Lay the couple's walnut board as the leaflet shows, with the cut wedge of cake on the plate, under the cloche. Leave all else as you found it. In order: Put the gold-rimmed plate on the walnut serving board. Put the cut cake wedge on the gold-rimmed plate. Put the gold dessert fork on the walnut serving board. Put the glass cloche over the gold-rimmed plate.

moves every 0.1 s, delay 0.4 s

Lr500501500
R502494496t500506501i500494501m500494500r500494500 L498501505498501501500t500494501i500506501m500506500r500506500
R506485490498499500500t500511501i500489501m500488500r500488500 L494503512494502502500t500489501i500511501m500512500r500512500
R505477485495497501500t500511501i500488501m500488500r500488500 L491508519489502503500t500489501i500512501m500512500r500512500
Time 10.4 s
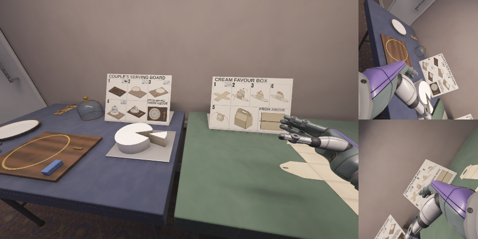C531 R571543313426497567567504574096t515488623i521606624m504606625r487607622e580603216 L409533288572514568567459438096t515512623i521394624m504394625r487393622e394582202

R500474483491495503500t500512500i500488500m500488500r500488500 L490515524485503505500t500488500i500512500m500512500r500512500
R493475485488493503500t500512500i500489500m500488500r500488500 L490519527483504506500t500488500i500511500m500512500r500512500
R486480488485492503500t500512500i500489500m500488500r500488500 L490521528483504506500t500488500i500511500m500512500r500512500
R481485491484491503500t500513500i500489500m500488500r500488500 L492521528483504506500t500487500i500511500m500512500r500512500
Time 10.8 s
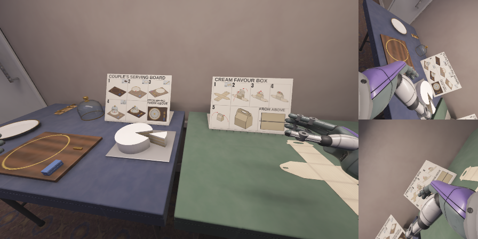C531 R573538310425498567566506574087t515496624i521597626m504598625r487598622e583601217 L407534291573520565566456439086t515504624i521403626m504402625r487402622e391579203

R479489494484491503500t500511500i500488500m500488500r500488500 L493521527483504506500t500489500i500512500m500512500r500512500
R476492496484491503500t500510500i500488500m500488500r500488500e524467519 L495521527482503507500t500490500i500512500m500512500r500512500
R474494497484491502500t500509500i500488500m500488500r500488500e520467520 L497521526482503508500t500491500i500512500m500512500r500512500
R472496499484491501500t500509500i500494500m500495500r500495500e517466521 L499521525483503508500t500491500i500506500m500505500r500505500
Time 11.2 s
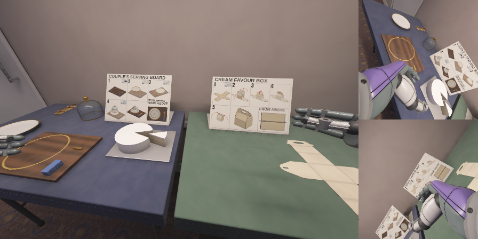C531 R569529304419506558558524578059t515510624i521583626m504584625r488584622e598590222 L403543303574541553566448447058t515490624i521417626m504417625r488417622e381566209

R471497500484491501500t500504500i500495500m500495500r500495500e513466522 L500522526483503507500t500496500i500505500m500505500r500505500
R470499500484491501500t501510498i500492498m500496499r500498500e508469524 L503521525483502507500t501490498i500508498m500504499r500502500
R470500500484491500500t500501500i500498500m500497500e502472528 L506520523484501508500t500499500i500502500m500503500
R468501501484491499500t500508498i500495499m500498499e495476534 L509522522484501509500t500492498i500505499m500502499
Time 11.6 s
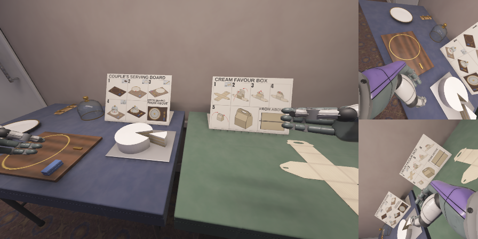C531 R556526302411517542545547576030t515523624i521568626m504568625r488568622e611571232 L401555315571563533570442459029t515477624i521432626m504432625r488432622e374547223

R466501502484491499500t501518494i500491497m500495498 L512523521485501508500t501482494i500509497m500505498
R464503503484491498500t500499500i500502500m500501500 L511523517489500506500t500501500i500498500m500499500
R463505504484491497500t500494502m500502501 L507522511494500504500t499506502m500498501
R459506504484491496500e478481537 L504517506
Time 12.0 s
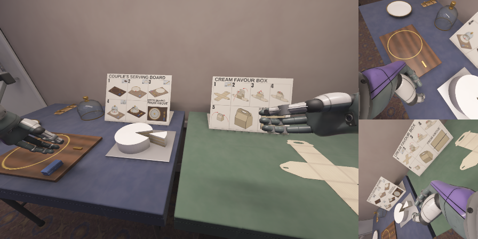C531 R542526301406525525535565567020t515529624i521563625m504565625r488566622e612559244 L403565324564576513576441472020t515471624i521437625m504435625r488434622e374530239

R458508505485492495500e477479533
R454511506485493494500e473476533
R451514508485495492500e468477533
R450516510487497490500e466474531 L500500500
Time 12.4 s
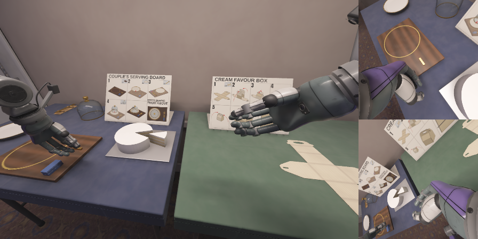C531 R526528302405532505530579554020t515530624i521564625m504565625r488566622e603551261 L406574329559581503580443478020t515470624i521436625m504435625r488434622e377523249

R450518511489498489500e463475528
R452520511491501488500e458479526
R453522512493505488500e459477521
R455524513495508487500e458479517
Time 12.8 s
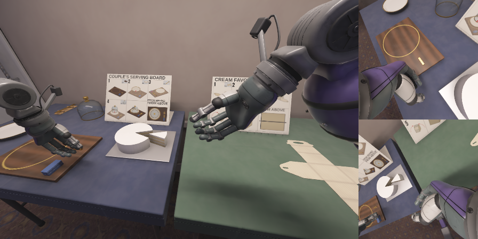C531 R505535305410543489536585538022t515529624i521565625m504566625r488566622e590541275 L407574329558581504580444478021t515471624i521435625m504435625r488434622e377523249

R457527514497510486500e455477514
R462528514499511487500e459473509
R466528515500513487500e457474506
R470527514501515488500
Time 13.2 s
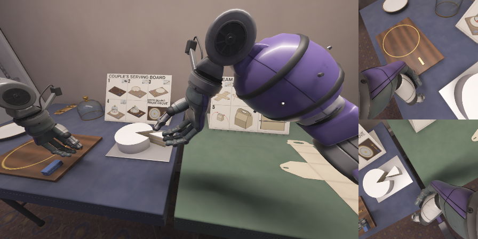C531 R485545311419557488553581525022t515529624i521565625m504566625r488566622e571531285 L407574329558581504580444478021t515471624i521435625m504435625r488434622e377523249

R472527512503515490500
R475528509504515491500e461491499
R477529507504515491500e460491497
R482526504503513493500
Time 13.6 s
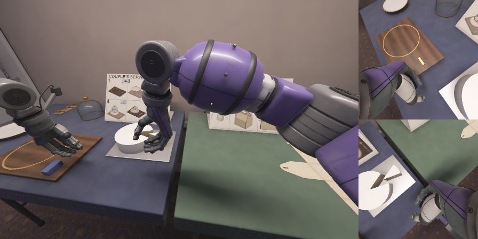C531 R470558318431572501572568512022t515529624i521565625m504566625r488566622e552522289 L407574329558581504580444478021t515471624i521435625m504435625r488434622e377523249

R488523500502509496500
R494516499
R498506499501501499500
R500501500
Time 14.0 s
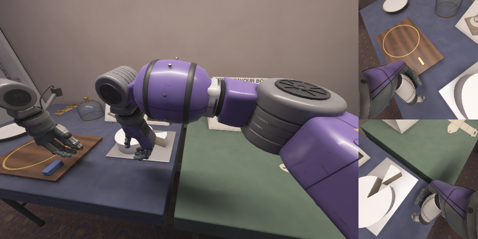C531 R461570321443580518581558499022t515529624i521565625m504566625r488566622e536520288 L407575329558581504580444478021t515471624i521435625m504435625r488434622e377524249

R500500500500500500500
hold
hold
B500502500
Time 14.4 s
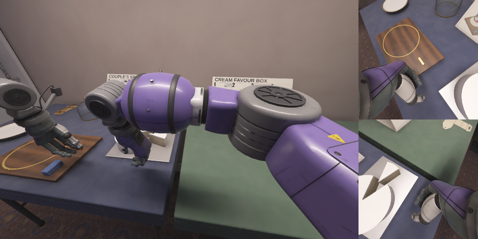C531 R459575321446581522583556497022t515529624i521565625m504566625r488566622e533522288 L407575329559581504580444478021t515471624i521435625m504435625r488434622e377524249

B500504499
B500506499
R500500500 B500507499
B500509499
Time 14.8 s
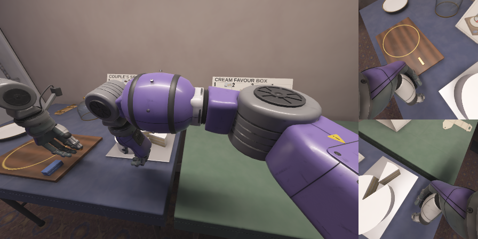C531 R459575321445581522582557496022t515529624i521565625m504566625r488566622e533522288 L407575329559581504580444478021t515471624i521435625m504435625r488434622e377523249

B500511498
B501512497
B501514497
B500516497
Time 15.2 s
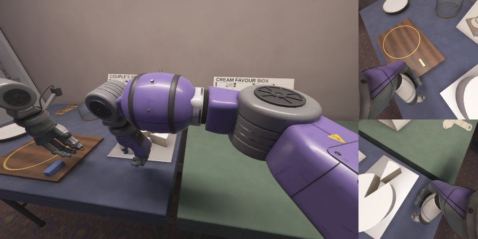C531 R459575321445581521582557497022t515529624i521565625m504566625r488566622e533522288 L406574329558581504580444478021t515471624i521435625m504435625r488434622e377524249

B500517497
B500519497
B500521497
B501523496
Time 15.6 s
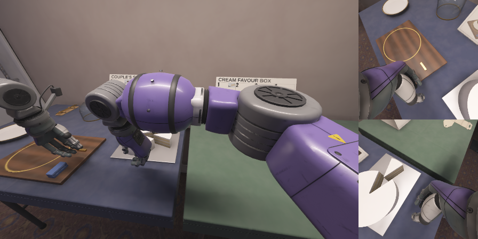C531 R459575321445581521582557496022t515529624i521565625m504566625r488566622e533522288 L406575329558581504580444478021t515471624i521435625m504435625r488434622e377523249

B501524496
B501525496
B500526495
B500528495
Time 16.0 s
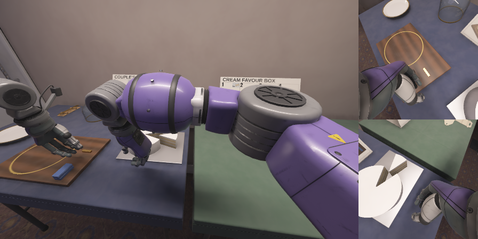C531 R459574321445581522582557497022t515529624i521565625m504566625r488566622e533522288 L406574329558581504580444478021t515471624i521435625m504435625r488434622e377524249

B501529495
B501531495
B501531494
B501532494
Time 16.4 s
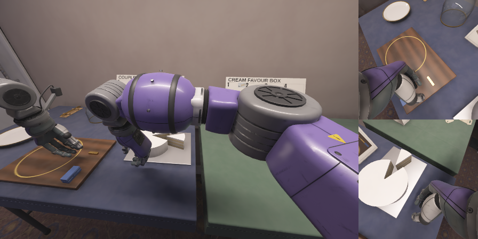C531 R459575321445581521582557497022t515529624i521565625m504566625r488566622e533522288 L407575329559581504580444478021t515471624i521435625m504435625r488434622e377524249

B501534494
B500536494
B500536494
B501536494
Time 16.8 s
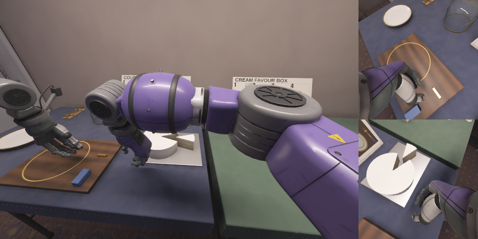C531 R459574321445581522582557497022t515529624i521565625m504566625r488566622e533522288 L406574329558581504580444478021t515471624i521435625m504435625r488434622e377524249

B501537494
B501538493
B501539493
B501540493
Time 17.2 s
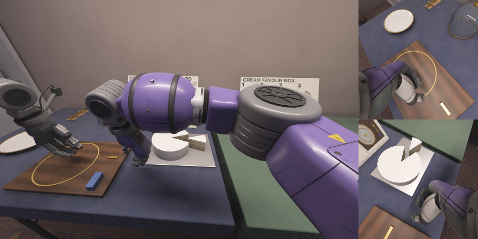C531 R459575321445581522582557497022t515529624i521565625m504566625r488566622e535522288 L407575329559581504579443478021t515471624i521435625m504435625r488434622e379524249

B501540493
B501539493
B501541493
B501541493
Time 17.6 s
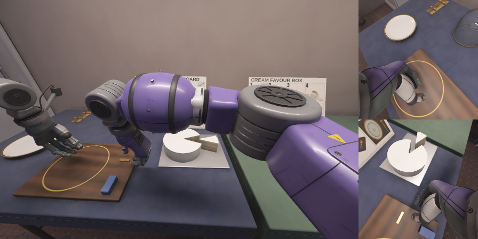C531 R459574321445581522582557497022t515529624i521565625m504566625r488566622e533522288 L406574329558581504580444478021t515471624i521435625m504435625r488434622e377524249

B501541493
B501541493
B501541493
B501541493
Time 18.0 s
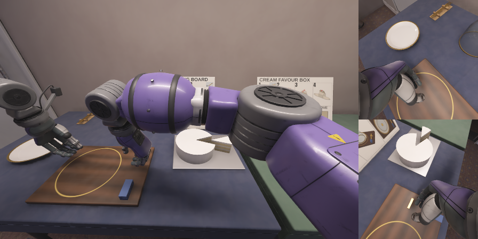C531 R459574321445581522582557497022t515529624i521565625m504566625r488566622e535522288 L406574329558581504580444478021t515471624i521435625m504435625r488434622e379524248

B501541492
B501541492
B501540493
B501540494
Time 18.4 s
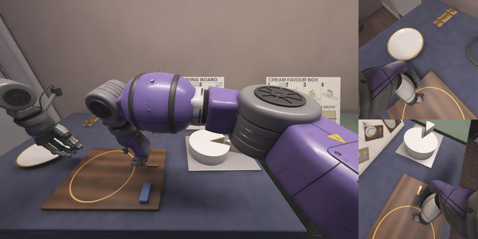C531 R459575321445581521582557497022t515529624i521565625m504566625r488566622e535522288 L407575329559581504580444478021t515471624i521435625m504435625r488434622e379524248

B501539493
B501539493
B501538493
B501538493
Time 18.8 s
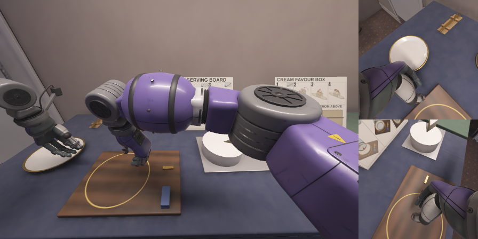C531 R459575321445581521582557497022t515529624i521565625m504566625r488566622e533522288 L407575329559581504580444478021t515471624i521435625m504435625r488434622e377524249

B501537494
B501535494
B501535494
B501534494
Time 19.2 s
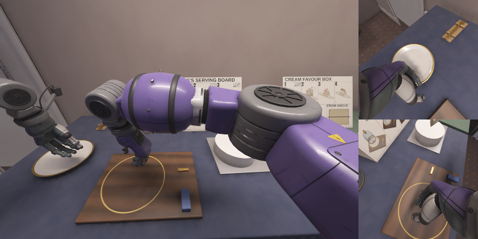C531 R459574321445581522582557497022t515529624i521565625m504566625r488566622e535522288 L406574329558581504580444478021t515471624i521435625m504435625r488434622e379524248

B501533494
B500532494
B500531495
B501529495
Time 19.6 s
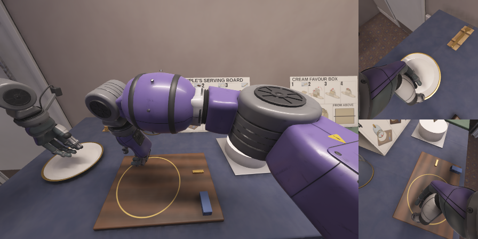C531 R459575321445581521582557497022t515529624i521565625m504566625r488566622e533522288 L407575329559581504580444478021t515471624i521435625m504435625r488434622e377524249

B501528495
B501527495
B500526496
B500524496
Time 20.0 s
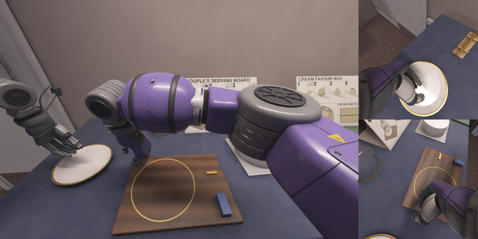C531 R459575321445581522582557497022t515529624i521565625m504566625r488566622e535522288 L407575329559581504579443478021t515471624i521435625m504435625r488434622e379524249

B501522496
B501521496
B500520497
B500518497
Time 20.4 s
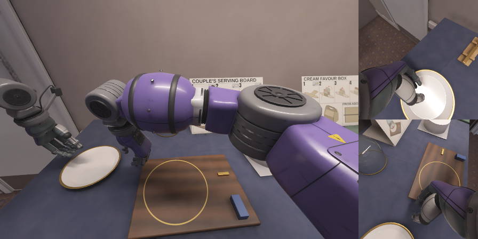C531 R459575321445581521582557497022t515529624i521565625m504566625r488566622e535522288 L407575329559581504580444478021t515471624i521435625m504435625r488434622e379523249

B500516497
B501515497
B501513498
B500511498
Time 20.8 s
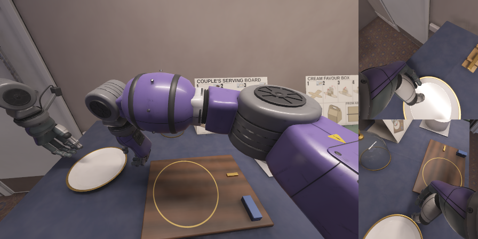C531 R459575321445581521582557497022t515529624i521565625m504566625r488566622e534522288 L407575329559581504579443478021t515471624i521435625m504435625r488434622e378523249

B500509498
B500508499
B500506499
B500504499
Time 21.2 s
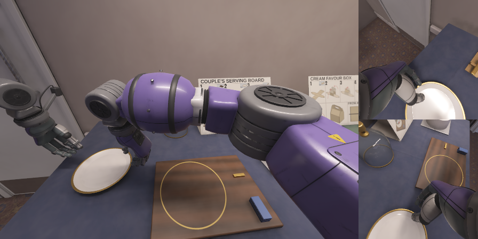C531 R459575321445581521582557496022t515529624i521565625m504566625r488566622e533522288 L407575329559581504579443478021t515471624i521435625m504435625r488434622e377523249

B500502500
hold
hold
R500509499 L500509500
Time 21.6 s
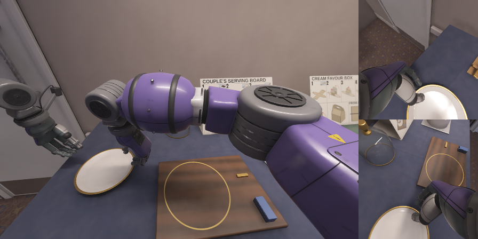C531 R459575321445581521582557496022t515529624i521565625m504566625r488566622e534522288 L407575329559581504579443478021t515471624i521435625m504435625r488434622e378524249

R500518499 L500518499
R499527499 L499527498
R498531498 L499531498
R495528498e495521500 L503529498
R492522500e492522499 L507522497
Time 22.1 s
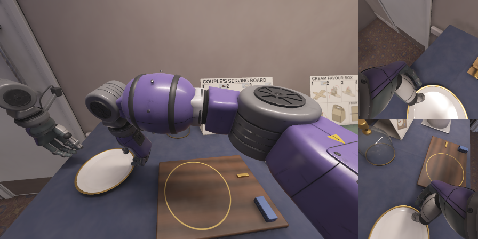C531 R459577321445581522582557496022t515529624i521565625m504566625r488566622e533524288 L407577329559581504580444478021t515471624i521435625m504435625r488434622e377524249

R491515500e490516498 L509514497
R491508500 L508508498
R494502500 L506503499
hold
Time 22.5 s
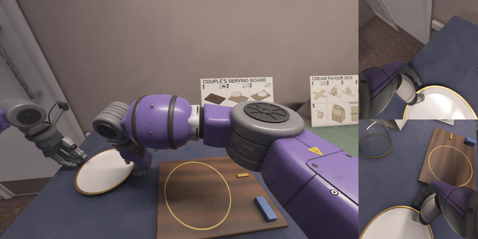C531 R458589321445581521582557497022t515529624i521565625m504566625r488566622e531533288 L407589329559581504579443478021t515471624i521435625m504435625r488434622e377526249

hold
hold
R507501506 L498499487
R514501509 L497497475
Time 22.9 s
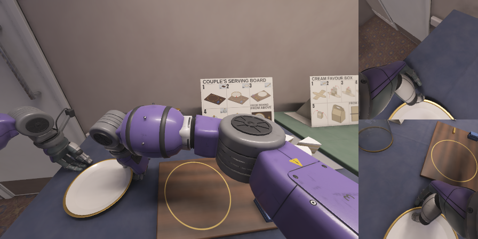C531 R455592321445581521582556496022t515529624i521565625m504565625r488566622e529535288 L410592328558581504580444478021t515471624i521435625m504435625r488434622e377526250

R515500502 L499497470
R511499490 L502498470
R507497476m500502501 L507501478
R503496466 L510504489
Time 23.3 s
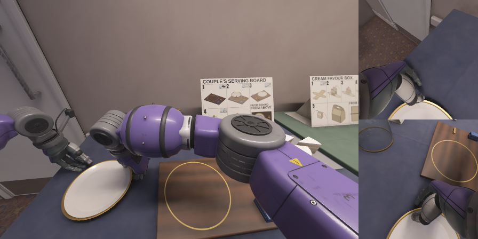C531 R457592322445581521582557496021t515529624i521565625m504564625r488566622e531534288 L410592324558581504580444478021t515471624i521435625m504435625r488434622e375529244

R499497466 L508504496499500500500
R496500474
R491503484m500499499
R489505494
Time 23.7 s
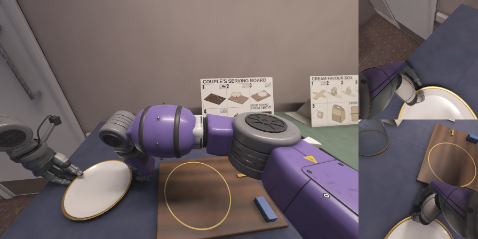C531 R461592315445581522582557497022t515529624i521565625m504566626r488566622e537534289 L411592313558581504580444478021t515471624i521435625m504435625r488434622e373535236

R492504499
hold
Rm500501501
hold
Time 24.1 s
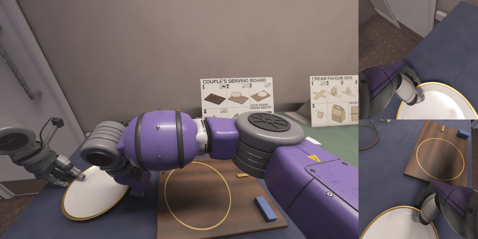C531 R458592306445581522582557497022t515528624i521565625m504565625r488566622e534534289 L413592313558581504580444478021t515471624i521435625m504435625r488434622e373535236

Rt500503500i500498500m500499501r500497500 Lt500497500i500502500m500502500r500503500
Rt500505500i500496500m500496500r500495500 L500501500t500495500i500504500m500504500r500505500
Rm500495500r500495500 Lt500495500i500504500m500504500r500505500
Rt500504500i500496500m500495500r500494500 L500501500t500495500i500499500m500504500r500505500
R500500499t500504500i500501500m500495500r500495500 Lt500496500i500499500m500505500r500505500
Rt500504500m500501500r500494500 Lt500496500m500499500r500505500
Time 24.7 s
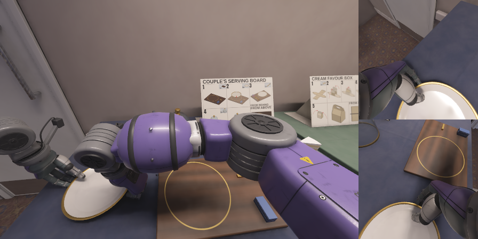C531 R457592306446581522583556496019t515530624i521564625m504564625r488565622e534535288 L413592313558581503580444478019t515470624i521435625m504436625r488435622e373535236

Rt500504500m500501500r500499500 Lt500496500r500503500
Rt499504500 Lt500496500r500500499
Rt499504500r500500499 Lt500496500
Rt500504500 Lt500496500
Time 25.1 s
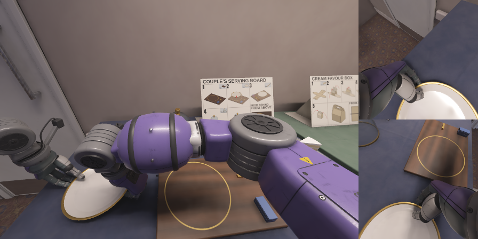C531 R457593306445581521582557497011t516535624i521562625m504559626r487558622e534535288 L413593313558581503580444478011t515464624i521436625m504440626r487441622e373535236

Rt500503500m500499499r500498499 Lt500498499i500502499m500501500
Rt501507498i500495499m500496499 Lt501490496i500507498m500503499r500502500
Rt502515493i499490497m500493497r501497499 Lt502482491i499512496m500506498r501503499
R500500500t503522490i499486496m500491497r501496498 Lt503477488i499514495m500507497r501504499
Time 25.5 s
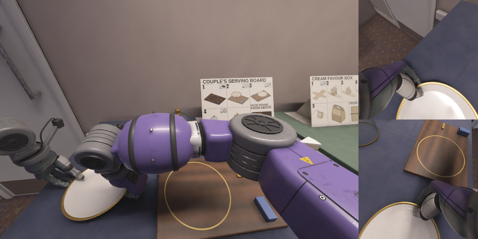C531 R457593306445581522582557497008t515540624i521564625m504561626r487559622e534535288 L413593313558581504580444478007t515460624i521436625m504439625r487441622e373535236

Rt502516493i500490497m500493497 Lt503480490r501504498
Ri500491497r500497499 Li500514495m500507497
Rt502518492i500490496 L500500499
R500501499t502519491i499489496m501493497 Lr500503499
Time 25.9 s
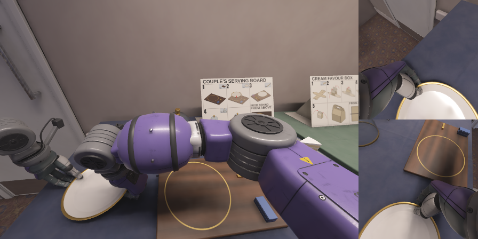C531 R457593306445581522582557497001t515544624i521561625m504559625r487558622e534535288 L413593313558581504580444478000t515455622i521439624m504440625r487442622e374535236

hold
Rt502522489i499487495m501492496r501496499 L500501500
Rt502523489m500491496
R500501500
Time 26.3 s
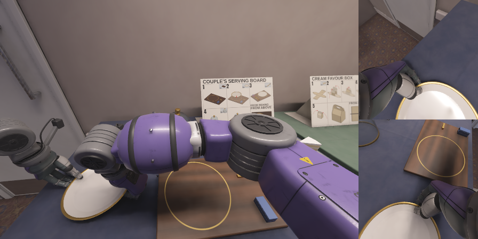C531 R457593306445581522582557497000t516545623i521560625m504558625r487557622e534535288 L413593312559581504580443478000t516454622i522439624m504441624r488442621e373535236

Rt502522489r500495498 L500501499
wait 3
R500493500 L500492500
R501484500 L501484500
R507477499 L507478500
R515475499500501500500 L515476499
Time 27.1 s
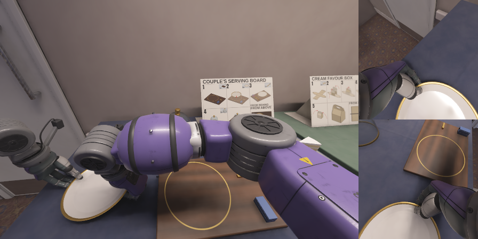C531 R457593305445581522582557497000t515545623i520560625m504558625r487557622e534535289 L413593312558581504580444478000t516454622i522440624m504441624r488442621e373535236

R527475498 L527475498
R536476496500501500500 L536475498501501500500
R542478494501501500500 L542477496t501481491
R544479493501502499500 L544479495501501500500
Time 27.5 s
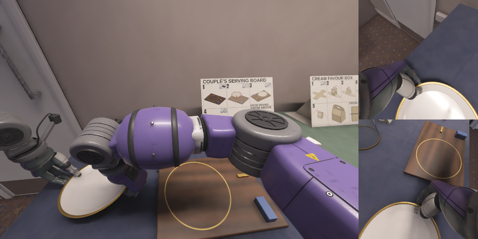C531 R459586305445581522582557497000t515545623i520560625m504557625r487556621e537531289 L415586312559581504580443478000t516454622i522439624m504441624r488443621e374534237

R541480491 L541480493501502499500e508481521
R537483491500501499500e535482493 L537482493e508483519
R533490492501501500500e533480491 L533490494e510483520
R529499495e528489491 L530498497501501500500e510485519
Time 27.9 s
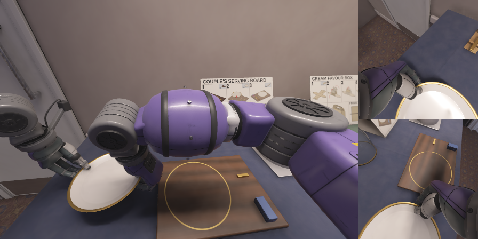C531 R472577303445580523582557496000t515545623i520560625m504558625r487556621e549527289 L428577311558581504579444477000t516454622i522439624m504441624r488443621e375528243

R523506500e522499493 L523506500
R517510503499501499500e515505496 L517510503
R509508502 L509508502
hold
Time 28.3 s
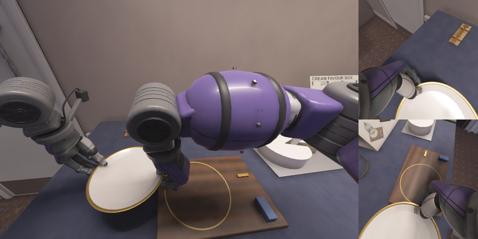C531 R489570300446580525582557496000t515545623i520560625m504557625r487556621e565520286 L445570308559581504579444475000t516454622i522439624m504441624r488443621e379519252

hold
hold
B500500499
Rt501522489 B500495489
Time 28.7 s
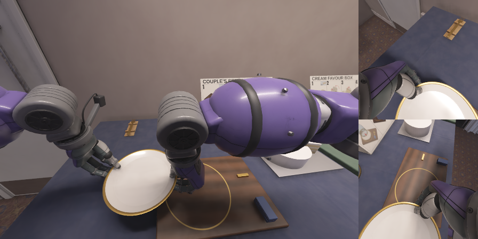C531 R496573300446581525582557495000t515545623i520560625m504558625r487556621e573521284 L452573308559581504579444474000t516454622i522439625m504441624r488443621e382516258

B500487472
B501479456
L503499500 B501474445
B500474443
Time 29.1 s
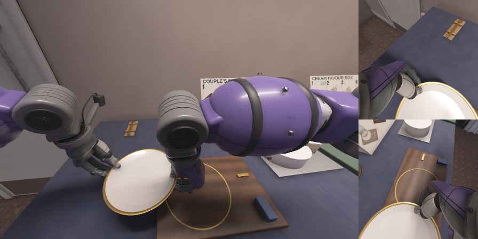C531 R496573300447581525582556495000t515545623i520560625m504558625r487556621e574521283 L452573308559580504578444474000t516453622i522439625m504441624r488443621e383516258

B500477450
B500484466
B500493484
hold
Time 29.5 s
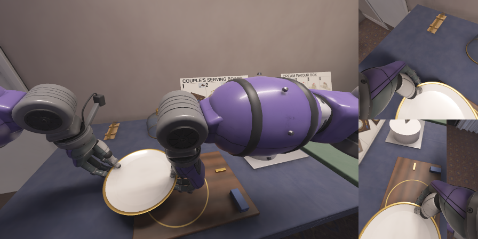C531 R496573300447581525582556495000t515545623i520560625m504558625r487556621e576521282 L452573308559581504578444474000t516453622i522439625m504441624r488443621e385516260

hold
Lt501482491i498515494m501507497
hold
hold
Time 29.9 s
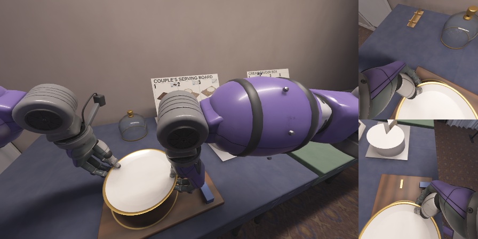C531 R496573300446580525582557495000t515545623i520560625m504558625r487556621e572521284 L452573308559581504579444474000t516453622i522439625m504441624r488443621e382516257

Rt501521490
hold
hold
R501511501 L500511501
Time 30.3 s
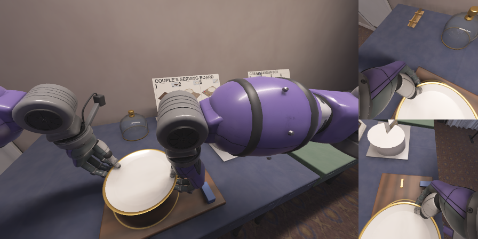C531 R496573300446581525582556495000t515545623i520560625m504558625r487556621e573521284 L452573308559581504578444474000t515454622i520439624m504441624r488443621e382516258

R501523502 L501523502
R501529503501500499500 L501530503501500500500
R501529503 L501529503
R500522501 L500522501
R500515500 L500516500
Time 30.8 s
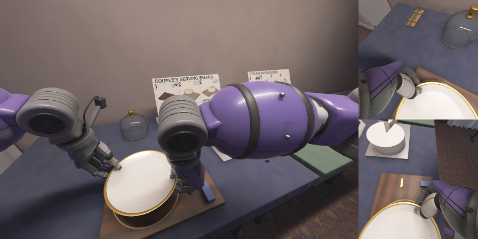C531 R497578300447581525582556495000t515545623i520560625m504557625r487556621e573524284 L453578309559581504578444474000t515453622i520439624m504441624r488443621e383517259

R500508499 L500508500
R500502500
hold
hold
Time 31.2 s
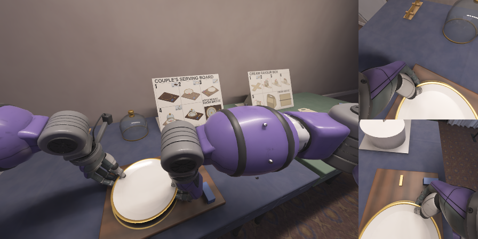C531 R497588301447581526583556495000t515545623i520560625m504557625r487556621e573529285 L453588310559580504578444473000t515453622i520439624m504441624r488443621e383519260

Rt500511496i500493498m500495498r500498499 Lt500491496i500507498m500503499r500501500
R500499500t501500500i500499500m500499500r500499500 L500500500t500499500i500499500m500499500r500499500
R501498500t500499500i500501500m500501500r500501500 L499499500t500501500
R502498500t500499500i500502500m500502500r500502500 L498498500t500501500i500498500m500498500r500498500
R503498500t500499499m500502499r500503500 L497498501t500502500i500499500m500498500r500498500
R503497500t500498500i500503500m500503500r500503500 L497498501t500502500i500498500m500497500r500497500
R502498500t500486500i500508500m500507500r500508500 L498498501t500514501i500493500m500493500r500493500
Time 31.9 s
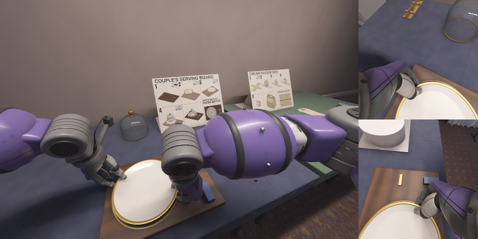C531 R497589301447581526583556495001t515543624i520561625m504558625r487557622e573530285 L453589310559580505578444473000t515455623i520438625m504441625r488442621e383519261

Ri500507500m500507500 Lt500514501i501493500m500494500
Rt500489501i500504500m500504500 Lt500512501i501495500m500497500
Ri500499500 Lt500506501i501500501r500498500
R501499500t500497500m500501500r501502500 L499499500t500504501m500499501r500498500
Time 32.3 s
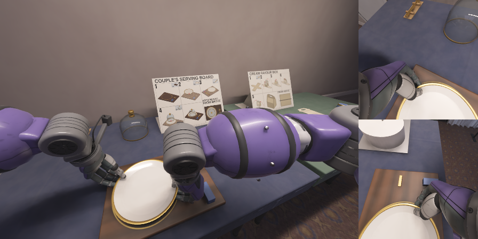C531 R498588301447581526583556495005t515542623i520563625m504561625r487560622e574529284 L452588310559580505578444473004t515457623i520436625m504439625r488440621e383520260

R506494500t500498500 L495494501i500503500m500498501
R511487499 L490487503
R513482500500499500500 L490482505501502500500
R513481503500497498500 L493479505502504502500
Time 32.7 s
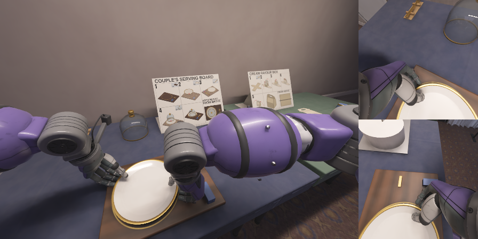C531 R498588301447581526583556495025t515528624i521569625m504567625r487567622e574529284 L452588310559580505578444473024t515471624i521430625m504434625r488434621e383520260

R511484506500493495500 L496480506503508504500
R509489507501489493500 L497482507504512506500
R507493508501486492500 L498485507505514507500
R506497508501485490500e497488500 L498487506506515508500
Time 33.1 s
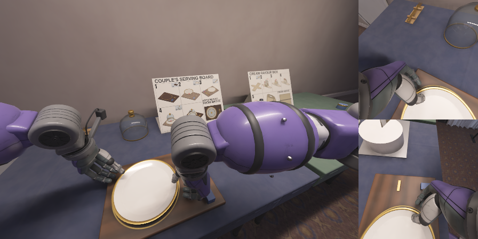C531 R503581301447581526583555496026t515526624i520567625m503568625r488568622e579525282 L448582312559581504578444471026t515473625i521433625m504432626r488432621e381519256

R505499508501485489500 L498488506507515508500e500500500
R504500508501485489500 L498489506507516508500
R505501508501485490500 L498492506506516508500
R506502509501485490500 L499491506507516507500
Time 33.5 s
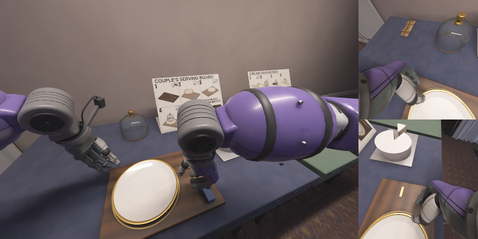C531 R507577304452586518588546512026t515526624i520567625m503568625r488568622e579520282 L447574314552586500576454454026t515473625i521433625m504432626r488432621e382516256

R507502510500484489500 L498492506507516507500
R507500511500485489500 L497492505507515507500
R509500512501485489500 L498492505507516507500
R510500513501485489500 L499493505507516507500
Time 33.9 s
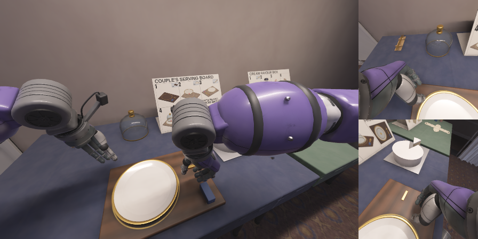C531 R509578307462592510589533530026t515526624i520567625m503568625r488568622e577518282 L445571317542591498568467435026t515473625i521433625m504432626r488432621e382516256

R512500513500485489500 L498493505507515507500
R512499514500485489500 L498493504507515507500
R514499516500486489500 L499493503507515507500
R515498517500486489500 L499493503507516507500
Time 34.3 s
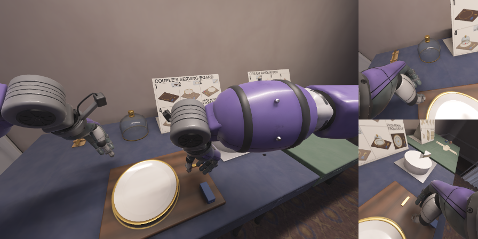C531 R513578311477597503584519551026t515526624i520567625m503568625r488568622e575516282 L444567319531595499553481417026t515473625i521433625m504432626r488432621e381517254

R516498517500485489500 L498494504507516507500
R517498518500485488500 L498494503507515507500
R518498519500485488500 L498494502508515507500
R519498520500486489500 L499494502508516507500
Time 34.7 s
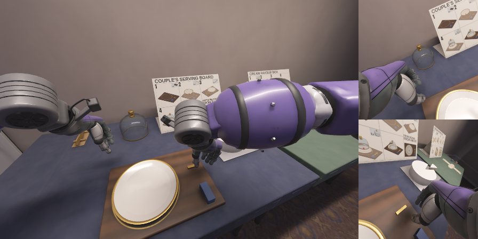C531 R519578318493600499572506569026t515526624i520567625m503568625r488568622e575514282 L443564321521598503533496406026t515473625i521433625m504432626r488432621e379518252

R520497521500486489500 L499494503507516506500
R521497522499485488500 L499494502507515506500
R523496523499485488500 L498494502508515507500
R524496524499485488500 L498494502508516507500
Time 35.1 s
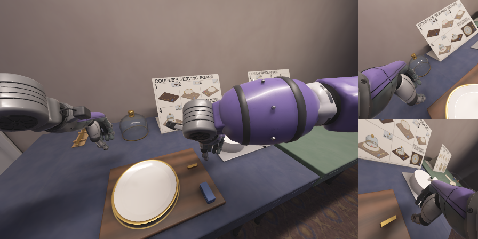C531 R528577327513599499553494585026t515526624i520567625m503568625r488568622e578511280 L442561323511599511507511401026t515473625i521433625m504432626r488432621e377522247

R526496525499485488500 L499494502508516507500
R527496526499486489500e507494494 L499495501508516507500
R529495528498486489500e508496494 L498495501507515506500
R531493530498485488500e509498494 L498494501507515506500
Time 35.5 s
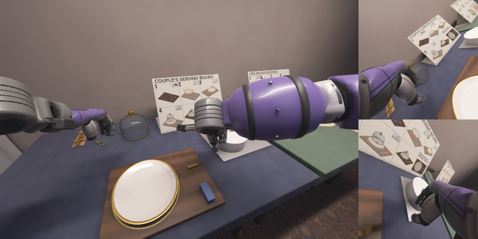C531 R539576336530595502531488594026t515526624i520567625m503568625r488568622e581510278 L441558324504598521482521404026t515473625i521433625m504432626r488432621e375526243

R533493531498485489500 L499495501508516507500
R536493533498485489500 L499496500508516507500
R538493534498485488500 L498495500508515507500
R538494533497486489500 L498495501508515507500
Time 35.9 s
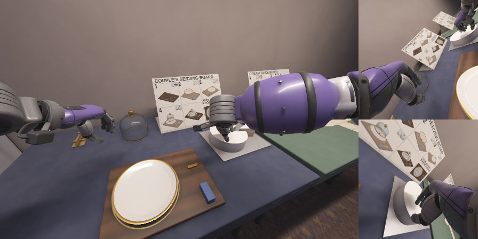C531 R552573348545589508508488599026t515526624i520567625m503568625r488568622e585508275 L440556325501595531458529414026t515473625i521433625m504432626r488432621e374530239

R539497531497486490500 L498496500508516507500
R537500528497487490500 L499496500508516507500
R527506517498490493500 L499495500509515506500
R517510508499494496500 L498496500509515507500
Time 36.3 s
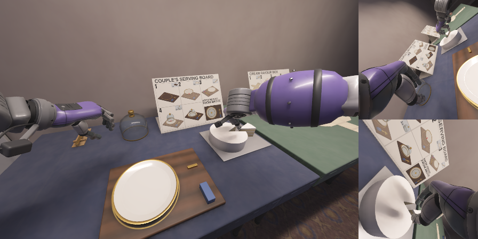C531 R568570363557580516484492598026t515526624i520567625m503568625r488568622e588509274 L439553326500590543436533430026t515473625i521433625m504432626r488432621e373534236

R508507502500497498500 L498497499508515507500
L499496499508515507500
L499496498509515507500
L498497498509515507500
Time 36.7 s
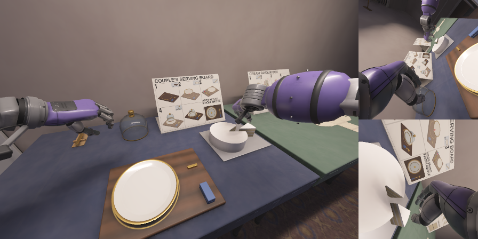C531 R582571373563574523467500594026t515526624i520567625m503568625r488568622e589513274 L439551326502584554419533452026t515473625i521433625m504432626r488432621e373537233

L499497498509515508500
L499497498509515508500e500496501
L499498498509515507500
L499498498509515507500
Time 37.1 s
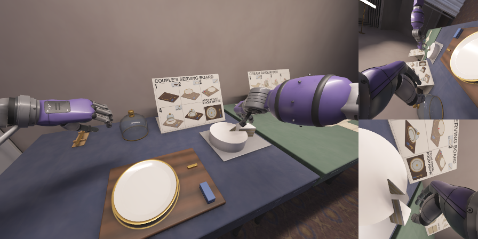C531 R583572373564573524465500594026t515526624i520567625m503568625r488568622e590513274 L439549326507577563407529475026t515473625i521433625m504432626r488432621e373538232

R500500500 L499497498509515508500
L500497497509514508500
L500497497509514508500
L499498498509513507500
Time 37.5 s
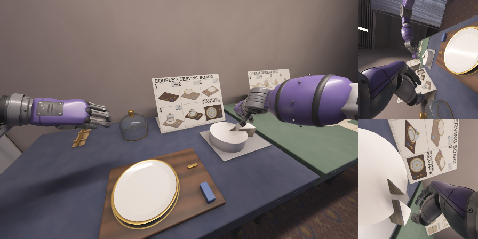C531 R583572373564573524465500594026t515526624i520567625m503568625r488568622e590513274 L439548325515569571402520501026t515473625i521433625m504432626r488432621e373538232

L499498499507510506500
L499498499505507504500
hold
L500500499500501501500
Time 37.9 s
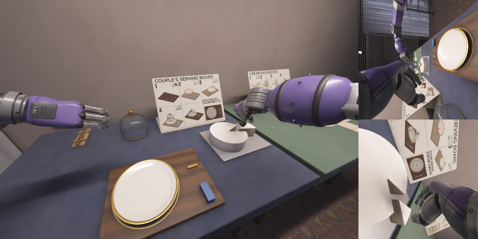C531 R583572373564573524465500594026t515526624i520567625m503568625r488568622e590513274 L439546324523561576403507524026t515473625i521433625m504432626r488432621e373537233

hold
hold
hold
Rt500496501i501506502m501502501r500499499
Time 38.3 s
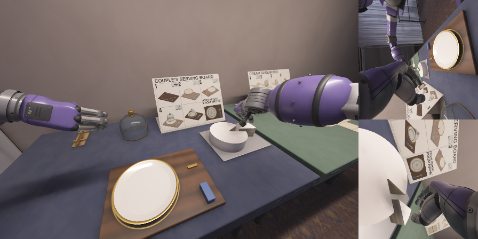C531 R583572373564573524465500594026t515526624i520567625m503568625r488568622e590513274 L438545324527557578405501532026t515473625i521433625m504432626r488432621e373536234

Rt500484502i502517503m501512502r500488493
Rt500471501i502530501m501525502r501475476
Rt500467498i502530498m502533500r502473455
Rt500475497i502521496m502527498r502484457
Rt500487497i501510497r501497471
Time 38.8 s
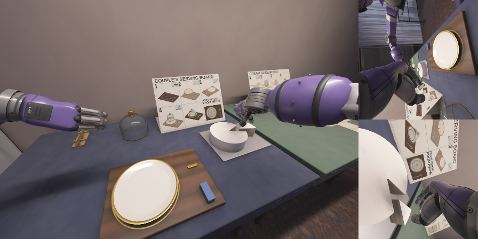C531 R583572373564573524465500594036t515522625i521574627m504571626r488565620e590513274 L439545324526558577405500532026t515473625i521433625m504432626r488432621e373536234

Rr501501488
Rr500501495
Rr500500497
hold
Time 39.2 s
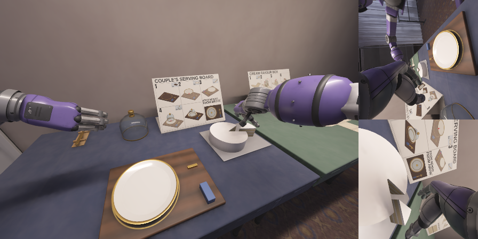C531 R583572373564573524465500594096t515489623i524604625m506605626r490539572e590513274 L439545324526558577405500532026t515473625i521433625m504432626r488432621e373536234

hold
R502511501t500504501i500492501m500496500
R505522502t500510501i500486501m500490500
R506528503t500511501i500485501m500488500
R506527503t500513500i500488500m500488500
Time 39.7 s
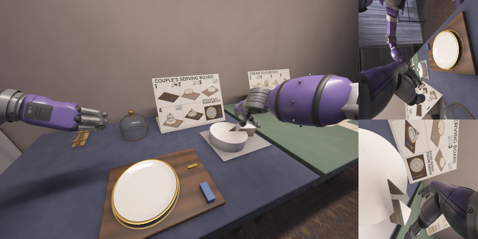C531 R583572373564573524465500594096t515488623i524606624m506606625r490540566e590513274 L439545324526558577405500532026t515473625i521433625m504432626r488432621e373536234

R506524502t500512500i500495500m500488500
R504518502t500506500i500495500m500495500
R502510501t500506500m500495500
Rt500505500m500499500
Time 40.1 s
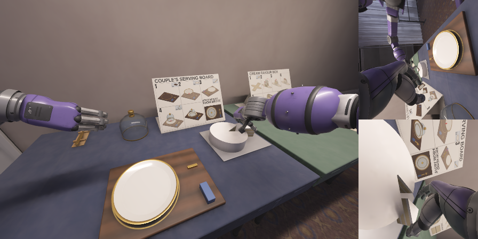C531 R585581374564573523466500594081t515498624i524591625m506596625r490540566e589517275 L439545324526558577405500532026t515473625i521433625m504432626r488432621e373536234

R500500500t500514500i500494500m500494500r500501498
Rt500502500i500499500m500499500r500501500
Rt500501500i500498500m500498500r500500501
Rt500502500i500495500m500494500
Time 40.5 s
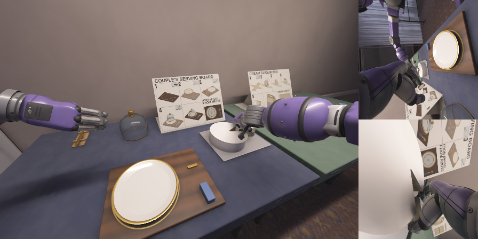C531 R587587375564573524466500594062t515508624i524585625m506587625r490540566e589522276 L439545324526558577405500532026t515473625i521433625m504432626r488432621e373536234

Rt500510500i500488500m500488500
Rt500511500i500488500m500488500
Rt500510500i500488500m500488500
Rt500509500i500494500m500495500
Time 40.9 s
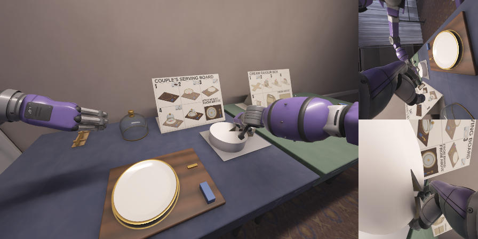C531 R587587375564573524465500594054t515513624i524581625m506583625r490540566e589522276 L439545324526558577405500532026t515473625i521433625m504432626r488432621e373536234

Rt500504500i500495500m500494500
Rt500499499m500493499
Rt501503499m500496499r500500499
Rt500505499i500497499
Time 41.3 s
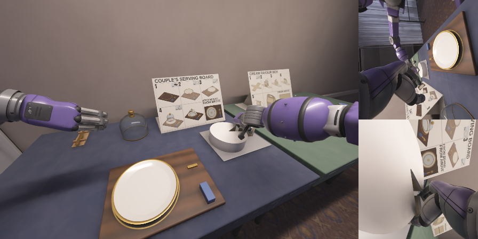C531 R587587375564573524466500594034t515521625i524568626m506572626r490540566e589522276 L439545324526558577405500532026t515473625i521433625m504432626r488432621e373536234

Rr500500498
hold
hold
R500491500
R499481499
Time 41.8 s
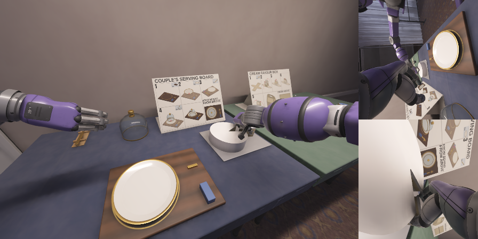C531 R587587375564573524465500594033t515520625i524566625m506570626r490540565e589522276 L439545324526558577405500532026t515473625i521433625m504432626r488432621e373536234

R493472497 L500500500
R486467495
R479460492500499500500e498474495
R474457489e496471494
R470457486500498500500e496472493
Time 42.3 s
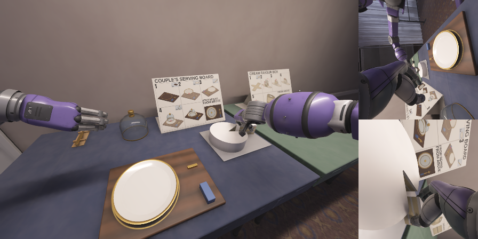C531 R586582374564573524465500594032t515520625i524566625m506570626r490540564e589520275 L439545324526558577405500532026t515473625i521433625m504432626r488432621e373536234

R467463483499496500500e500482493
R463470480499494500500e503489493
R459480476500493500500e501489494
R457494474500491500500
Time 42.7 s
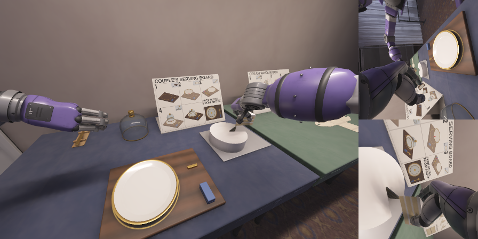C531 R575563370563573525464499593032t515521625i524566625m506570626r490540564e589507272 L439546324526558577405500532026t515473625i521433625m504432626r488432621e373536234

R456507472500489500500
R457514471500488500500
R458516471499488500500
R458515472499488500500
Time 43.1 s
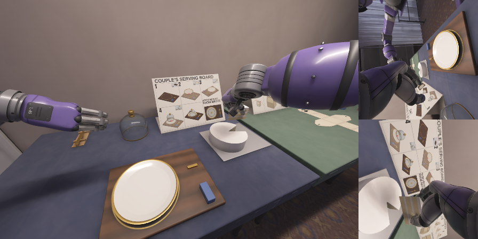C531 R557554360560573532454500589032t515521625i524566625m506570626r490540564e589502269 L439545324526558577405500532026t515473625i521433625m504432626r488432621e373536234

R456515471499487500500
R456513471500487500500
R456512472500487501500
R456511472500486501500e487499508
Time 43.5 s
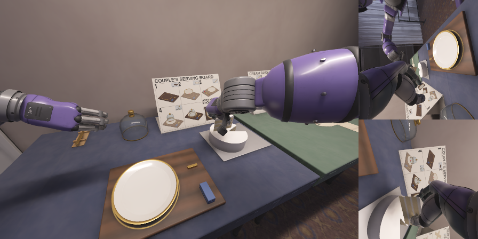C531 R538560348554573542438500579032t515521625i524566625m506570626r490540564e588502270 L439545324526558577405500532026t515473625i521433625m504432626r488432621e373536234

R456510472499486500500
R455508471499486500500
R456507472500485500500
R456505472500485500500
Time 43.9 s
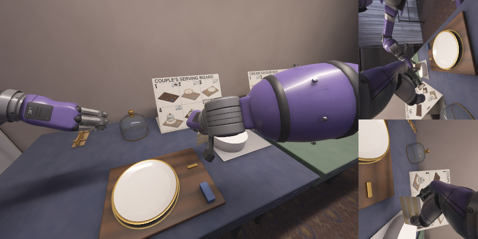C531 R521565338546573551426500567032t515521625i524566625m506570626r490540564e585503273 L439545324526558577405500532026t515473625i521433625m504432626r488432621e373536234

R456503473500485500500
R455501473500484500500
R456501472500484500500
R461507471500486500500
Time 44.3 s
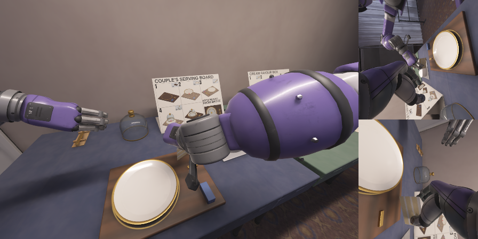C531 R499569324532573561411500546032t515521625i524566625m506570626r490540564e575503278 L439545324526558577405500532026t515473625i521433625m504432626r488432621e373536234

R468514470499489501500
R480517475499493501500
R491515483
R498509491e493503502
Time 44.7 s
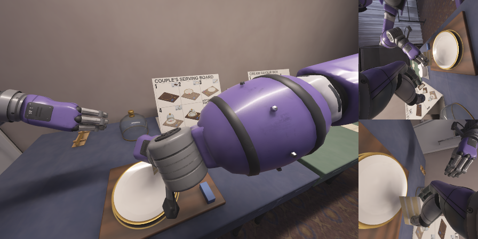C531 R479570312518573566403500525032t515521625i524566625m506570626r490540564e563504282 L439545324526558577405500532026t515473625i521433625m504432626r488432621e373536234

hold
R500500500
hold
hold
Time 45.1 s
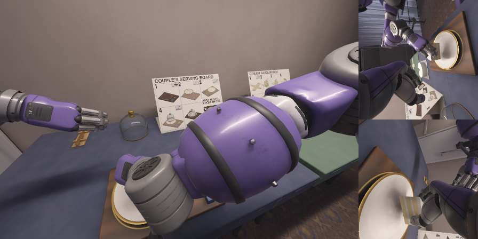C531 R474576304513573567402500519032t515521625i524566625m506570626r490540564e558508285 L439545324526558577405500532026t515473625i521433625m504432626r488432621e373536234

hold
R500509499
R499518499
R499518499
R499513499
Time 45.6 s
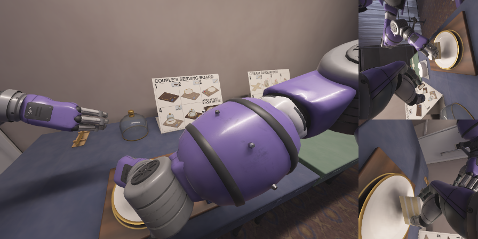C531 R474576304513573567402500519032t515521625i524566625m506570626r490540564e558508285 L439545324526558577405500532026t515473625i521433625m504432626r488432621e373536234

R500507500
hold
hold
hold
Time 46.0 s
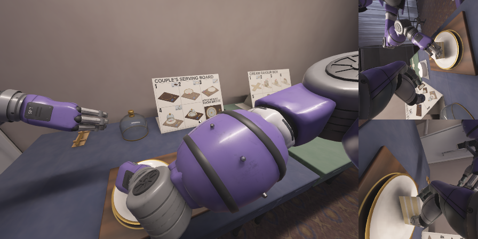C531 R473582304513573567402500519032t515521625i524566625m506570626r490540564e556512286 L439545324526558577405500532026t515473625i521433625m504432626r488432621e373536234

Ri500499500m500498499
Rt500501499i500504500m500502499r500500501
Rt500497500i500509500m500506500
Rt500496500i499510500m500507500r500500502
Rt500496500r500500501
Ri500504500
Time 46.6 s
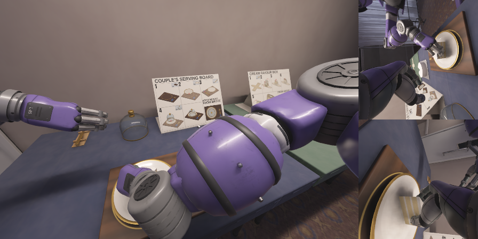C531 R473584304513573567402500519032t515521625i524566625m506570626r490540564e556514287 L439545324526558577405500532026t515473625i521433625m504432626r488432621e373536234

Rt500499500
hold
hold
hold
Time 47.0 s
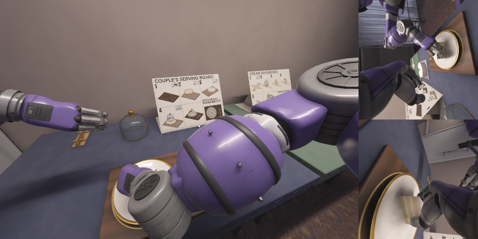C531 R473584304513573567402500519045t515517624i524577625m506577626r490540566e556514287 L439545324526558577405500532026t515473625i521433625m504432626r488432621e373536234

Lt500502500i500498501m500501499
Lt500510501i499489502m500509494r500505498
Lt500523502i497475502m501519478r501520485
Lt500532499i495469499m502523460r502526467
Lt500529497i495473496m501514459r502521457
Li498485496m501504473r502509463
Lt500509498i499494498m501501490r501502480
Lm500500495r500499490
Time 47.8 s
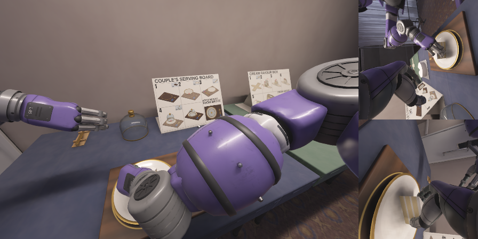C531 R473584304513573567402500519046t515516625i524577625m506577626r490540566e556514287 L439545324526558577405500532042t515488627i519415628m505447611r488446613e373536234

Lr500499495
Lm500500498
R500496499t500495500i500505500m500505500 L497503502502499499500t500495501i499505501
R500489498t500493500i500507500m500507500 L491507505506498497500t500489502i499511502
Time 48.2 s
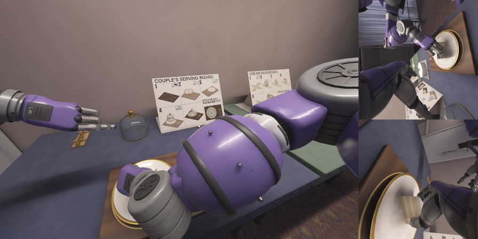C531 R473584304513573567402500519046t515516625i524577625m506577626r490540566e556514287 L439545324526558577405500532071t515512623i516394624m506456577r490461570e373536234

R499481497 L482513509509496495500t500487501i500512501
R499476496 L474519514512494493500t500487500i500513500
R501473500500500501500 L468524518514492492500t500490500i500511500
R506472508500502503500 L464526521514490491500t500489500i500512500
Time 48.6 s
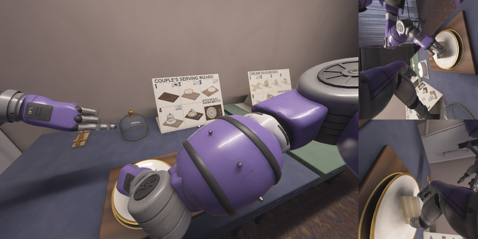C531 R473583304513573567402500519047t515516625i524578625m506578626r490540566e556513287 L438546324526557578405500532070t515511623i515396624m506456574r490459566e373537233

R515471517499505506500 L461526524512489490500t500486500i500513500
R525469525497508511500 L459525527510488491500i500512500e510533501
R532471528497511514500 L460523529506488492500t500490500i500511500e513536510
R536474527497512514500 L461520530501488494500t500491500i500505500e514531518
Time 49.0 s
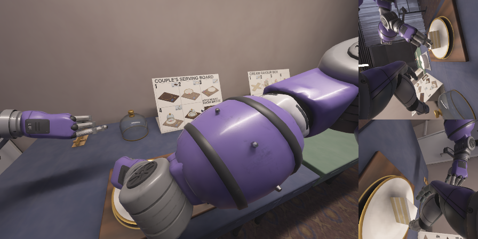C531 R474572303512573567402499519059t514510625i524584625m506584626r490540566e560505283 L426554331523538590403506523044t515494624i515413625m506457574r490460566e375550225

R537476526498512514500 L461517533496487496500t500501500i500501500
R536479525498512514500 L463512534491487498500t501495499i501509499m500500499r500500499
R535482522498512514500 L466508532487487500500t500499500i500502500m500499500r500501500
R535483520498513514500 L471503529485488503500t500493499i500506499r500501500
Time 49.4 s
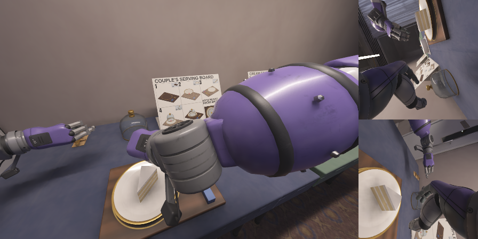C531 R483561312509577563406486530059t514510625i524584625m506584626r490540566e573504279 L410563342513524596402516509025t515482624i515426625m506457574r490460566e378561227

R534485517498513514500 L475501524484489505500t501483496i502514496m500500498r500500498
R535486516498514513500e524509482 L476500522484490506500t500499500i500498500m500500501r500499500
R534488513499513513500e521506481 L477505516485491506500t500504501m500500501
R534489512499513513500e519509482 L477513511486492506500
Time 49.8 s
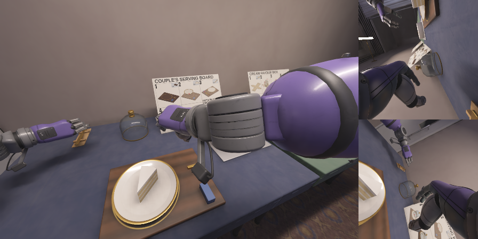C531 R500550324502581559420466549059t514510625i524584625m506584626r490540566e594509269 L392570358495538593403519486017t515477624i516433625m506456574r490460566e378556241

R533491510499514513500e517511484 L480519504489495505500r500500501
R533491509499514513500 L484521499494497503500
R533492507499514513500 L490516497498498501500
R532493506499514513500 L495507498
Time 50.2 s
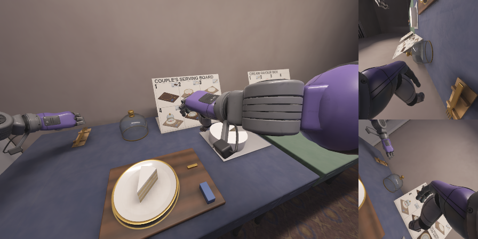C531 R515545330497582557440453564059t514510625i524584625m506584626r490540566e604513260 L382573366479556580405506470014t515473624i516432625m506456574r490459566e380550252

R532494505500514512500
R532495504500514512500
R531495503500514513500
R530496502500514513500
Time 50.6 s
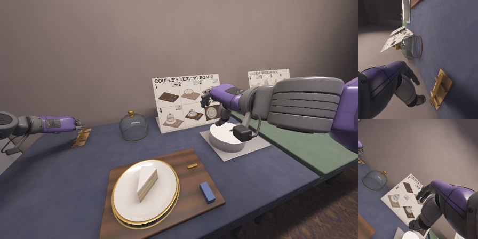C531 R530541333492582557465444576059t514510625i524584625m506584626r490540566e611517253 L376581366473561574406500466017t515476624i516431625m506456575r490459566e381551253

R530497502500514512500e509505485
R530498501500514512500e506503487
R530498500500514512500e507505487
R529499498500514512500e506505487
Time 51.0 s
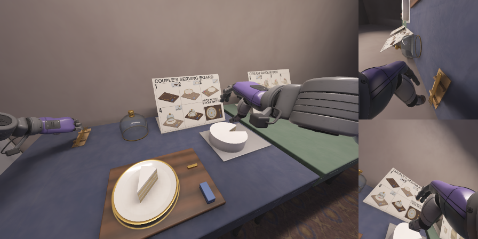C531 R542539335489580558490441580059t514510625i524584625m506584626r490540566e615521248 L375581366473561574406500466017t515476624i516431625m506456575r490459566e381551253

R530500498500514513500e506505486
R530500497501514513500e506505486
R529500496501514512500e505504487
R528501495501514512500
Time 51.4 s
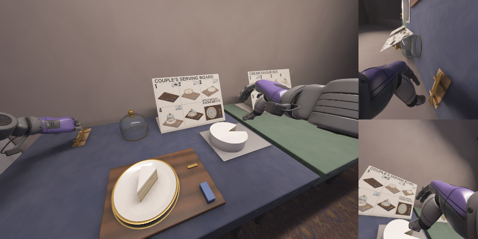C531 R556538335487578561521442579059t514510625i524584625m506584626r490540566e619523240 L375580366473561574406500466017t515476624i516431625m506456575r490459566e381551253

R529503494501514513500
R528504493501514513500
R528503492501514513500
R528504491501514512500
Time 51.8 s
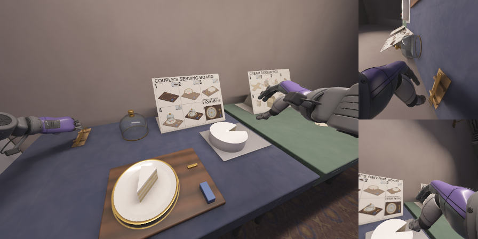C531 R569537334485574565548448571059t514510625i524584625m506584626r490540566e621525234 L375580366473561574406500466017t515476624i516431625m506456575r490459566e381551253

R528506490502514512500
R528506489502514513500
R527507489502514513500
R527507488502514513500
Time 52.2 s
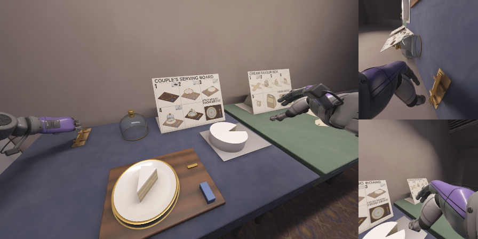C531 R581538331485570570571458557059t514510625i524584625m506584626r490540566e623527227 L375580366473561574406500466017t515476624i516431625m506456575r490459566e381551253

R527507488502514513500
R526507488502513513500
R525506489502513513500
R525506489502513512500
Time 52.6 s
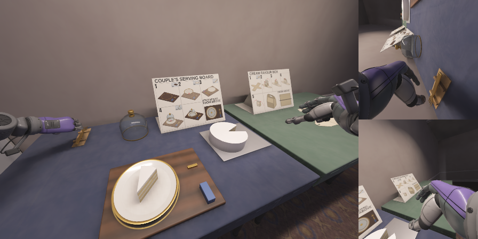C531 R594541326487565575588472539059t514510625i524584625m506584626r490540566e624529220 L375580366473561574406500466017t515476624i516431625m506456575r490459566e381551253

R522506490502511510500
R516505493501508508500
R510503496501505506500
hold
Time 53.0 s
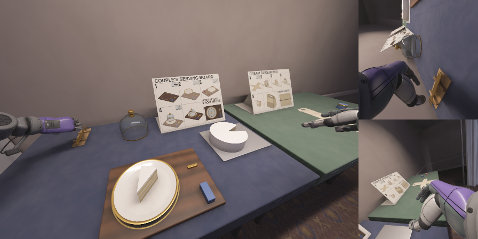C531 R605543321490560580598490520059t514510625i524584625m506584626r490540566e624530214 L375580366473561574406500466017t515476624i516431625m506456575r490459566e381551253

R500500500500501500500
hold
hold
L499509504
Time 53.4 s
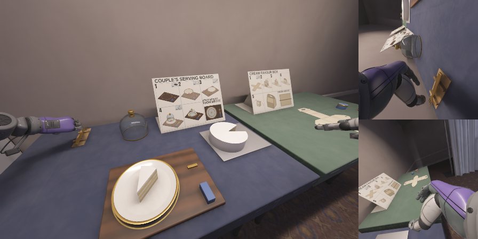C531 R611545318492557582600500510059t514510625i524584625m506584626r490540566e624530212 L375580366473561574406500466017t515476624i516431625m506456575r490459566e381551253

L497517508
R500500500 L496522510
L496522510500499500500
L498519508
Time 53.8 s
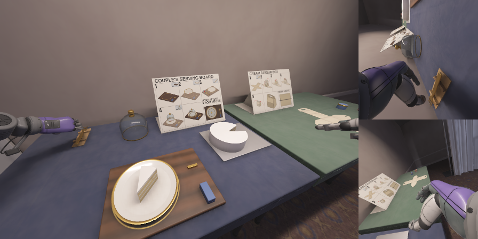C531 R611545318493557582600500509059t514510625i524584625m506584626r490540566e625530212 L375581366473561574406500466017t515476624i516431625m506456575r490459566e382552254

L498515507
L498508504
hold
hold
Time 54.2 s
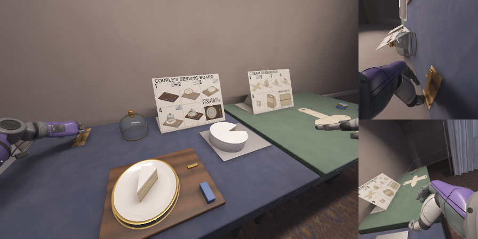C531 R611545318493557582600500509059t514510625i524584625m506584626r490540566e625530212 L374589370473561574406500466017t515476624i516431625m506456575r490459566e385556258

hold
Lt500497500i499501500
Lt500495500i500504500
Lt500495500
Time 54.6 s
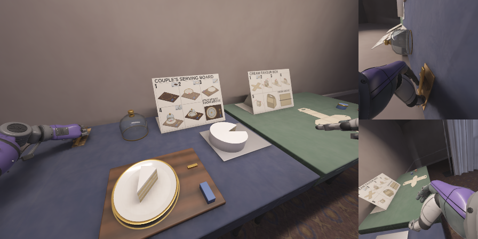C531 R611545318493557582600500509059t514510625i524584625m506584626r490540566e625530212 L373593372473561574406500466017t515476624i516431625m506456575r490459566e388558261

Lt500495500i500504500
Lt500496500i500504500
Lt500496500i500504500
Lt500496500i500504500
Lt500496500i500504500
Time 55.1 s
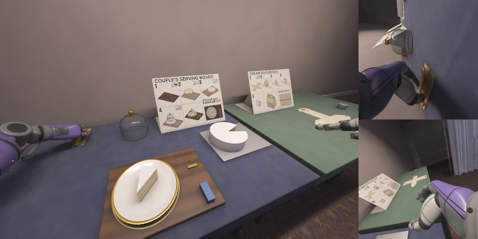C531 R611545318493557582600500509059t514510625i524584625m506584626r490540566e625530212 L373593371473561574406500465010t515471624i516434625m506456575r490459566e388558261

Lt499496500i500504500
Lt500495500i501505500
Lt500498499i500502499m500500499
Lm500500498r500500499
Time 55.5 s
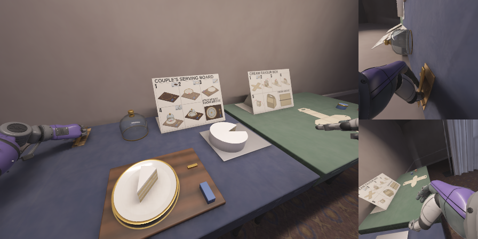C531 R611545318493557582600500509059t514510625i524584625m506584626r490540566e625530212 L373593371473561574406500465004t515467624i516438625m506456575r490459566e388558261

Lr500500498
Lm500501498
Lr500500498
hold
hold
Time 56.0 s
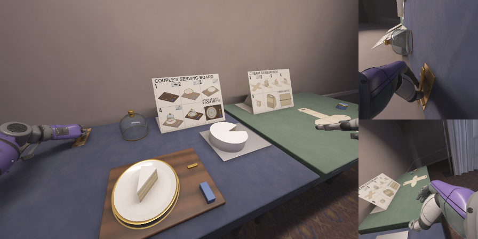C531 R611545318493557582600500509059t514510625i524584625m506584626r490540566e625530212 L373593371473561574406500465002t515465624i516440625m506456573r490459566e388558261

L500491500
L501483500
L507476501
L515474501
L523469501e491485493
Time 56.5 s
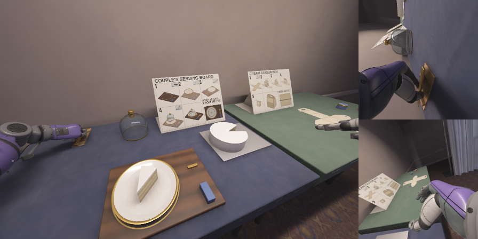C531 R611545318493557582600500509059t514510625i524584625m506584626r490540566e625530212 L373592371473561574406500465002t515465624i516440625m506457572r490459563e387557261

L530465501500499500500
L535464500
L538465499501499500500
L539468499
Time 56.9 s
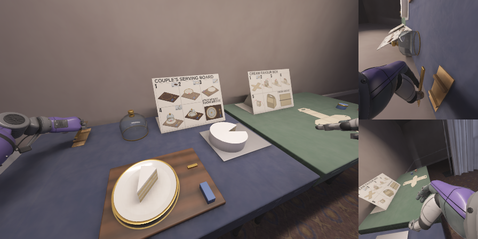C531 R611545318493557582600500509059t514510625i524584625m506584626r490540566e625530212 L379580372473561574406500465002t515465624i516440625m506457572r490459563e384553259

L541469498501499500500
L542472497501498500500
L542473497502498500500
L542477496
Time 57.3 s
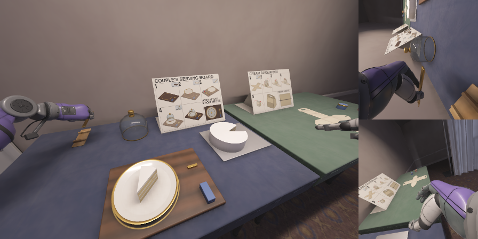C531 R611545318493557582600500509059t514510625i524584625m506584626r490540566e625530212 L393567372471561574407500464002t515465624i516440625m506457572r490459563e382548257

L540479495501499500500
L532485496501498501500
L522490497
L511495499
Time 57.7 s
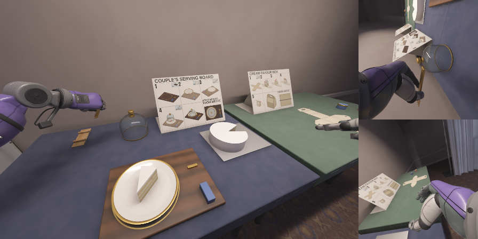C531 R611545318493557582600500509059t514510625i524584625m506584626r490540566e625530212 L413554370469559575408500461002t515465624i516440625m506457572r490459563e383546261

hold
hold
hold
B497498496
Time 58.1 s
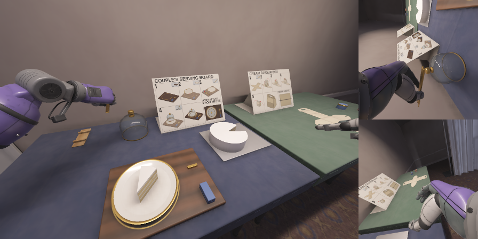C531 R611545318493557582600500509059t514510625i524584625m506584626r490540566e624530212 L423549369467558574409499459002t515465624i516440625m506457572r490459563e386546264

B488492485
L501499498 B475484470
L503497496 B464478457
B457474449
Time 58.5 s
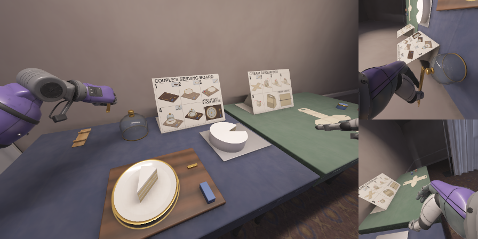C531 R611545318493557582600500509059t514510625i524584625m506584626r490540566e625530211 L423549369467558574409500460002t515465624i516440625m506457572r490459563e386546264

B456473447
B462477455
B471482465
B484490480
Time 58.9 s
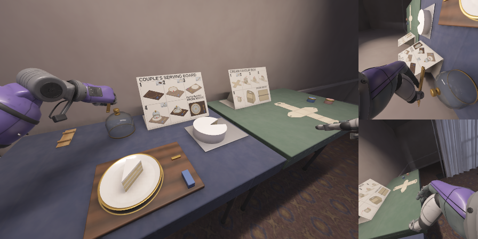C531 R611545318493557582600500509059t515510625i524584625m506584626r490540566e625530212 L424549369467558574408500460002t515465624i516440625m506457572r490459563e386546264

hold
hold
hold
hold
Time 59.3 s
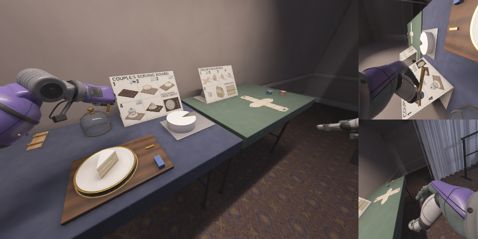C530 R611545318493557582600500509059t515510625i524584625m506584626r490540566e624531213 L423548369467558575409499459002t515465624i516440625m506457572r490459563e385547265

hold
hold
hold
L510497496501499500500
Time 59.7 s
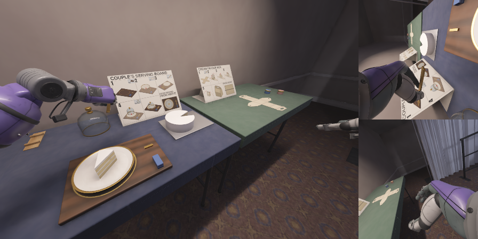C531 R611545318493557582600500509059t515510625i524584625m506584626r490540566e624530212 L424549369467558574408499460002t515465624i516440625m506457572r490459563e386546264

L521494491
L532493486501498501500
L541495482502496501500
L544501480503495501500
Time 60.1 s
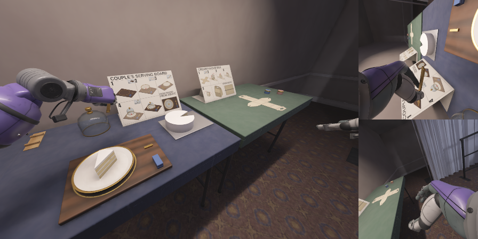C531 R611545318493557582600500509059t515510625i524584625m506584626r490540566e625530212 L425548368467557575409500459002t515465624i516440625m506457572r490459563e386546264

L544507479503496501500
L543516479502496502500
L541523479502496502500
L536530480502496501500
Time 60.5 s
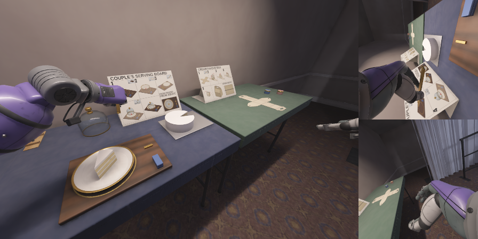C531 R611545318493557582600500509059t515510625i524584625m506584626r490540566e624530212 L441547361462555575411500455002t515465624i516440625m506457572r490459563e389549269

L529535483502497501500
L520543489502497501500
L513547496
L507549501e504520490
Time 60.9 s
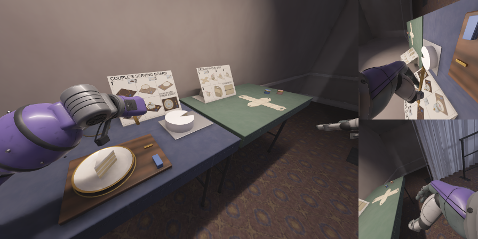C531 R611545318493557582600500509059t515510625i524584625m506584626r490540566e624530212 L458556351456551574414500449002t515465624i516440625m506457572r490459563e397557274

L502545505e501516489
L500535505e502512492
L500525504500500500500e502509494
L500512502e501504498
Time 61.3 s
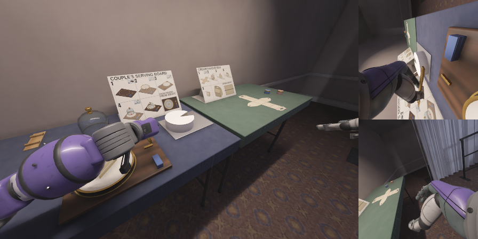C531 R611545318493557582600500509059t515510625i524584625m506584626r490540566e624530212 L465575349454550573415500447002t515465624i516440625m506457572r490459563e401568271

Le500501499
hold
hold
hold
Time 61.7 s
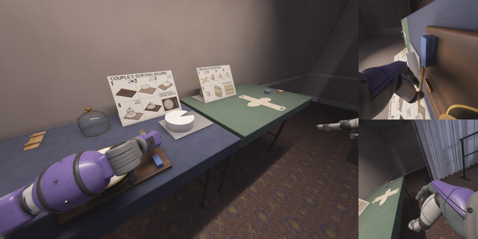C531 R611545318493557582600500509059t515510625i524584625m506584626r490540566e625530212 L465586350454549574415500447002t515465624i516440625m506457572r490459563e401572269

hold
L499499501
hold
hold
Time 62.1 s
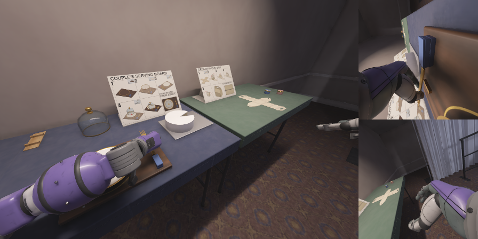C531 R611545318493557582600500509059t515510625i524584625m506584626r490540566e625530212 L465587351454549574415500447002t515465624i516440625m506457572r490459563e401572269

hold
L501500498
L502501496
L503502495
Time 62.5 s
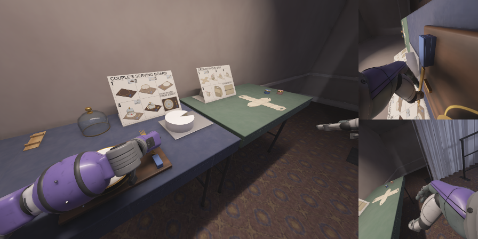C531 R611545318493557582600500509059t515510625i524584625m506584626r490540566e625530212 L464586351454550574415500447002t515465624i516440625m506457572r490459563e401571269

L503502495
L502501496
L502500497
L502500497
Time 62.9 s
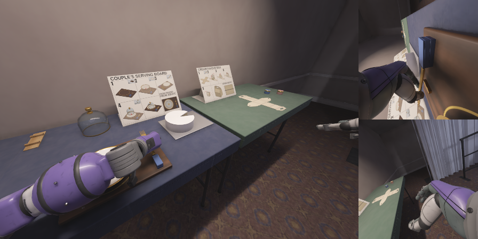C531 R611545318493557582600500509059t515510625i524584625m506584626r490540566e625530212 L465587350454549574415500447002t515465624i516440625m506457572r490459563e401572268

L502500497
hold
hold
hold
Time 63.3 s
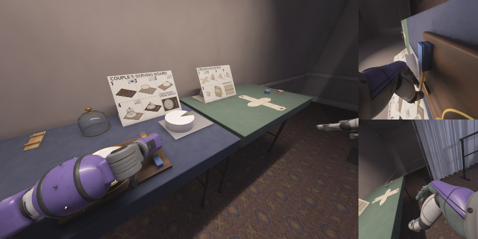C531 R611545318493557582600500509059t515510625i524584625m506584626r490540566e625530212 L466587348454550574415500447002t515465624i516440625m506457572r490459563e402573268

L502500496
L504500493500499500500
L506502491498499499500
L506503491497500497500
L506503490496500496500
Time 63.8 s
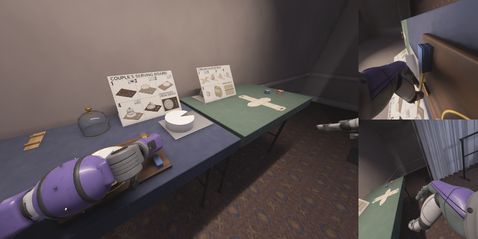C531 R611545318493557582600500509059t515510625i524584625m506584626r490540566e625530212 L466587347454549574415500447002t515465624i516440625m506457572r490459563e402573268

L506503490496499496500
L506503490496499497500
L506502491497500497500
L505502492498500498500
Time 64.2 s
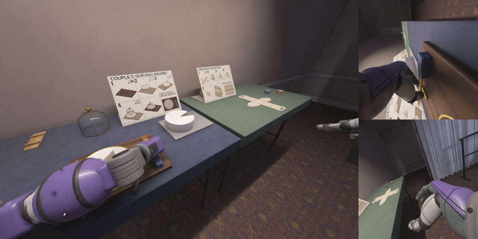C531 R611545318493557582600500509059t515510625i524584625m506584626r490540566e624530212 L469588343455553572416501446002t515465624i516440625m506457572r490459563e403574268

L504502493498500499500
L503501495
hold
hold
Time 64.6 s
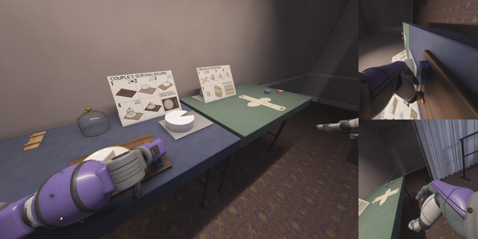C531 R611545318493557582600500509059t515510625i524584625m506584626r490540566e625530212 L471589339457559568416502446002t515465624i516440625m506457572r490459563e404576268

hold
hold
Lt501499500i500501500
hold
Lt500501500i500499500
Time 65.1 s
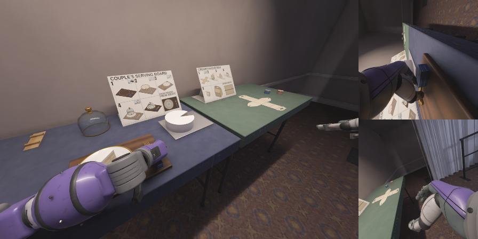C531 R611545318493557582600500509059t515510625i524584625m506584626r490540566e625530212 L472590337457560568416502446004t515467624i516439625m506457572r490459563e404576268

Lt500501500
Lt500502500i500498500
Lt500503500i500497500
Lt500507500i500493500
Lt500507500m500500501r500500501
Li499495500m500500502r500500502
Lt500503500
hold
Lr500500501
hold
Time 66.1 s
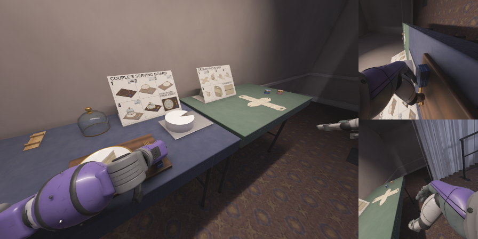C531 R611545318493557582600500509059t515510625i524584625m506584626r490540566e625530212 L472590337457560568416502446012t515472624i516433625m506457572r490459564e404576268

hold
L500491500t500501500
L499482501
L496477504
L489476509499499500500
L476477516498497500500e487479504
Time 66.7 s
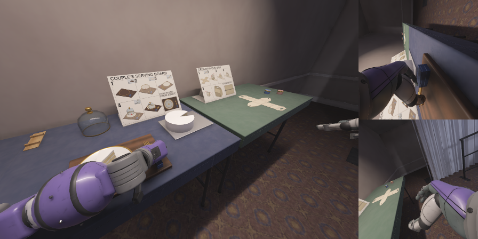C531 R611545318493557582600500509059t515510625i524584625m506584626r490540566e625530212 L472590337457560568416502446016t515475624i515431625m507457574r490459566e404576268

L463480522498495500500
L456484525498495500500
L454489525497495500500
L452489526497495501500
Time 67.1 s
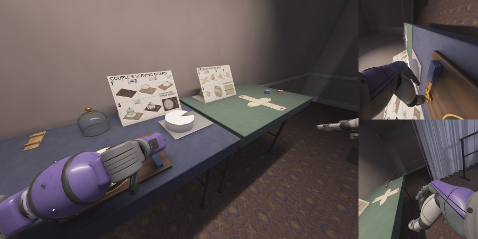C531 R611545318493557582600500509059t515510625i524584625m506584626r490540566e624530212 L469580340457560567416501445016t515476624i515431625m507457574r490459566e402570271

L452488526498495501500
L453486526499496501500
L453485526500497501500
L453484525501497501500
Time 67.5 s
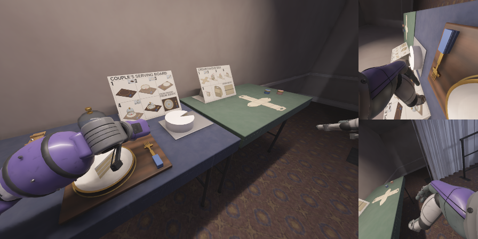C531 R611545318493557582600500509059t515510625i524584625m506584626r490540566e625530212 L450574351451563561421498439016t515476624i515431625m506457574r490459566e394561268

L453483525
L455483525501498500500
L455481525502499501500
L456479525503499501500
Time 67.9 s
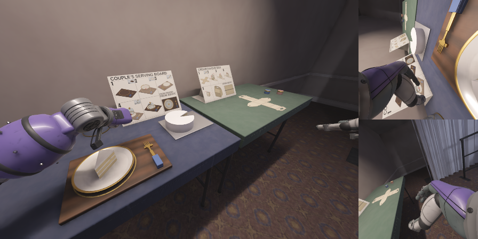C531 R611545318493557582600500509059t515510625i524584625m506584626r490540566e625530212 L432568361448563557424496435016t515476624i515431625m507457574r490459566e390556266

L456479524503500501500
L456483523503500501500e502489507
L458489521504500501500
L466499515
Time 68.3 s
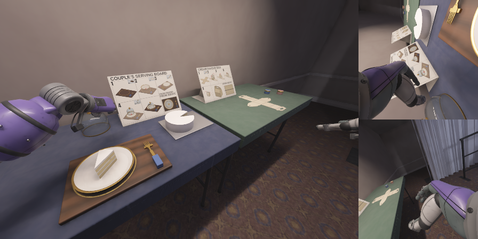C531 R611545318493557582600500509059t515510625i524584625m506584626r490540566e625530212 L409559373446561557426497433016t515476624i515431625m506457574r490459566e389550267

L477507509
L487506504501500501500
hold
hold
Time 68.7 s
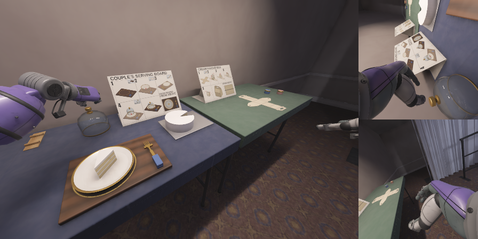C531 R611545318493557582600500509059t515510625i524584625m506584626r490540566e625530212 L391553383445558560426500433016t515476624i515431625m507457574r490459566e390547270

hold
hold
hold
L501501500
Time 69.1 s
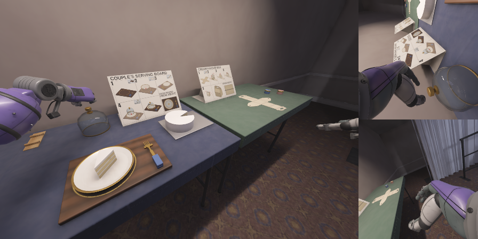C531 R611545318493557582600500509059t515510625i524584625m506584626r490540566e625530212 L386555384445557561426500433016t515476624i515431625m506457574r490459566e390547271

hold
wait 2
Lt500501500i500497500m500500501
Lt500509502i500488502m499499512
Lt500521502i503477502m498488533
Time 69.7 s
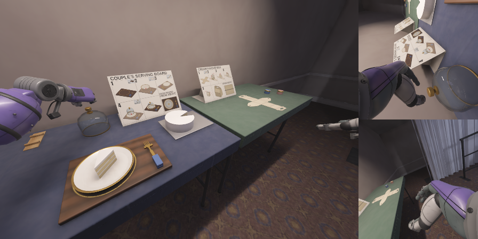C531 R611545318493557582600500509059t515510625i524584625m506584626r490540566e625530212 L386555384445557560426500433016t515476624i515431625m507457574r490459566e390547270

Lt500531499i506470499m497459547
Lt500528497i506477498m500440538
Li506485497m502455518
Lm502474502
Lm501489499
Lm500493500
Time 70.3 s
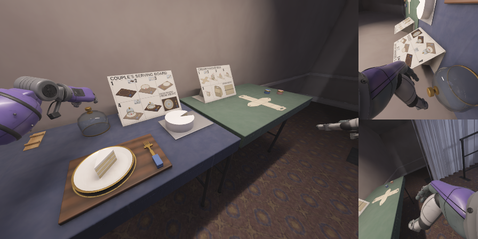C531 R611545318493557582600500509059t515510625i524584625m506584626r490540566e625530212 L386555384445557560426500433052t515494626i518409627m505446607r490459566e390547270

L498504502t500495501i500509501m500509500
L495510505t500490501i500515501m500513500
L493515508t500487501i500514501m500512500
L492518510t500487500i500512500m500511500
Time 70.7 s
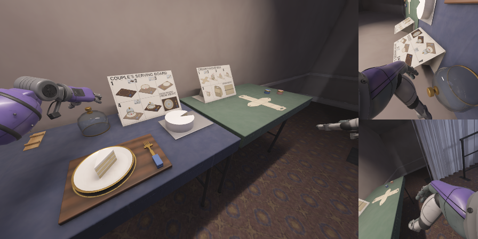C531 R611545318493557582600500509059t515510625i524584625m506584626r490540566e625530212 L386555384445557560426500433096t515512623i523394624m506396625r490459566e390547271

L492517509t500488500i500512500m500512500
L493515507t500487500i500510500m500512500
L495510505t500494500i500501500m500502500
Lt501486499i500505499m500505499r500500498
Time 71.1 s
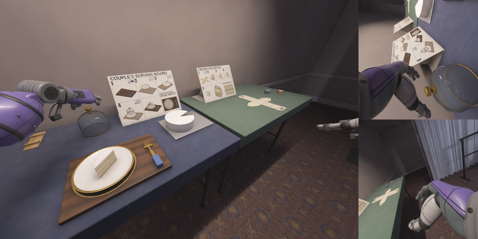C531 R611545318493557582600500509059t515510625i524584625m506584626r490540566e625530212 L384560387445557560426500433077t515501624i523409625m506407625r490459566e392549272

Lt500498500i500502500m500502500r500501500
L500500500t500495500i500504500m500504500
Lt500503501i500500501m500500501r500500501
Lt500496500i500505500m500504500
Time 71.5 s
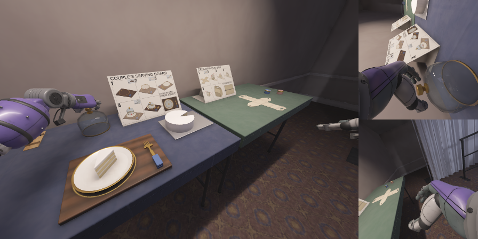C531 R611545318493557582600500509059t515510625i524584625m506584626r490540566e625530212 L382565390445557560426500433055t515489624i523419626m506419625r490459566e394550274

Lm500505500
Lt500495500i500506500
Lt500496500i500505500m500505500
Lt500496500i500505500m500504500
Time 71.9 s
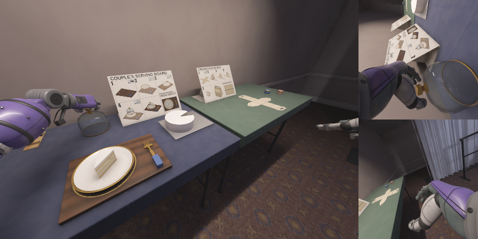C531 R611545318493557582600500509059t515510625i524584625m506584626r490540566e625530212 L382565390445557560426500433048t515484625i523422626m506421625r490460566e394550274

Lt500496500i500506500m500504500
Lt500496500i500505500m500505500
Lt500496500i500505500
Lt500496500i500506500m500504500
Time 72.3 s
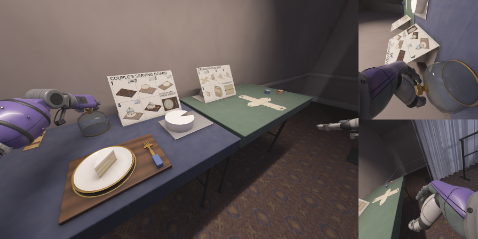C531 R611545318493557582600500509059t515510625i524584625m506584626r490540566e625530212 L382565390445557560426500433034t515478624i523429626m506428625r490460566e394550274

Lt500495500i500501500m500504500
Lt500495500m501505500
Lt500497499i500504499m500501500
Lt500490497i499509498m500504498r500500498
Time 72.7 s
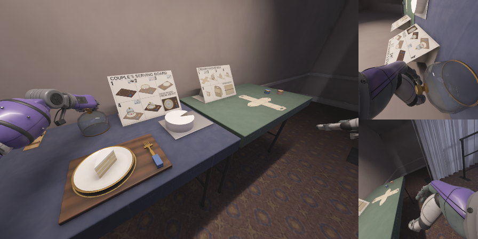C531 R611545318493557582600500509059t515510625i524584625m506584626r490540566e624530212 L382565390445557560426500433025t515474625i524434626m506433625r490460566e394550274

Lt501485495i499512497m499507497r500500497
Li499510497m500507497
Lt501485496m500507497r500500497
Lm500508497r500500497
hold
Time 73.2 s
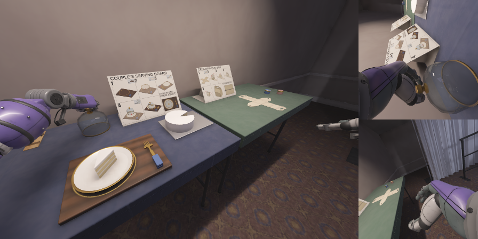C531 R611545318493557582600500509059t515510625i524584625m506584626r490540566e625530212 L382565390445557560426500433021t515471624i524437626m506434625r490460564e394550274

Lr500500497
hold
hold
L500498500t502486496r500499498
hold
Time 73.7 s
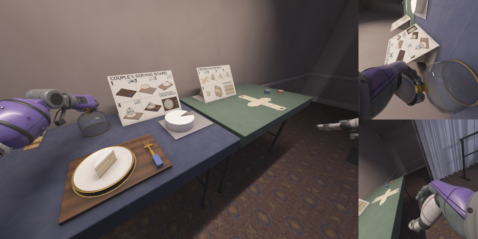C531 R611545318493557582600500509059t515510625i524584625m506584626r490540566e625530212 L382565390445557560426500433020t515471624i525438625m506435625r490460561e394550274

hold
Lr500499498
hold
L500497500
L500490500
L502482498
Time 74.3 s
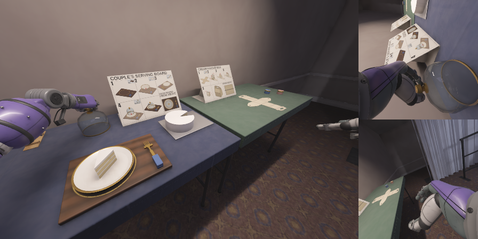C531 R611545318493557582600500509059t515510625i524584625m506584626r490540566e625530212 L382565390445557560426500433020t516471624i525438625m506435625r490458557e394550274

L507477491500501500500t501484495r499499500
L513476482500503500500t501482494i498510497m500508497
L520477472500506500500t501480494i497511497m500509497
L525478464500509499500t501479493m500510496
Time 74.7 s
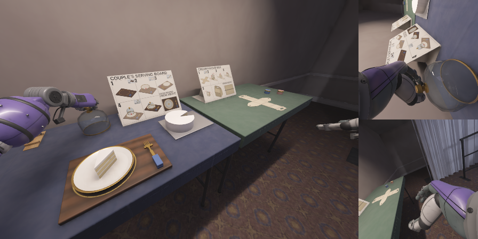C531 R611545318493557582600500509059t515510625i524584625m506584626r490540566e625530212 L382563390445557560426500433020t517471624i525438625m506435625r490458556e395549274

L527482459500512499500
L529485458500514500500i498512496e476484462
L529486458500515500500e479481463
L529487458499515499500e483478466
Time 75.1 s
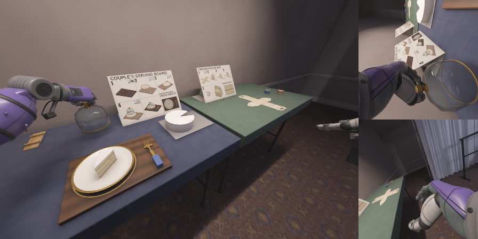C531 R611545318493557582600500509059t515510625i524584625m506584626r490540566e625530212 L390552379450557565421500439019t517471624i524437626m506435625r489457556e387546266

L529487457499515499500e485475464
L529486457500515500500
L529486458500514500500
L529486458500514499500
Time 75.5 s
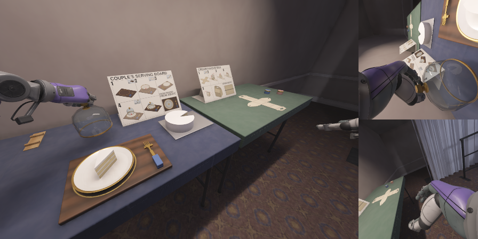C531 R611545318493557582600500509059t515510625i524584625m506584626r490540566e625530212 L403546361464557574410500457019t517471624i524438626m507435625r489457556e378539250

L528487459499515499500
L528490459499514499500
L528497461500512500500
L526504463500509500500
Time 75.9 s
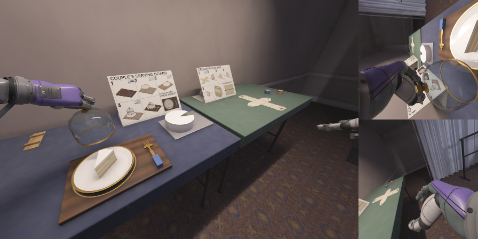C531 R611545318493557582600500509059t515510625i524584625m506584626r490540566e625530212 L416540343481557580403500477019t517471624i524438626m507435625r489457556e373526234

L520508472500505499500t500480493
L513509481
L507506490
hold
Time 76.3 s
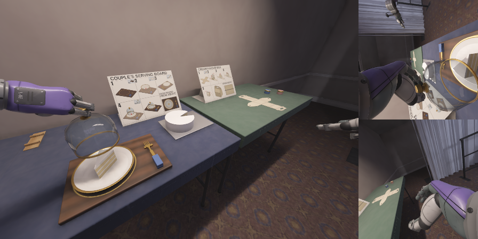C531 R611545318493557582600500509059t515510625i524584625m506584626r490540566e625530212 L429539326495557582400499494019t517471624i524438626m507435625r489457556e374517222

hold
hold
L500508500500500502500
L501518500501500504500
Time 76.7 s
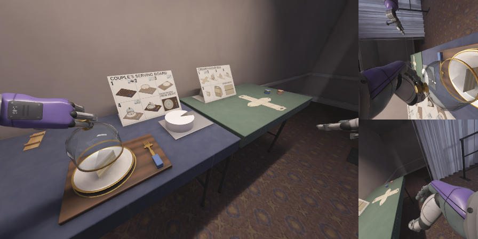C531 R611545318493557582600500509059t515510625i524584625m506584626r490540566e625530212 L432542320497557582400500496019t517471624i524438626m507435625r489457556e374514217

L501524501501500504500
L500526500500500503500
L500525499
L500523499
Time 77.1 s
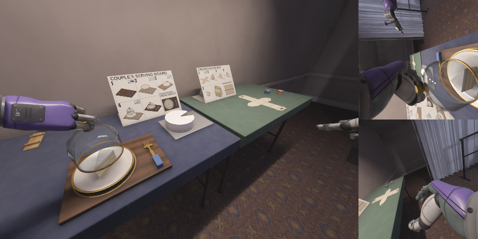C531 R611545318493557582600500509059t515510625i524584625m506584626r490540566e625530212 L432544321495557582400498496019t517471624i524438626m507435625r489457556e374514218

L501517500
L501511500
L500505499t499480494i498511496
hold
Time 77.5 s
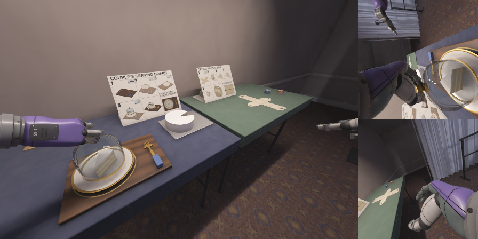C531 R611545318493557582600500509059t515510625i524584625m506584626r490540566e625530212 L432557321493556582400495496019t517471624i524438626m507435625r489457556e374514219

hold
hold
hold
L500500500
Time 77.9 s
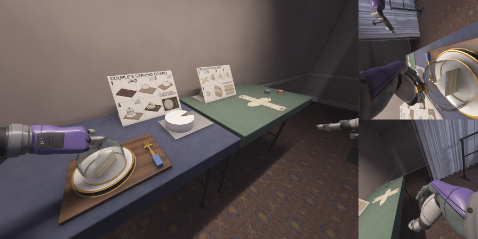C531 R611545318493557582600500509059t515510625i524584625m506584626r490540566e625530212 L432560321494556582400495496019t516471624i524438626m507435625r489457556e374514220

hold
hold
L500501500t500489497i499505498m500505498
Lt501500500i500499500m500500501
Lt500501500m500499500
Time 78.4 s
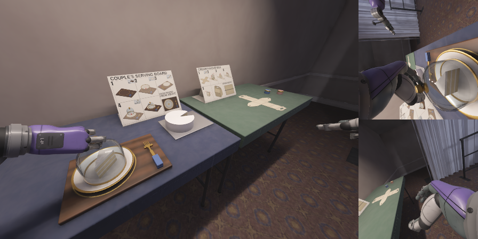C531 R611545318493557582600500509059t515510625i524584625m506584626r490540566e625530212 L432560321493557582400495496019t516471624i524438625m507435625r489457556e374514220

Lt500502500i500498500m500498500
Lt500502500i500498500m500498499
Lt500502500i500497500m500497500
Lt500505500i500492500m500494500r500502504
Lm500496500r500501505
Li500495500r501501505
Lt499501500r501501506
hold
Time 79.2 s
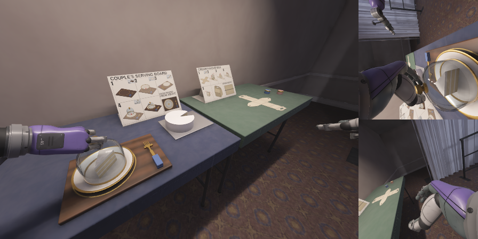C531 R611545318493557582600500509059t515510625i524584625m506584626r490540566e625530212 L432560321493557582400495496027t516475624i524434625m507431625r489457556e374514220

Lr500501504
hold
hold
L500494496t500505500i500495500m500494500r500500501
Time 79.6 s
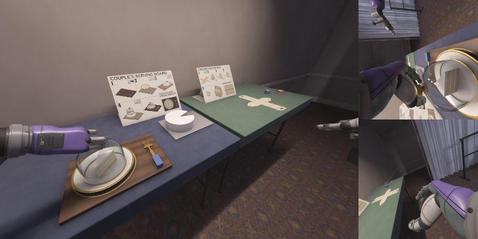C531 R611545318493557582600500509059t515510625i524584625m506584626r490540566e625530212 L432560321493557582400495496035t516478624i524428625m507428625r490459562e374514220

L501488491t500511500i500489500m500489500
L501484490t500512500i500488500m500489500
L500481492i500492500
L498474495
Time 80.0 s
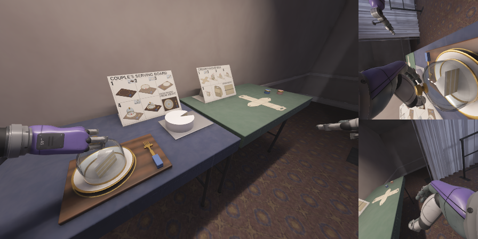C531 R611545318493557582600500509059t515510625i524584625m506584626r490540566e625530212 L432559320493557582400495496037t515479624i524427625m507427625r490460566e375513219

L495467498
L491468496
L487470493
L483471488
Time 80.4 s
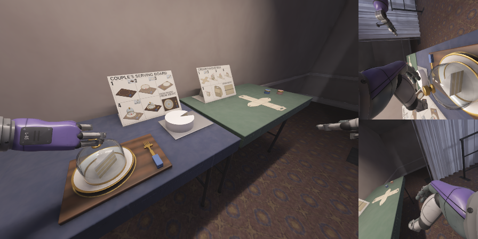C531 R611545318493557582600500509059t515510625i524584625m506584626r490540566e625530212 L432550317493557582400495496059t515490624i524416626m507416625r490460566e375512214

L481472483
L484479484
L488486488
L494494494
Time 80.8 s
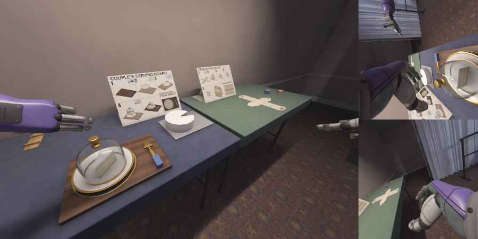C531 R611545318493557582600500509059t515510625i524584625m506584626r490540566e625530212 L427537313493557582400495496060t515491624i524416626m507416625r490460566e376513208

L498498498
hold
hold
hold
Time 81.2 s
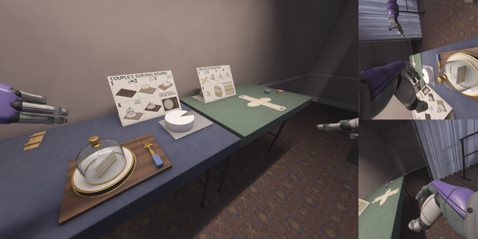C531 R611545318493557582600500509059t515510625i524584625m506584626r490540566e625530212 L422530308494556582400495496060t515491624i524416626m507416625r490460566e377515203

hold
hold
hold
hold
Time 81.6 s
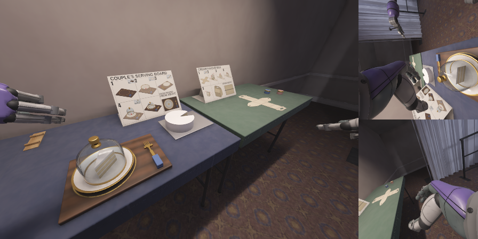C531 R611545318493557582600500509059t515510625i524584625m506584626r490540566e625530212 L421530308493557582400495496060t515491624i524416626m507416625r490460566e377515202

hold
hold
hold
hold
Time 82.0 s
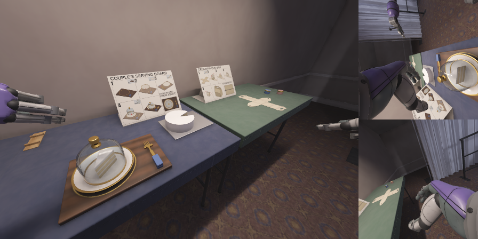C531 R611545318493557582600500509059t515510625i524584625m506584626r490540566e625530212 L421530308493557582400495496060t515491624i524416626m507416625r490460566e377515202

done
